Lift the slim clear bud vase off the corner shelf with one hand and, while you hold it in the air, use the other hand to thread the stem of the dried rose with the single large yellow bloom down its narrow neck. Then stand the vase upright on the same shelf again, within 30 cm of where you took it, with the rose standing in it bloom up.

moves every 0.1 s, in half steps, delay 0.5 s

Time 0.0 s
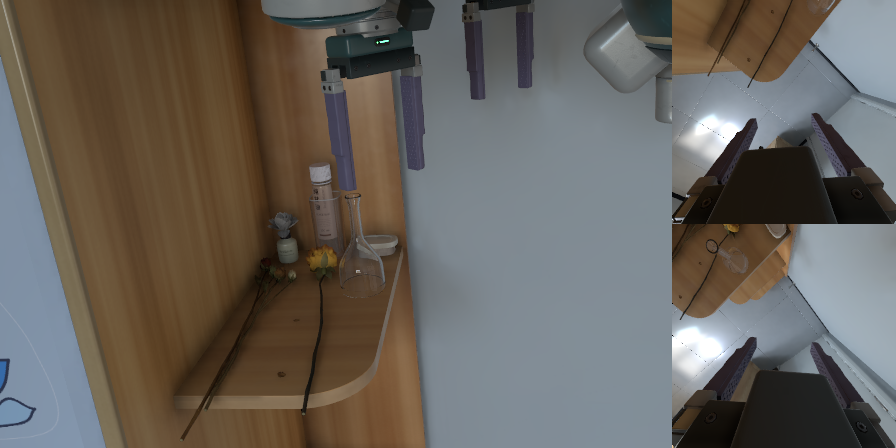C518 R553535475500600500582500557080e606490484 L508544418500600500582500557080e499492364

hold
R500504500 L500504500
R500516500e500516500 L500516500e500516500
R500534500e500534500 L500534500e500534500
R500550500e500548500 L500550500e500548500
R500558500e501552502 L500558500e500550500
R500550500e501548502 L500550500e500546500
R500538500e500538500 L500538500e500538500
R500532500e500534500 L500534500e500534500
R500536500e500536500 L500536500e500534500
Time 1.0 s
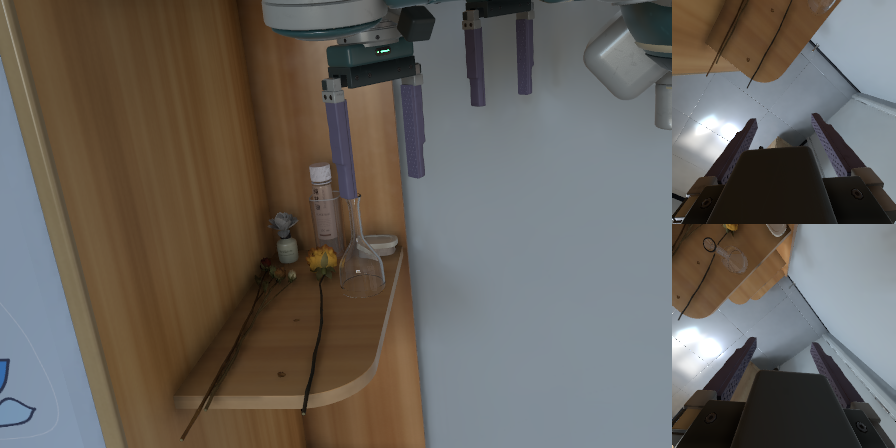C518 R553538475500600500582500557080e606493484 L508548418500600500582500557080e500495364

R500536500e500536500 L500534500e500534500
R500534500e500534500 L500532500e500534500
R500530500e500532500 L500530500e500534500
R500518500e499524498 L500518500e500528500
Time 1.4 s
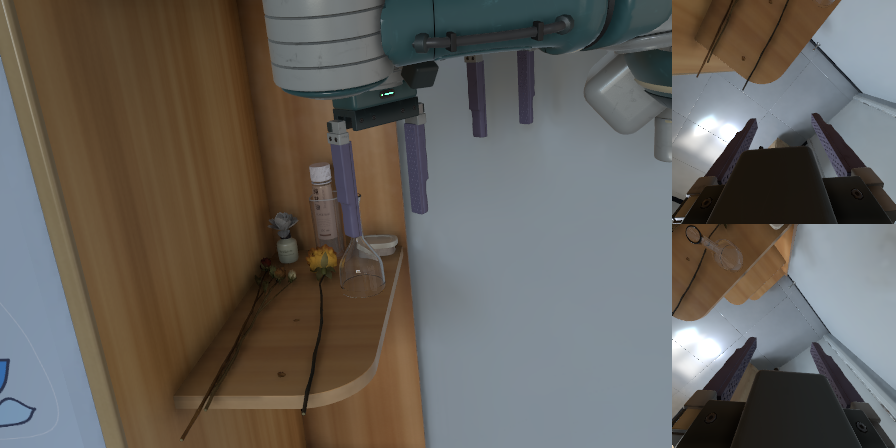C518 R553548475500600500582500557080e606502484 L508558418500600500582500557080e500504364

hold
hold
hold
hold
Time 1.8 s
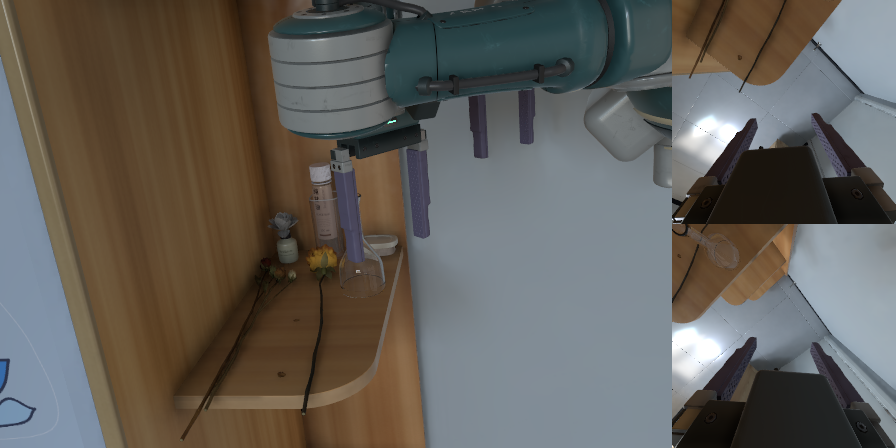C518 R553555475500600500582500557080e606509484 L508565418500600500582500557080e500511364

L500502500
R498502501500500500497
R496502500502498504500
R489504501505494509494e507496505
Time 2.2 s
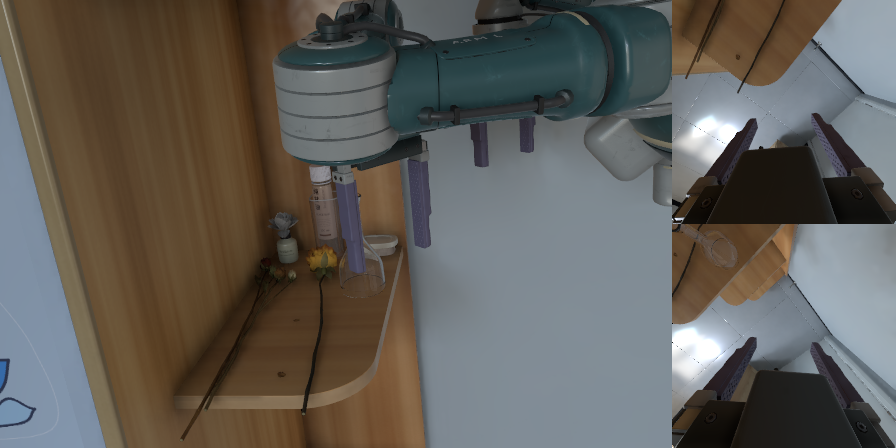C518 R553557475500600500582500557080e606512484 L508567418500600500582500557080e499515364

R480506504509490513500
R472510506512486518500
R464512506515484524500
R461514508517482527495
R458512507518480529500
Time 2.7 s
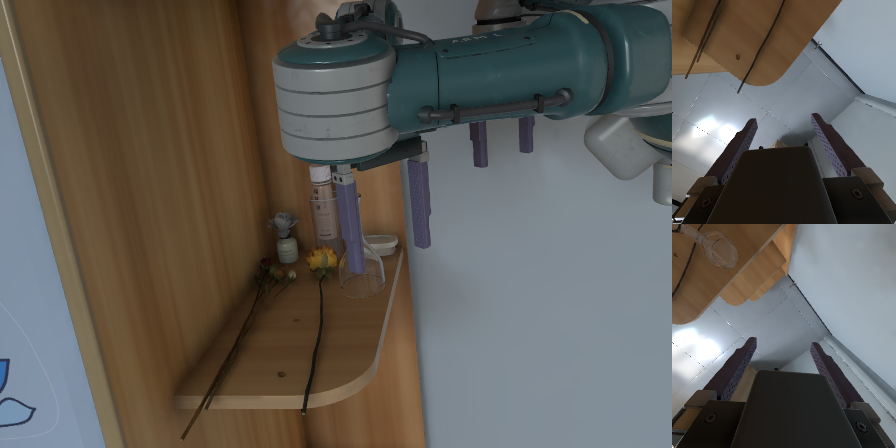C518 R553558475499600500582500557080e606512484 L508567418500600500582500557080e499515364

R458512507518480529497
R458512507518480529500
R458512507518480529497
R458510507520480528500
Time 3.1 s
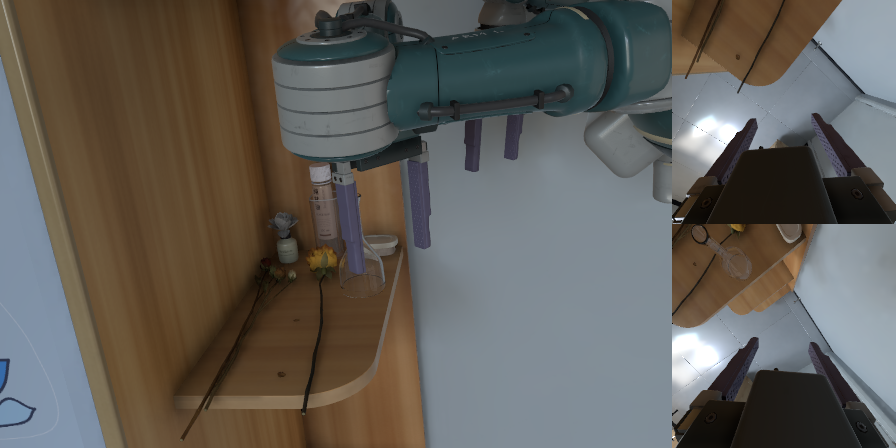C518 R547560476485598509575506565070e608513486 L508567418500600500582500557080e499514364

R457510505519480526497
R459510504517480527500
R459510504518480529500
R459508504518480529500
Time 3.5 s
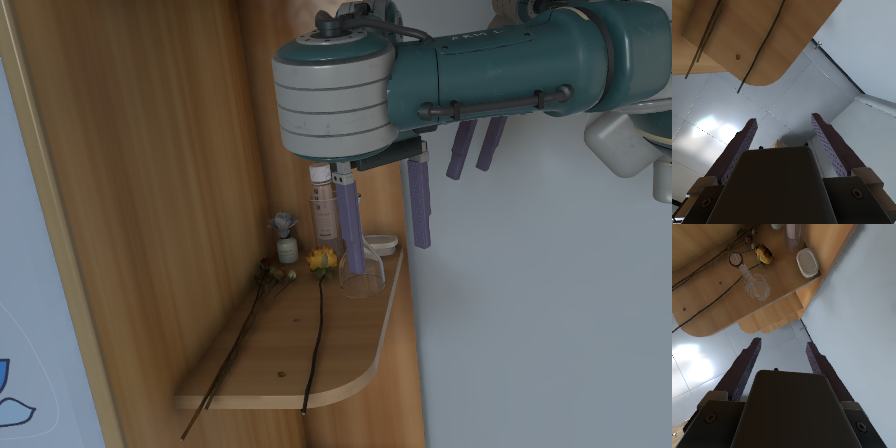C518 R538562477464592517564511576063e611517487 L508567418500600500582500557080e500514364

R459508504518480529496
R459510504518480529500
R456510503518480529500
R447512504518480529500
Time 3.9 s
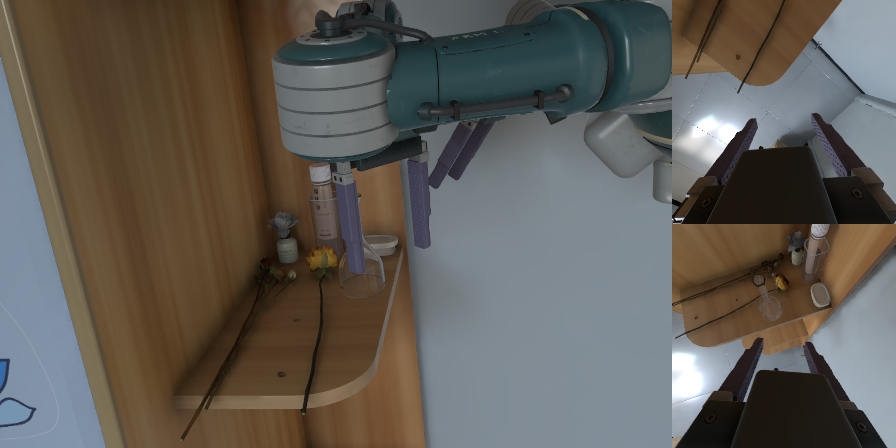C518 R530564478445580522550511586060e614521488 L508567418500600500582500557080e500514364

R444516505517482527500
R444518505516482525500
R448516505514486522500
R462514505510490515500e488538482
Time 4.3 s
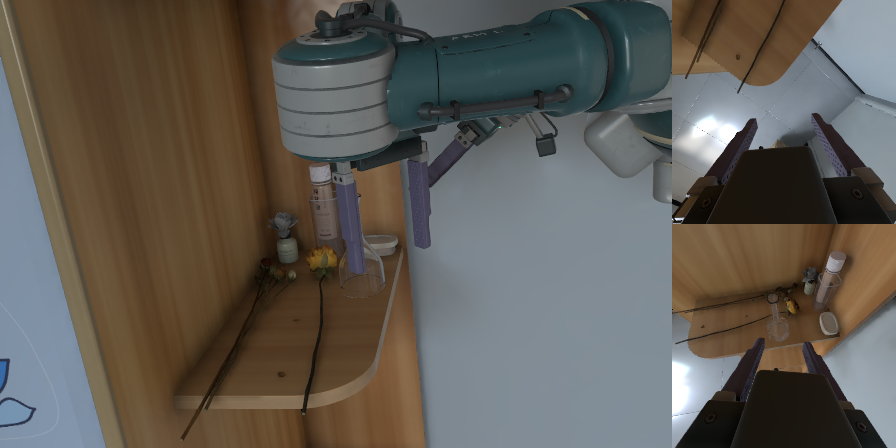C518 R523566479429567522538509592056e616526488 L508567418500600500582500557080e499514364

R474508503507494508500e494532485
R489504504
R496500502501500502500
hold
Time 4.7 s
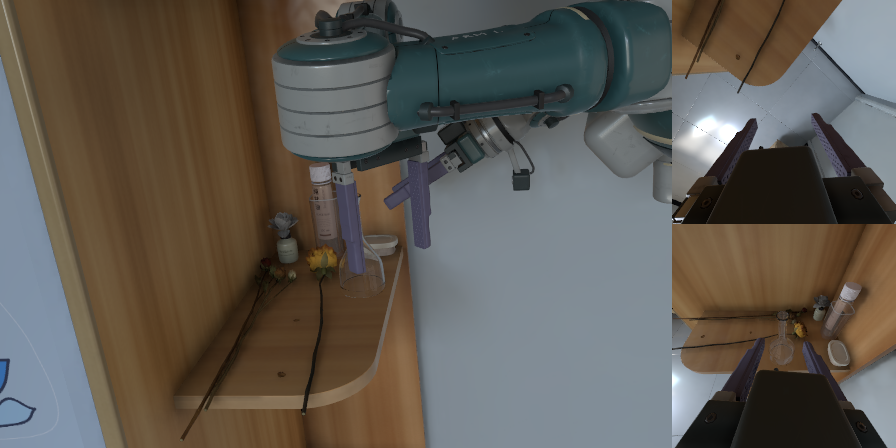C518 R510569480414548518522503597056e614535485 L508567418500600500582500557080e499514364

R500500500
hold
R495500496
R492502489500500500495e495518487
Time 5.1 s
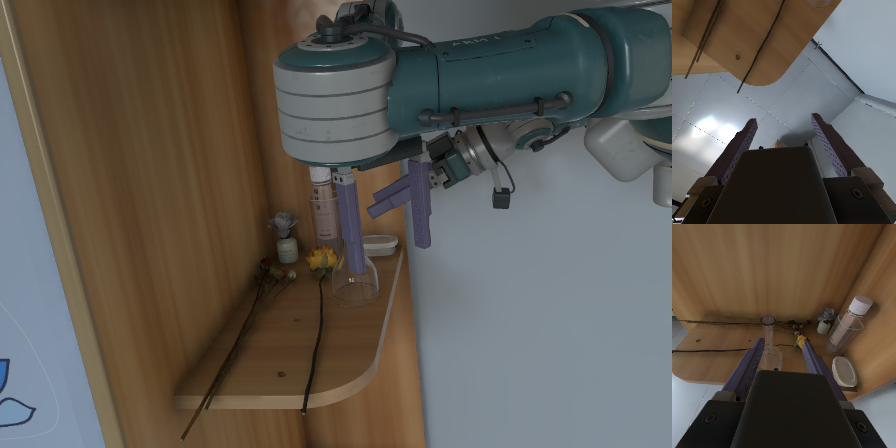C518 R506571480411543517518500598056e613539483 L508567418500600500582500557080e499515364

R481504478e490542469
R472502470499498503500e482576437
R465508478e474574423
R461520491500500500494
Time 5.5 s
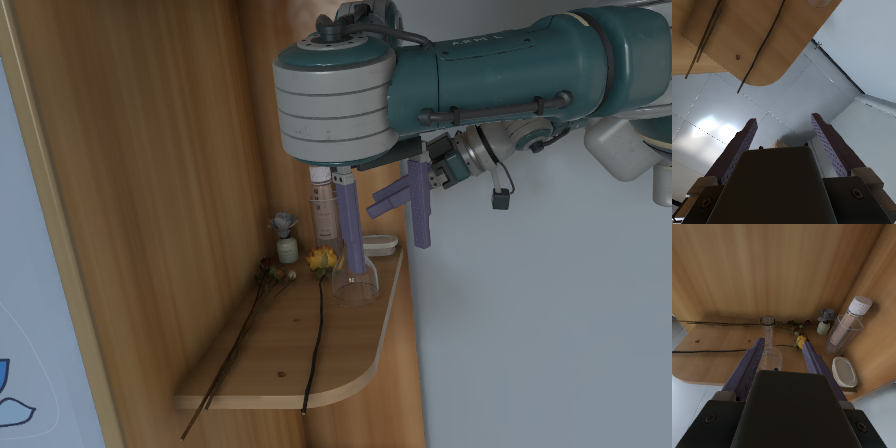C518 R506571480411543517519500598056e613539483 L508567418500600500582500557080e499515364

R457522501500502500491
R455520504
R462518505
R473512505
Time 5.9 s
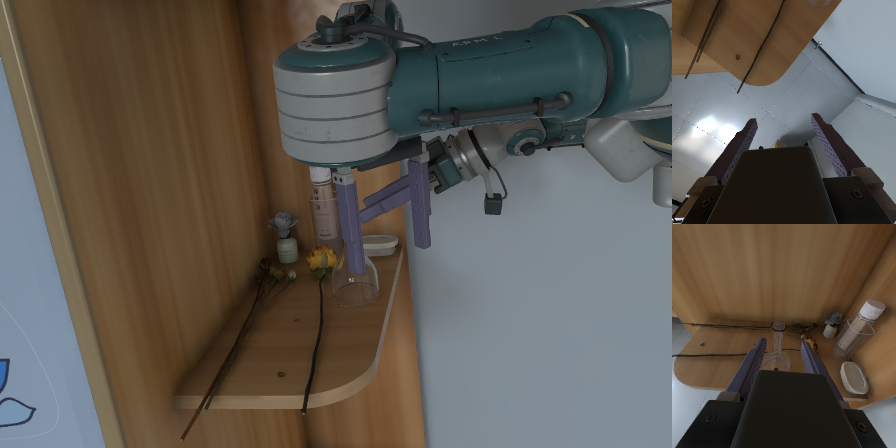C518 R501572475411542515517501598051e609551472 L508567418500600500582500557080e499515364

R484504504e483482498
R492502502
hold
hold
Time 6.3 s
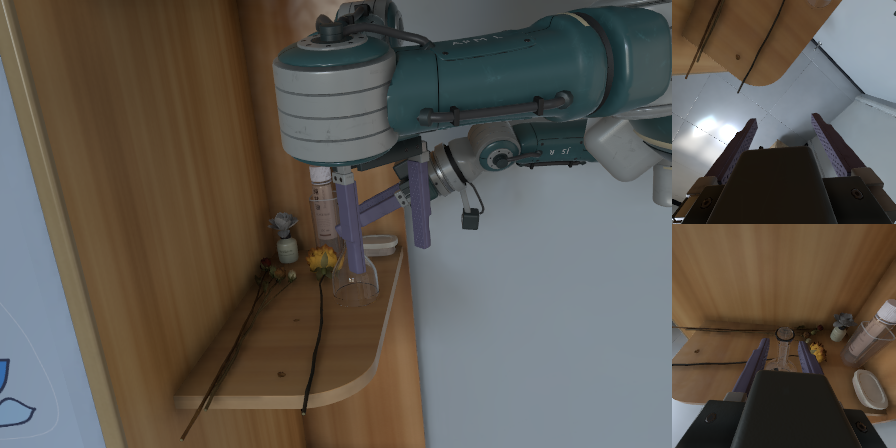C518 R492576476411542516518501598042e601549466 L508567418500600500582500557080e499515364

R500500500501500502460
R501500502502500499460
R500500500500500500460
R500498500500500500460
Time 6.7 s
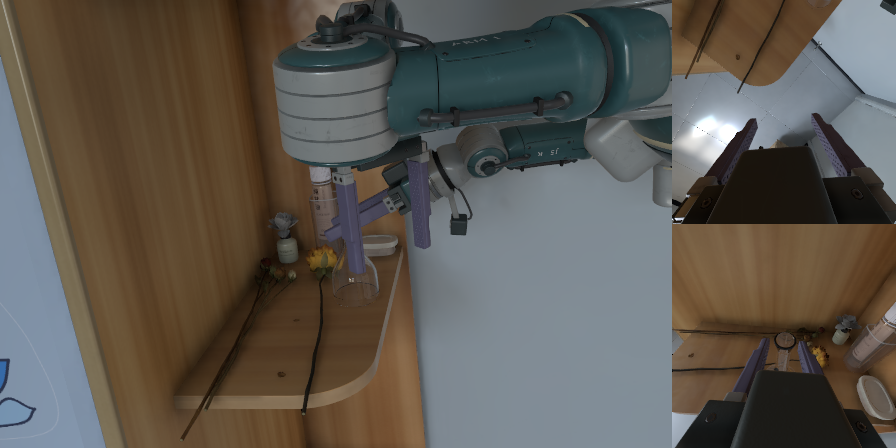C518 R490577476411542516518501598042e599547466 L508567418500600500582500557080e499515364

hold
hold
hold
hold
hold
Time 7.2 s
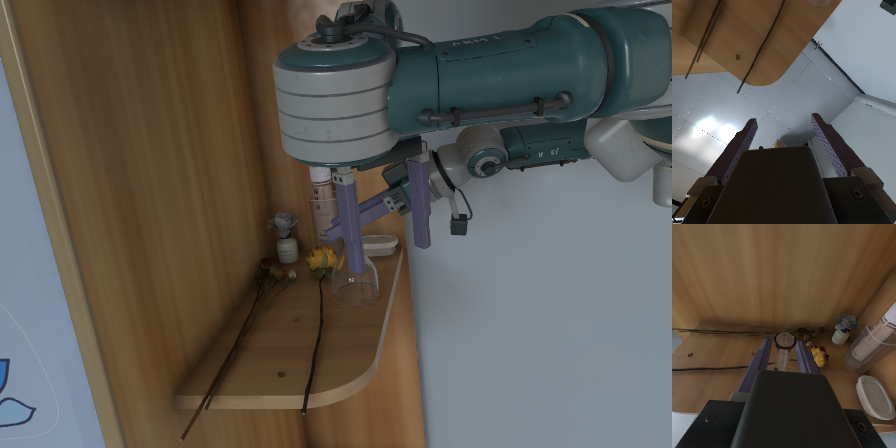C518 R490577476411542516518500598031e599547466 L508567418500600500582500557080e499515364

hold
R500492500 L497504506500502500492
R501482502 L492510514500506500484
R505466502 L485518526500514500500
R515456503 L477526537500520500476
R539458509 L469532548500524500500
R560466515 L466536555500526500481
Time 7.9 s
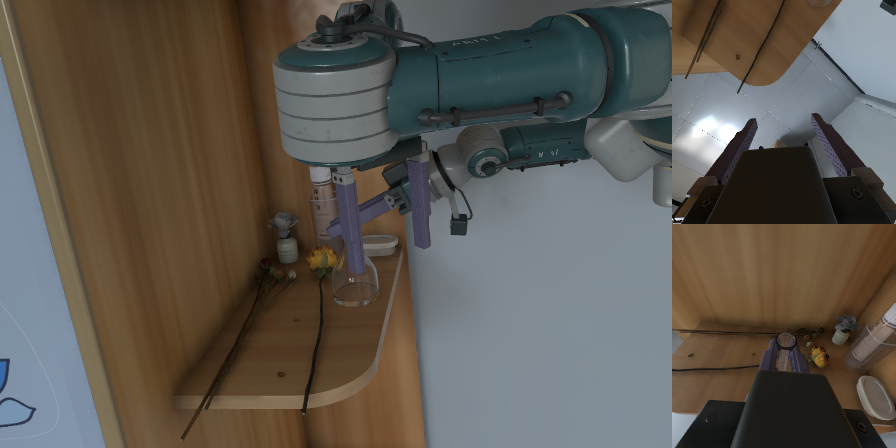C518 R490577476411542516518500598017e599547466 L508567418500600500582500557080e499515364

R587480521 L464540560501530502500
R601492523 L464540560501530502491
R606508524 L463540561503530501500
R597522523e596522521 L464540560503530501494
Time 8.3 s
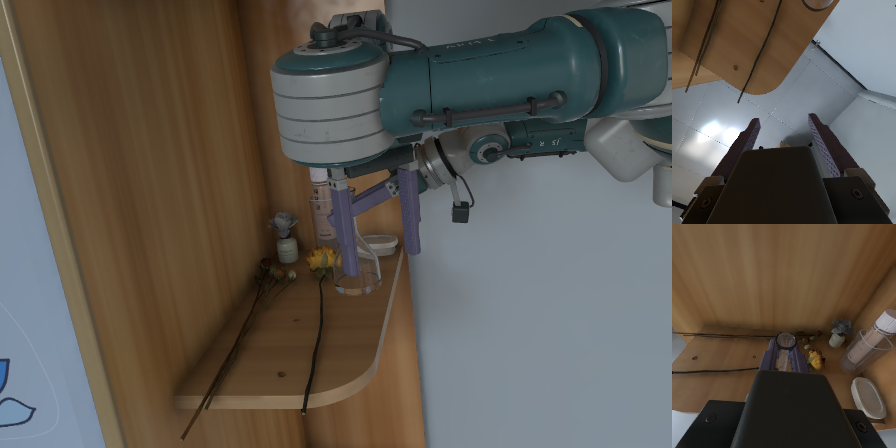C518 R492571477411542517518500598017e601546469 L506570423500600500587500550067e499516368

R579544519e583526505 L463540561501530502500
R562562514e567526493 L464540559501528502500
R545582512e551532481 L463544557502524504500
R537594509501500497500e538540466 L466548555502520504500
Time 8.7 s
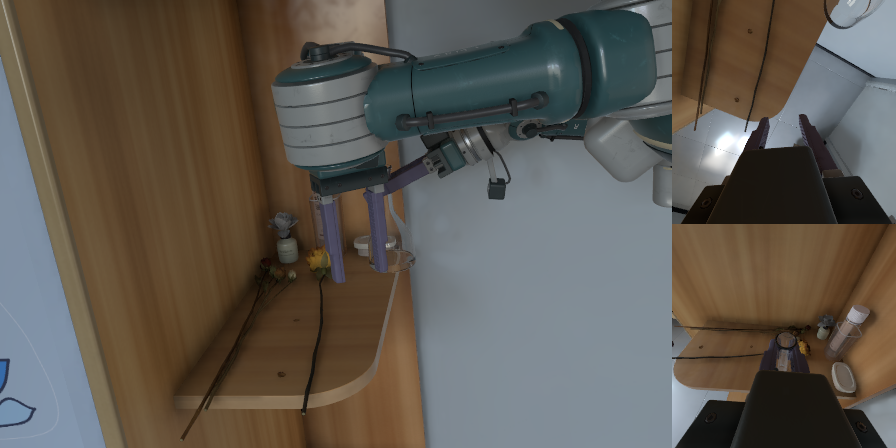C518 R510566481411542517518500598017e620550480 L498579436501600499596499530040e498521382

R529592507e527544458 L473548547501514502500
R522576504e519536460 L477544537
R517556502e512524473 L482534526
R511536503e508512485 L489522517
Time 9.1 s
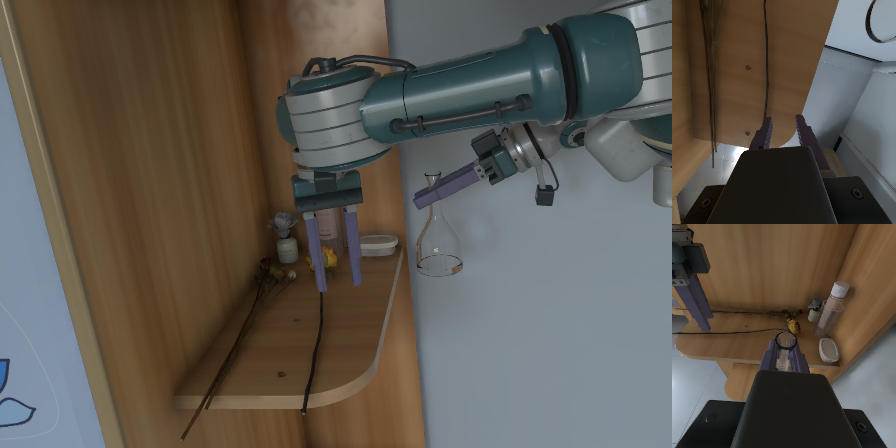C518 R525576484411542516518500598017e635555479 L491587447501600499599499510034e501524395

R505518502 L493510508
hold
L499500503
hold
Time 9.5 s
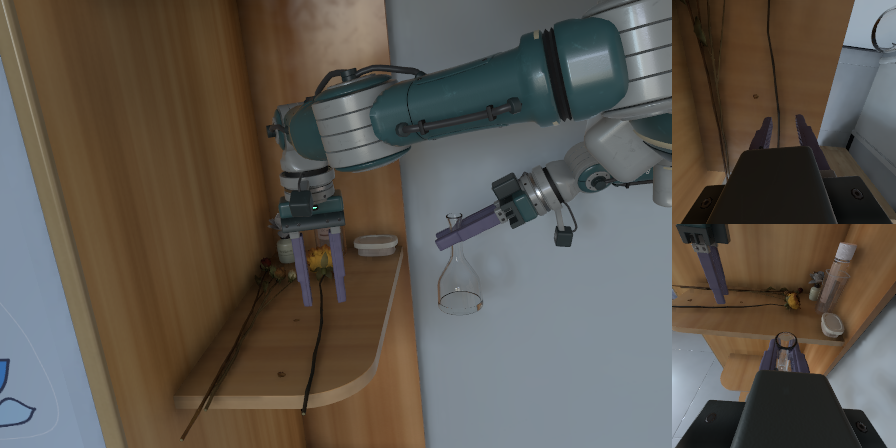C518 R530593486411542517518500598017e639562472 L485596456501600499600499502034e506528406

hold
hold
L500500500500502500492
L500504500
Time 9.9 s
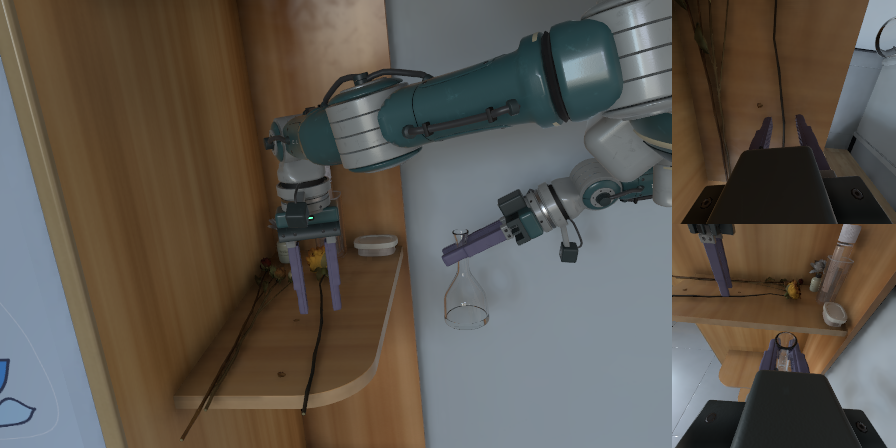C518 R531596486411543517518500598017e639563471 L484598457500600500600500502034e507528408

L499510503502502499500
L499512503
L499512503
L499512503
L498512501
L500512500
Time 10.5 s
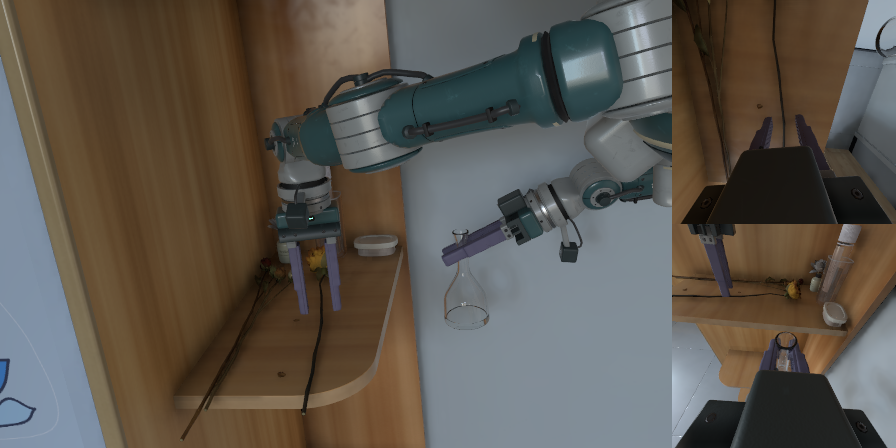C518 R531596486411543517518500598017e639563471 L484599457500600500600500501029e507528408

L500512500
L500512500
L500512500
L500512500
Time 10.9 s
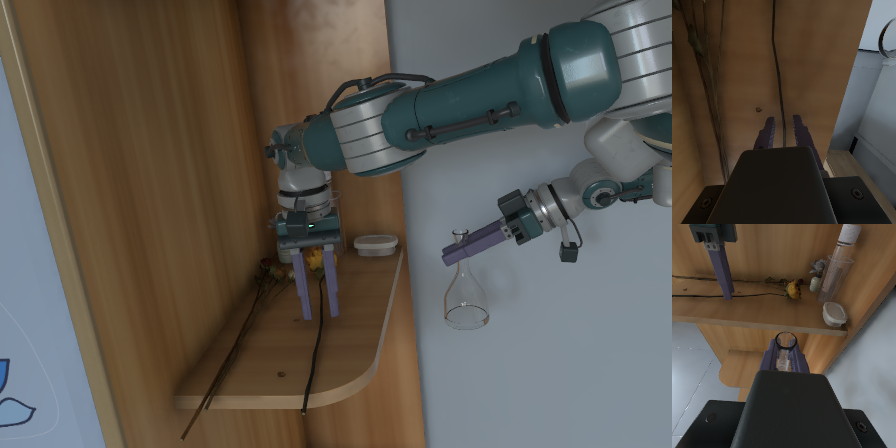C518 R531596486411543517518500598017e639563471 L484602458501600500600499501026e508530409

L500500500
hold
hold
hold
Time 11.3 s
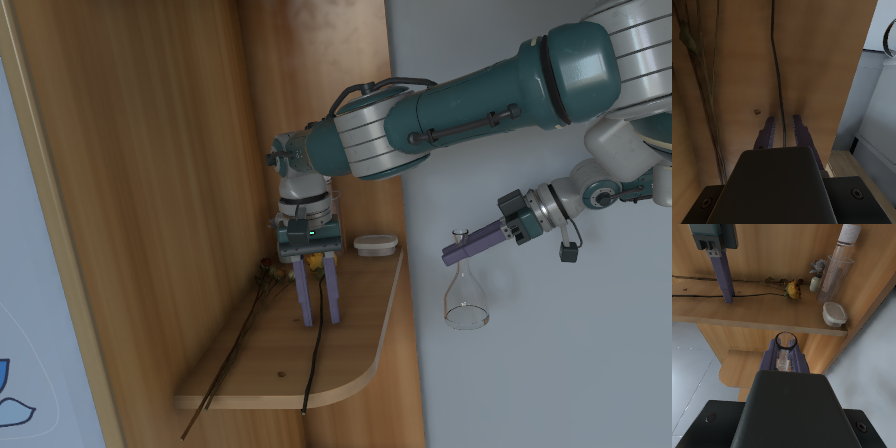C518 R531596486411543517518500598017e639563471 L484604458500600500600500501026e509531410

hold
hold
hold
L500498500500500500474
hold
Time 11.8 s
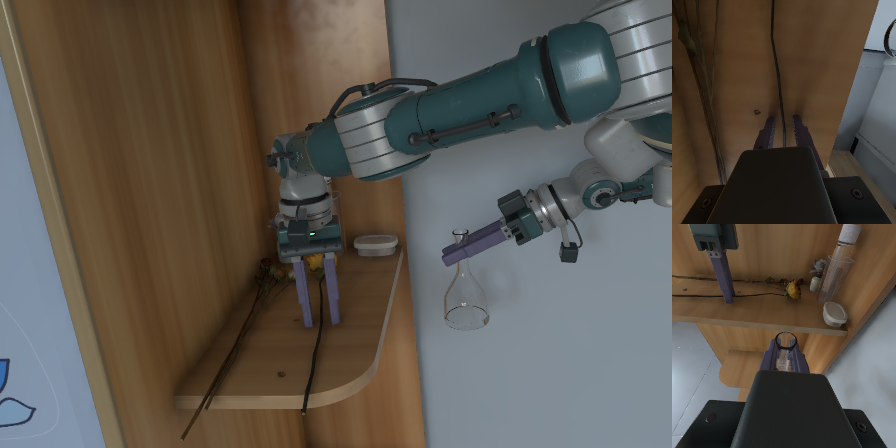C518 R531596486411543517518500598017e639563471 L484604458500600500600500501026e509531409

hold
hold
hold
hold
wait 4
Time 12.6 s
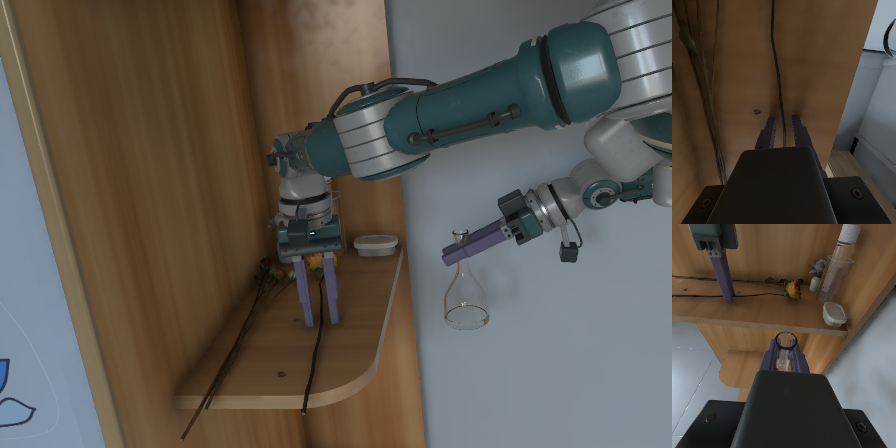C518 R531596486411543517518500598017e639563471 L484604458500600500600500501014e509531409

L500492500
L501482502
L502462504503500501500
L506448506509500500500
L509434509519500501500
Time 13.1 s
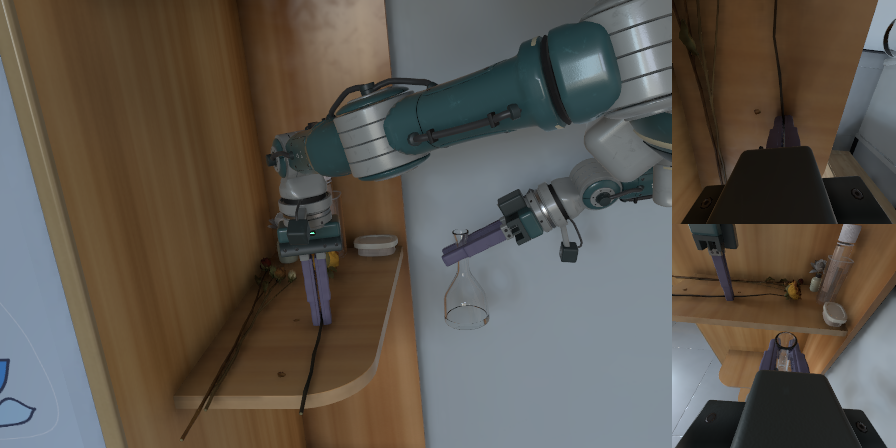C518 R531596486411543517518500598017e639563471 L484604458500600500600500501002e509531409

L517428511525500500500
L523422517532500501500
L528422521538498500500
L533424523540498499500
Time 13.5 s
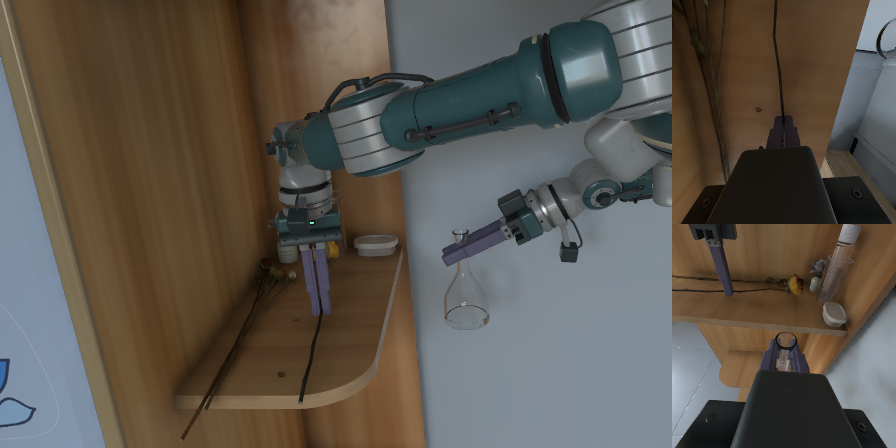C518 R531596486411543517518500598017e639563471 L485599458500600502600500501002e508529408

L541426525540500499500
L552428529541500500500
L563430532541498500500e494486455
L572430536543498499500
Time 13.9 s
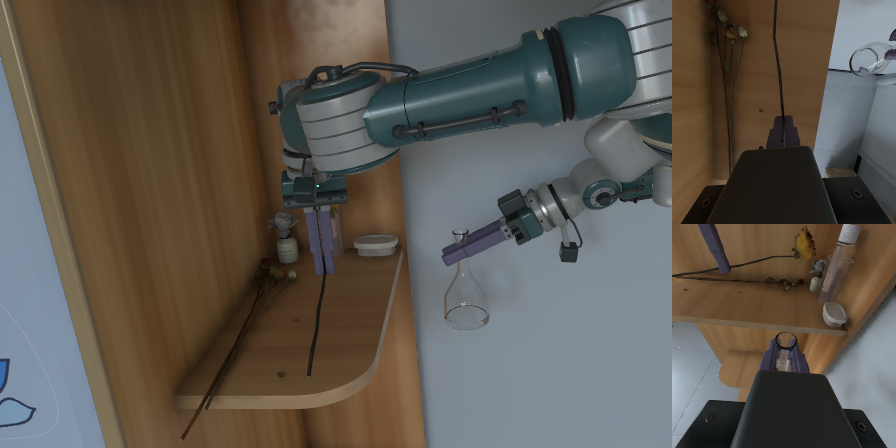C518 R531596486411543517518500598017e639563471 L489582461498597524600501502002e500524392

L576432539541500500500
L577430538541500500500
L574428535541498500500
L568424533543498499500
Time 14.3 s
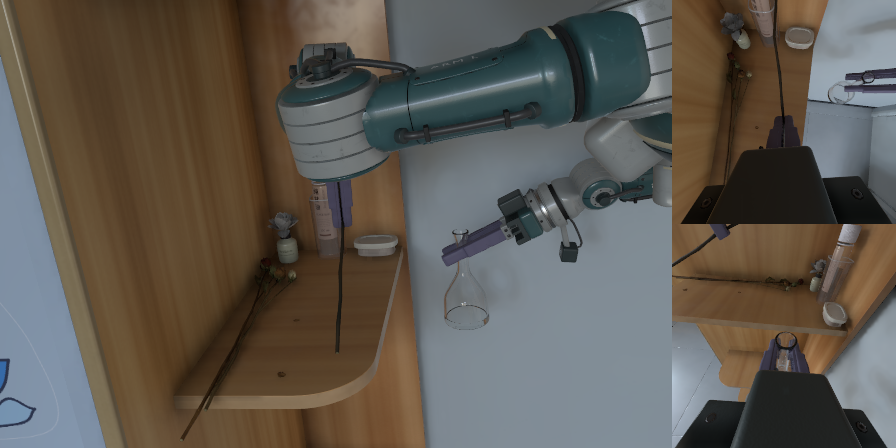C518 R531596486411543517518500598017e639563471 L499567467497586550600502504002e498522382

L565422531541498500500
L562420530541498500500
L558420528542498502500
L553428526541498500500
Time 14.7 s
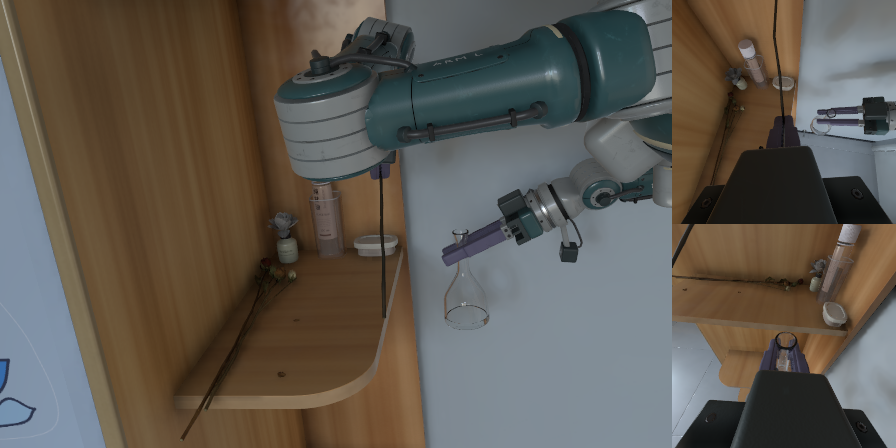C518 R531596486411543517518500598017e639563471 L512555473496571570600501505002e498521379

L546440523540498499500
L538456520541498496500
L531470515540498494500
L526482511537498493500
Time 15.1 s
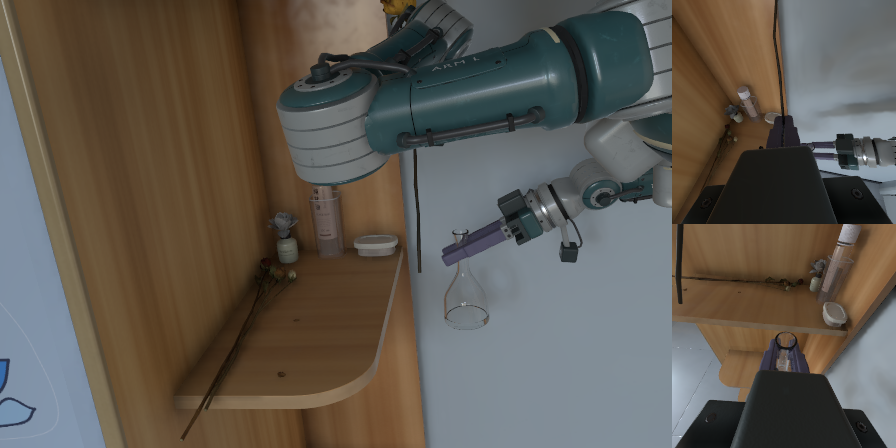C518 R531596486411543517518500598017e639563471 L526538480493546589600500507002e498523383

L520488507533498494500
L515494506525498496500
L506496503514498497500
L504498503508500498500
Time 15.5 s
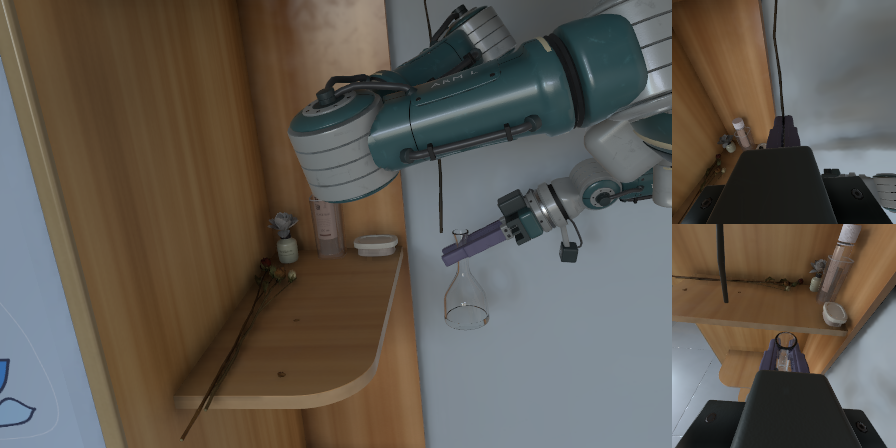C518 R531596486411543517518500598017e639563471 L533529484493523597600497508002e500528387

hold
hold
hold
L499504498
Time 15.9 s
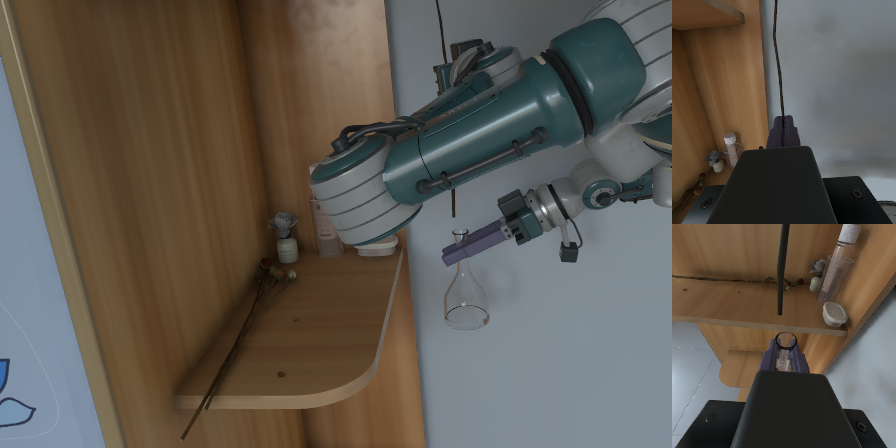C518 R531596486411543517518500598017e639563471 L537526485492504600599491508002e503538388

L499510498
L498518496503500496500
L496524497503500494500
L496528497e505512484
L497528499501500497500e504510486
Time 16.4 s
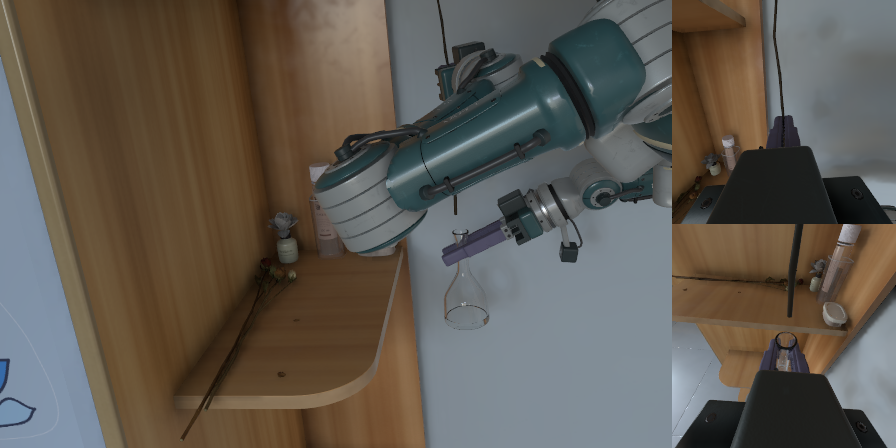C518 R531596486411543517518500598017e639563471 L537526485492501600599490508002e504540388

L499530498e505512488
L499532498
L500536500
L500544500
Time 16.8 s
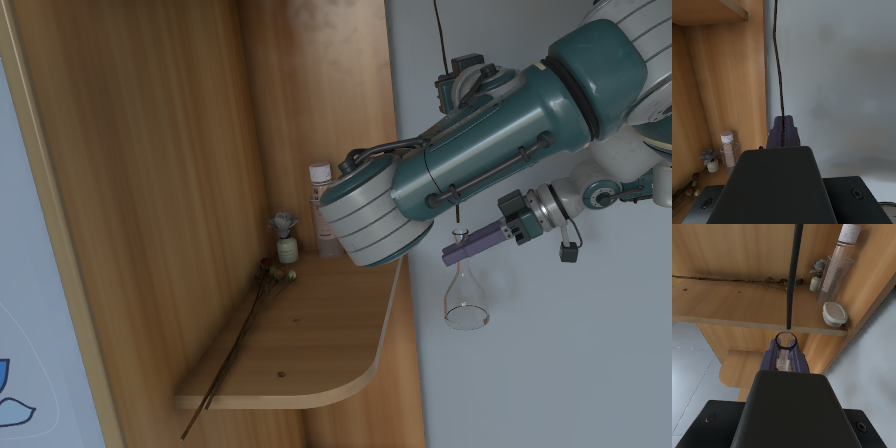C518 R531596486411543517518500598017e639563471 L537531485492500600599487508002e505543385

L500552500
L500556500
L500556500
L500558500e517522486
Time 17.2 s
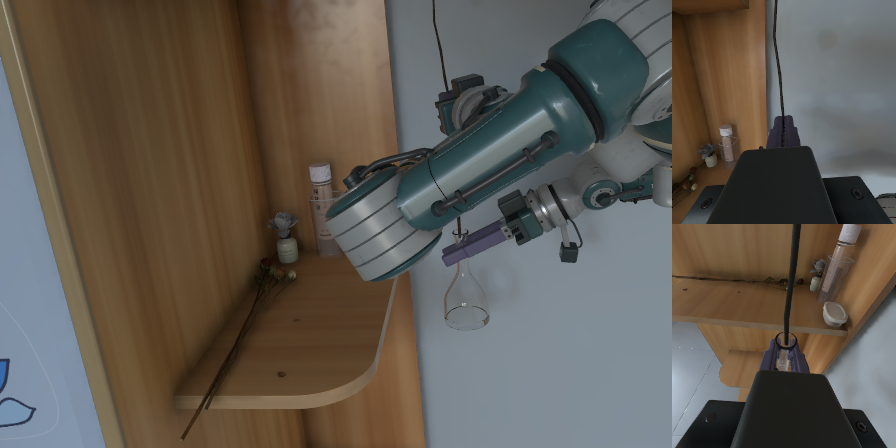C518 R531596486411543517518500598017e639563471 L536537485492500600599487508002e506546382

L498558501e518522488
L500558500e519522489
L500556500e519524489
L502552499e520520491
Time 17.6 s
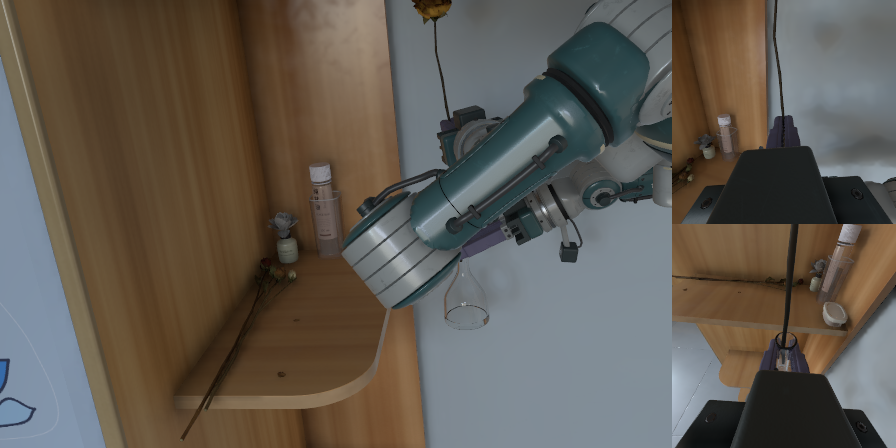C518 R531596486411543517518500598017e639563471 L536546485492500600599487508002e509550380

L500542500
L500532500
L500520500
L500512500
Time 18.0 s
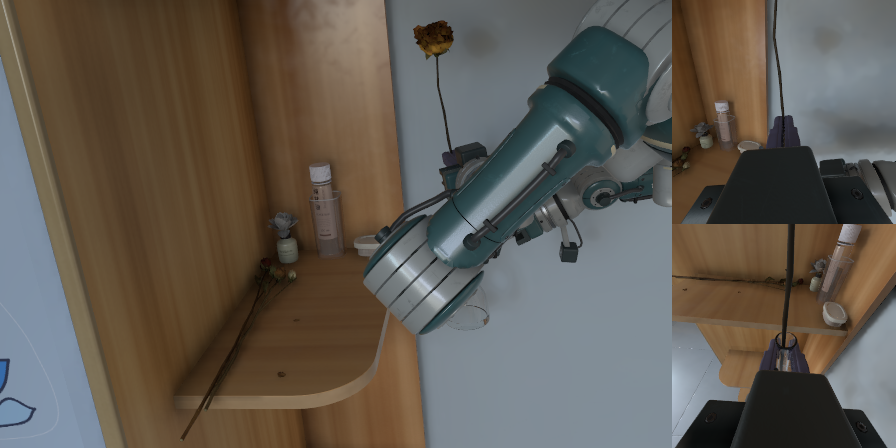C518 R531596486411543517518500598017e639563471 L536559485492500600599487508002e514556377

L500506500
hold
hold
hold
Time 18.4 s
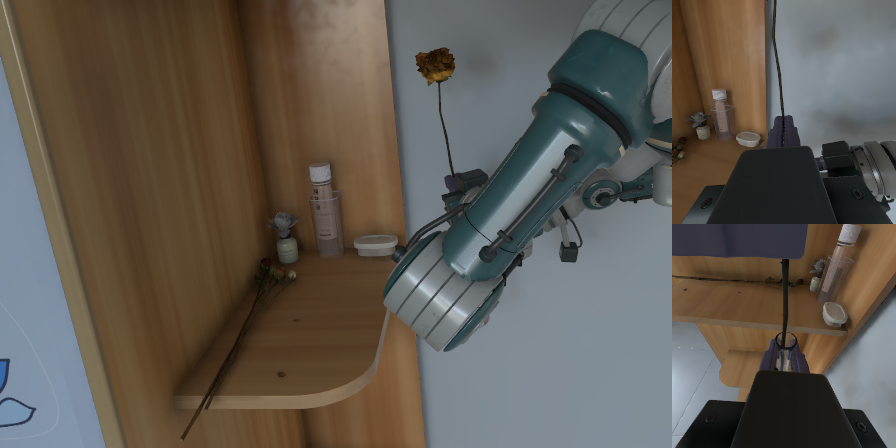C518 R531596486411543517518500598017e639563471 L537566485492500600599487508002e516558376

L500500500500500500526
hold
hold
hold
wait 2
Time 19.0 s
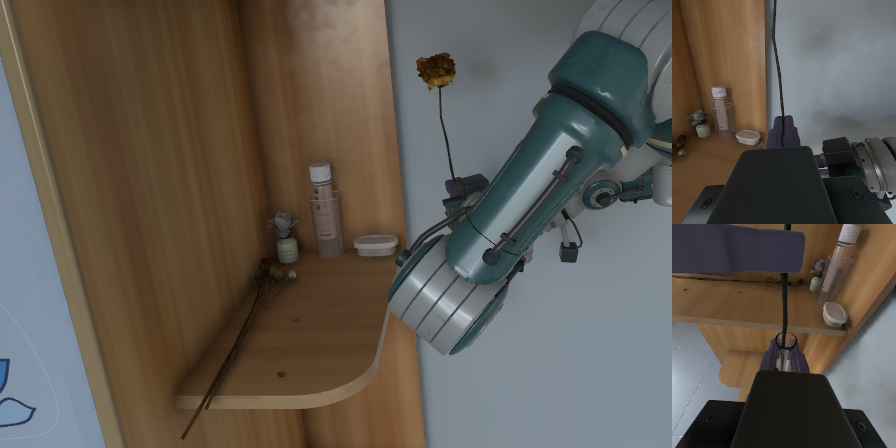C518 R531596486411543517518500598017e639563471 L537567485492500600599486508002e517559375

hold
hold
L499500494500500500522
L500500484
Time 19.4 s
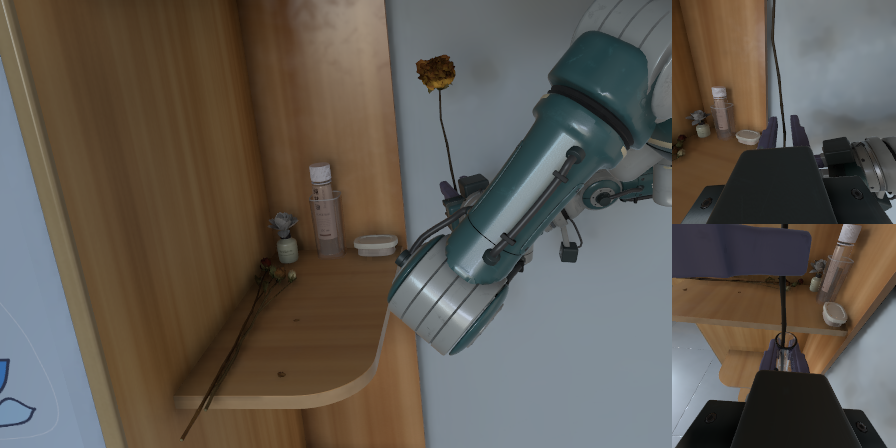C518 R531596486411543517518500598017e639563471 L537567485492500600599486508023e517559375

L502500467500500500528
L505498447
R497494499 L505500434
R495486498 L506500426
R490468499 L505500438e492476452
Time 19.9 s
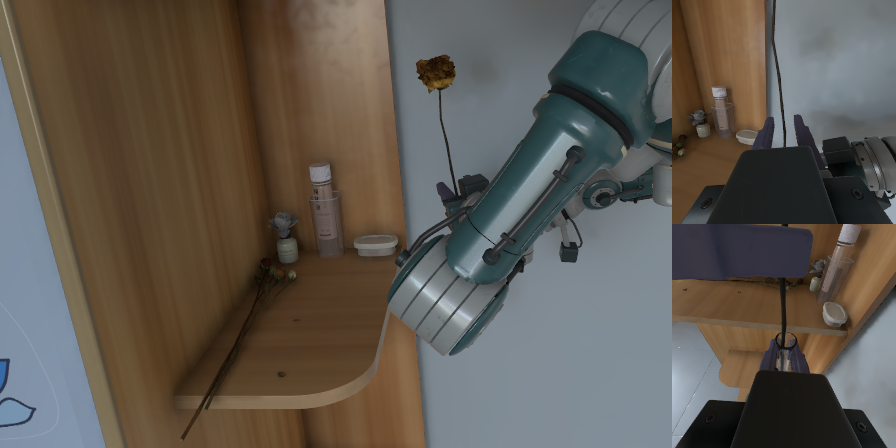C518 R531596486411543517518500598017e639563471 L537567484492500600599486508028e517559375

R485448497 L503498455
R476430497 L501498477
R469416494 L501500490
R462414493
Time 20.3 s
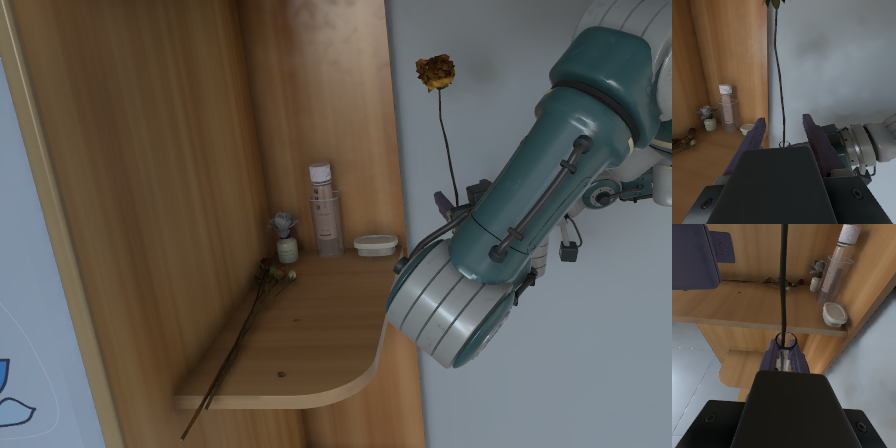C518 R531596486411543517518500598017e639563471 L538567473492500600599486508056e516557367

R455422493
R441438489
R432458487
R421478484e423474492
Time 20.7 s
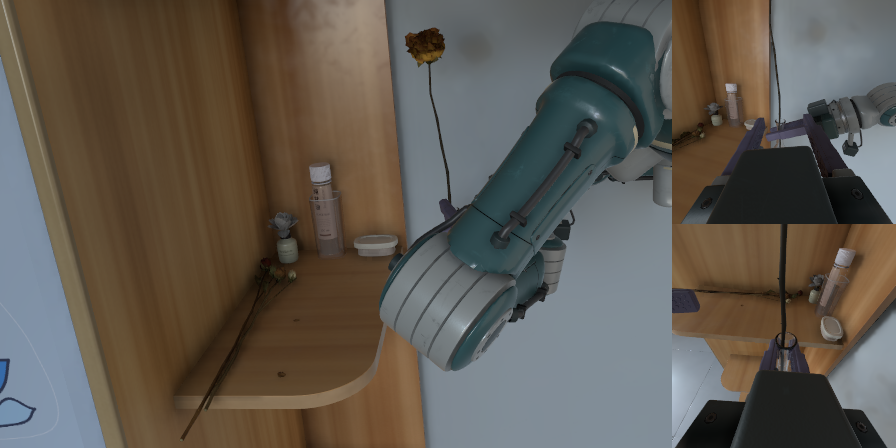C518 R527585485411543517518500598017e637561474 L538567465492500600599486508056e515553359

R413492481e418472483
R410500481e416468475
R410506481e418460470
R419510485e426458468
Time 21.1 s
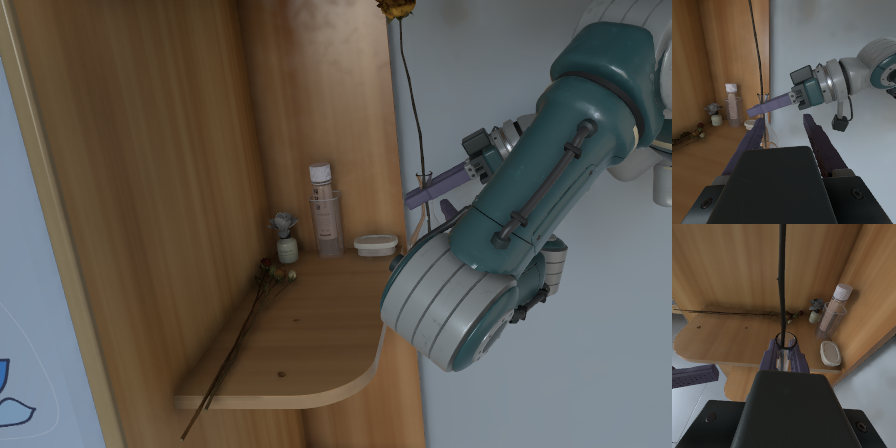C518 R517571483411543517518500598017e627556477 L538567465492500600599486508056e515553359

R434514488e437460468
R455514493e453468473
R475512495e472480481
R488508500e488490491
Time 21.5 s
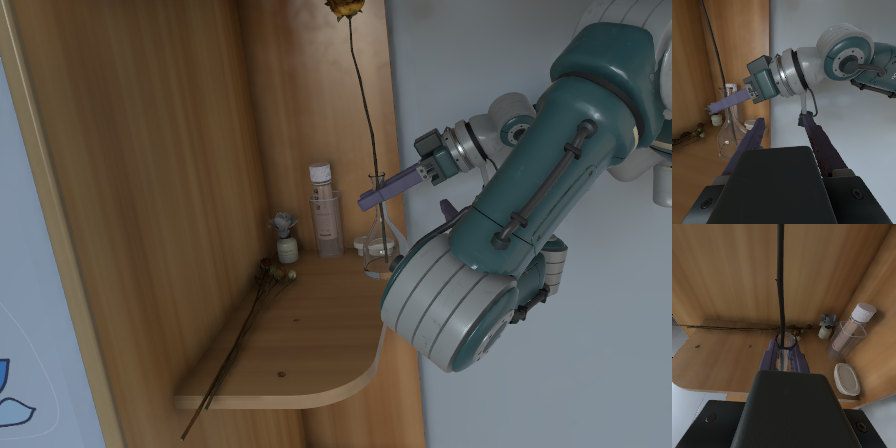C518 R500569480411543516518500598017e611550474 L538567465492500600599486508056e515553359

Re496496497
R498500501499500503500
R500500500
R500502500500500500500
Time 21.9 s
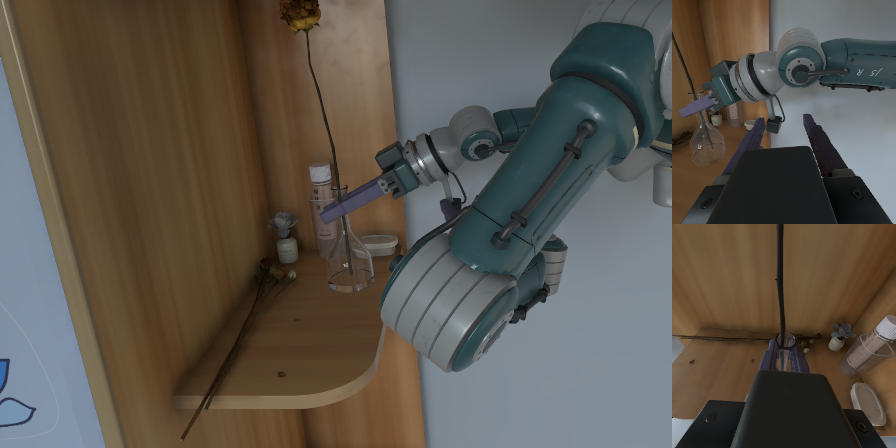C518 R488572477411543517518500598017e597543467 L538567465492500600599486508056e515553359

R501500502
hold
hold
R500504500
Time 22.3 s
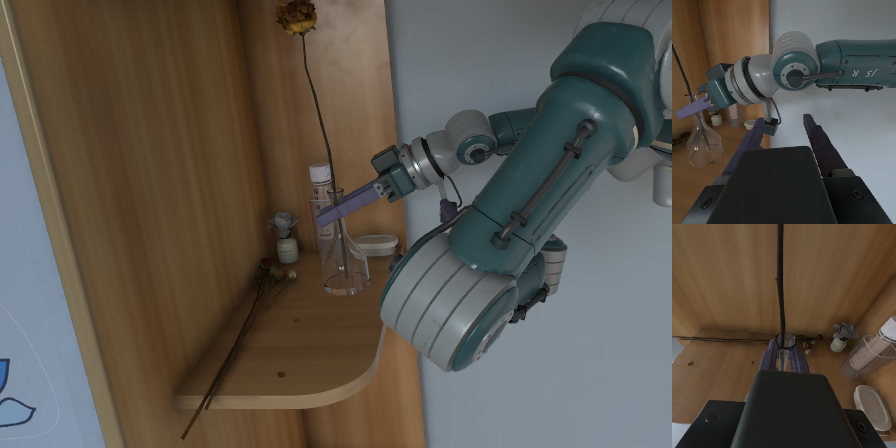C518 R487572477411542516518500598017e596541466 L538567465492500600599486508056e515553359

R500508500
R499512498
R499512498
R500512500
R500512500
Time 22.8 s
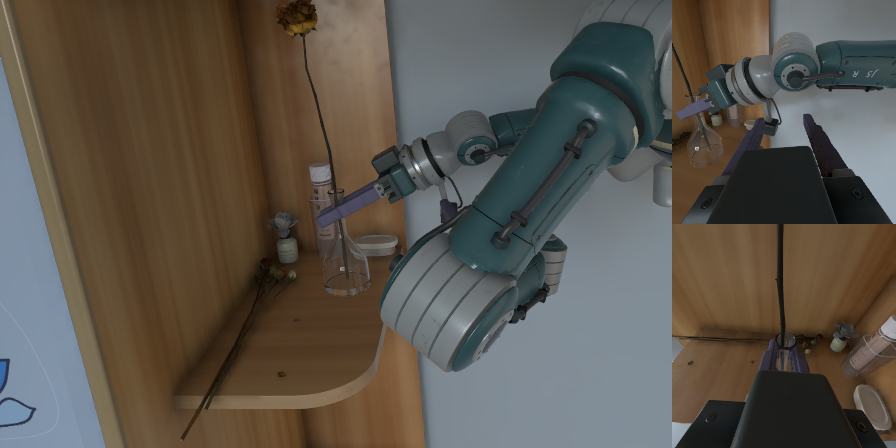C518 R487573477411542516518500598017e596541466 L538567465492500600599486508056e515553359

R500510500
R499510498
R500510500
R500500500
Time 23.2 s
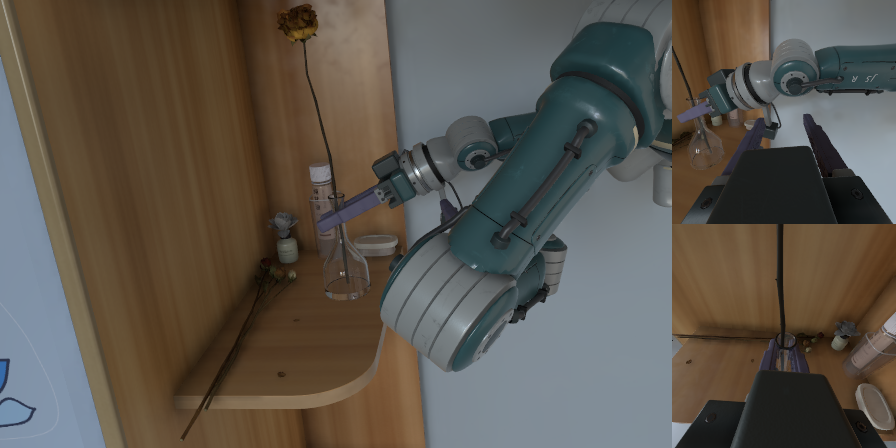C518 R487575477411542517518500598017e596542465 L538567465492500600599486508056e515553359

hold
hold
hold
hold
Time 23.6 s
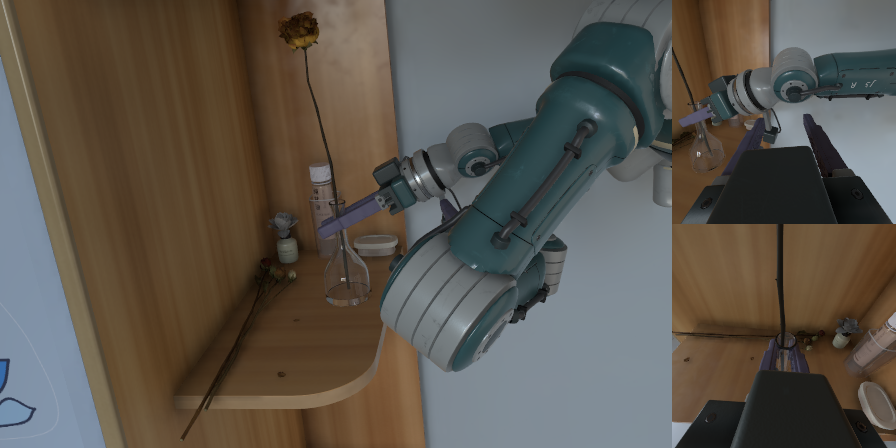C518 R487577477411542516518500598017e595543464 L538567465492500600599486508056e515553359

hold
R500500500500500500521
hold
hold
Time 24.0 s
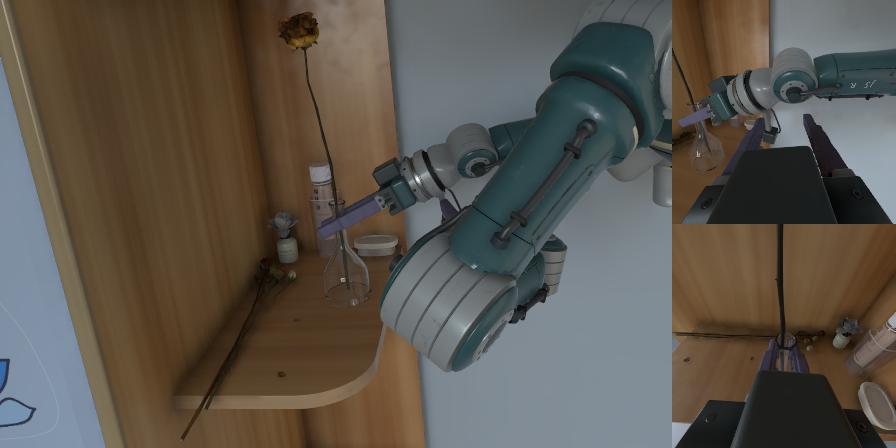C518 R487577477411542516518500598017e595543464 L538567465492500600599486508056e515553359

hold
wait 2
R500500500500500500513
R506498499 L500502496
R514494497500498500513 L500502488
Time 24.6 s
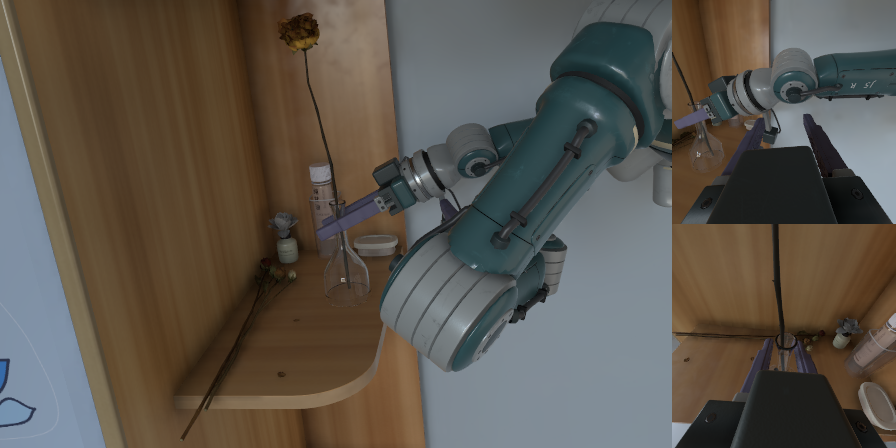C518 R487577477411542516518500598036e595543464 L538567465492500600599486508056e515553359

R528488494500496500500 L503506476
R542480493500494500500 L504508461
R557474492500492500500 L503512455
R570472491500486500500 L503512455
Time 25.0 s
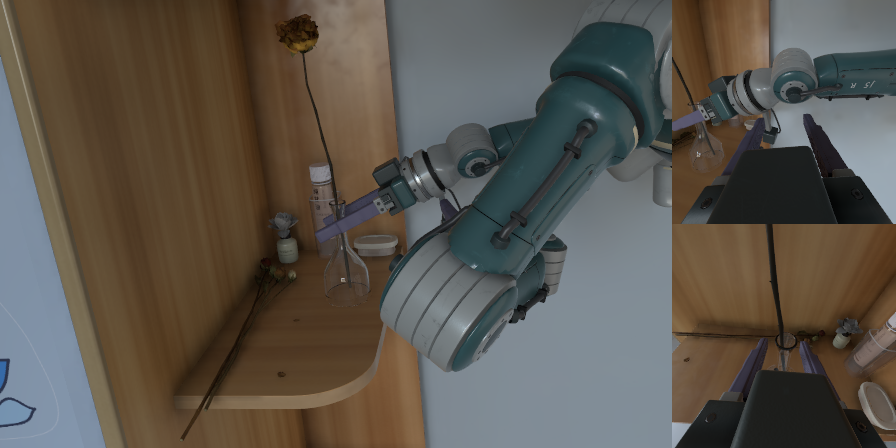C518 R487577477411542516518500598051e595543464 L538567465492500600599486508056e515553359

R574474494499484498500 L504508466
R572476498499482498500 L503506476
R555482500500484500500 L500502488
R538488500500488500500 L500502496
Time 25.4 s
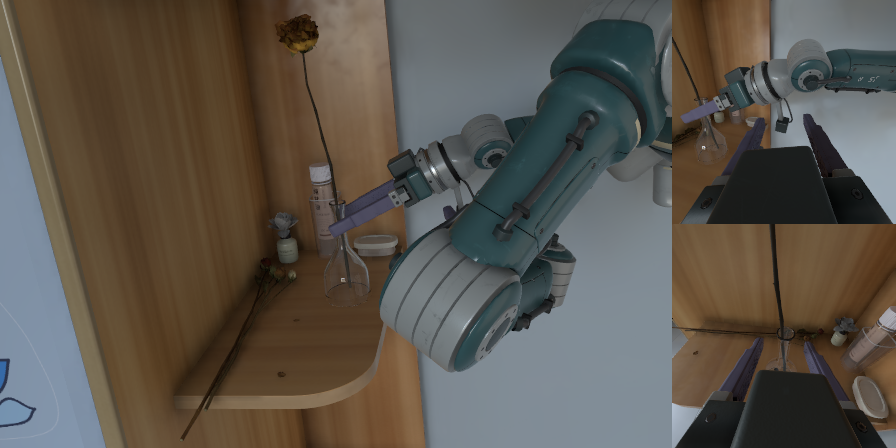C518 R495573476410542513515500599060e604546472 L539569458492500600599486508056e515550354

R520494498
hold
R501500502
hold
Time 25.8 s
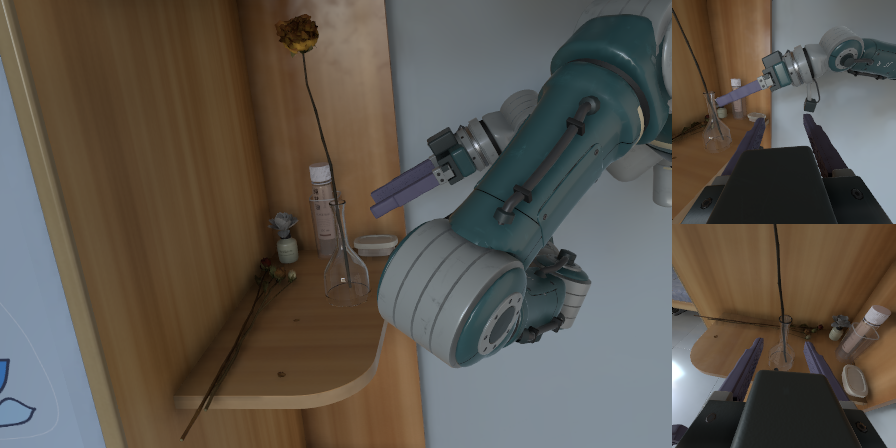C518 R509568475410543504504500600060e618544483 L539570452492500600599486508056e515547351

hold
hold
hold
hold
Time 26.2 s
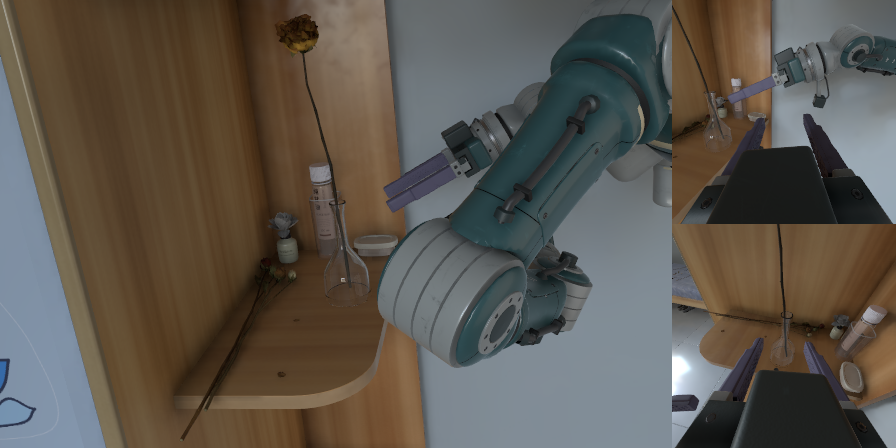C518 R511567475410543501501500600060e620543484 L539570452492500600599486508056e515547351

hold
hold
hold
hold
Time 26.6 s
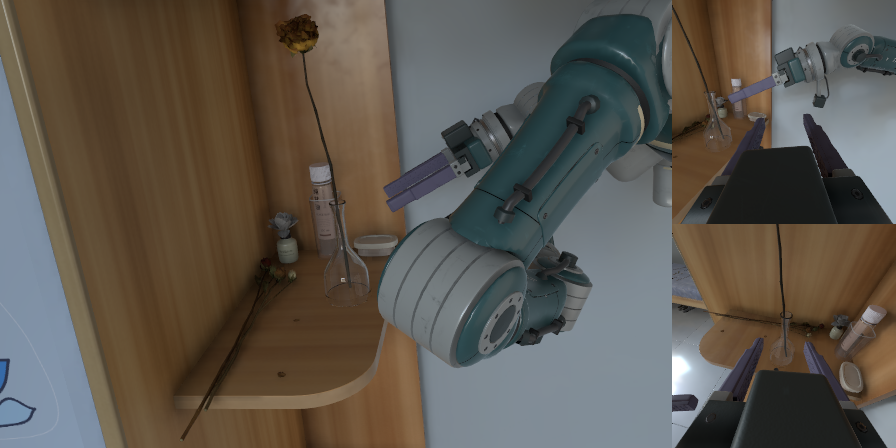C518 R511567475410543501501500600060e620543484 L539570452492500600599486508056e515547351

hold
hold
hold
hold
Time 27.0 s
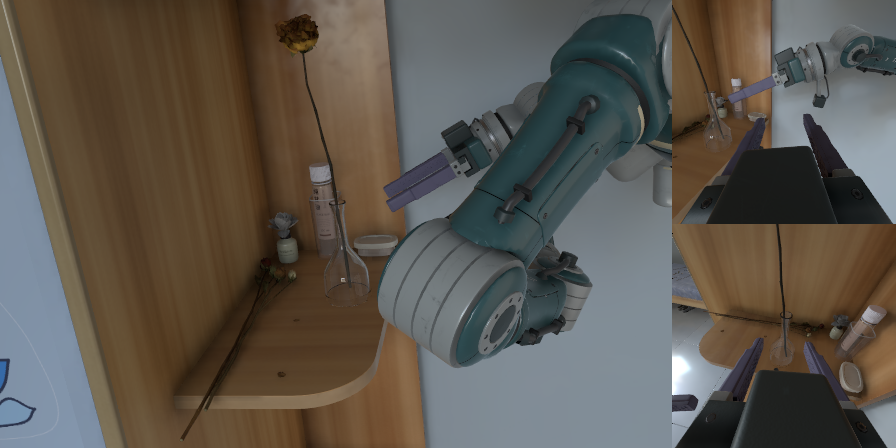C518 R511567475410543501501500600060e620543484 L539570452492500600599486508056e515547351

done
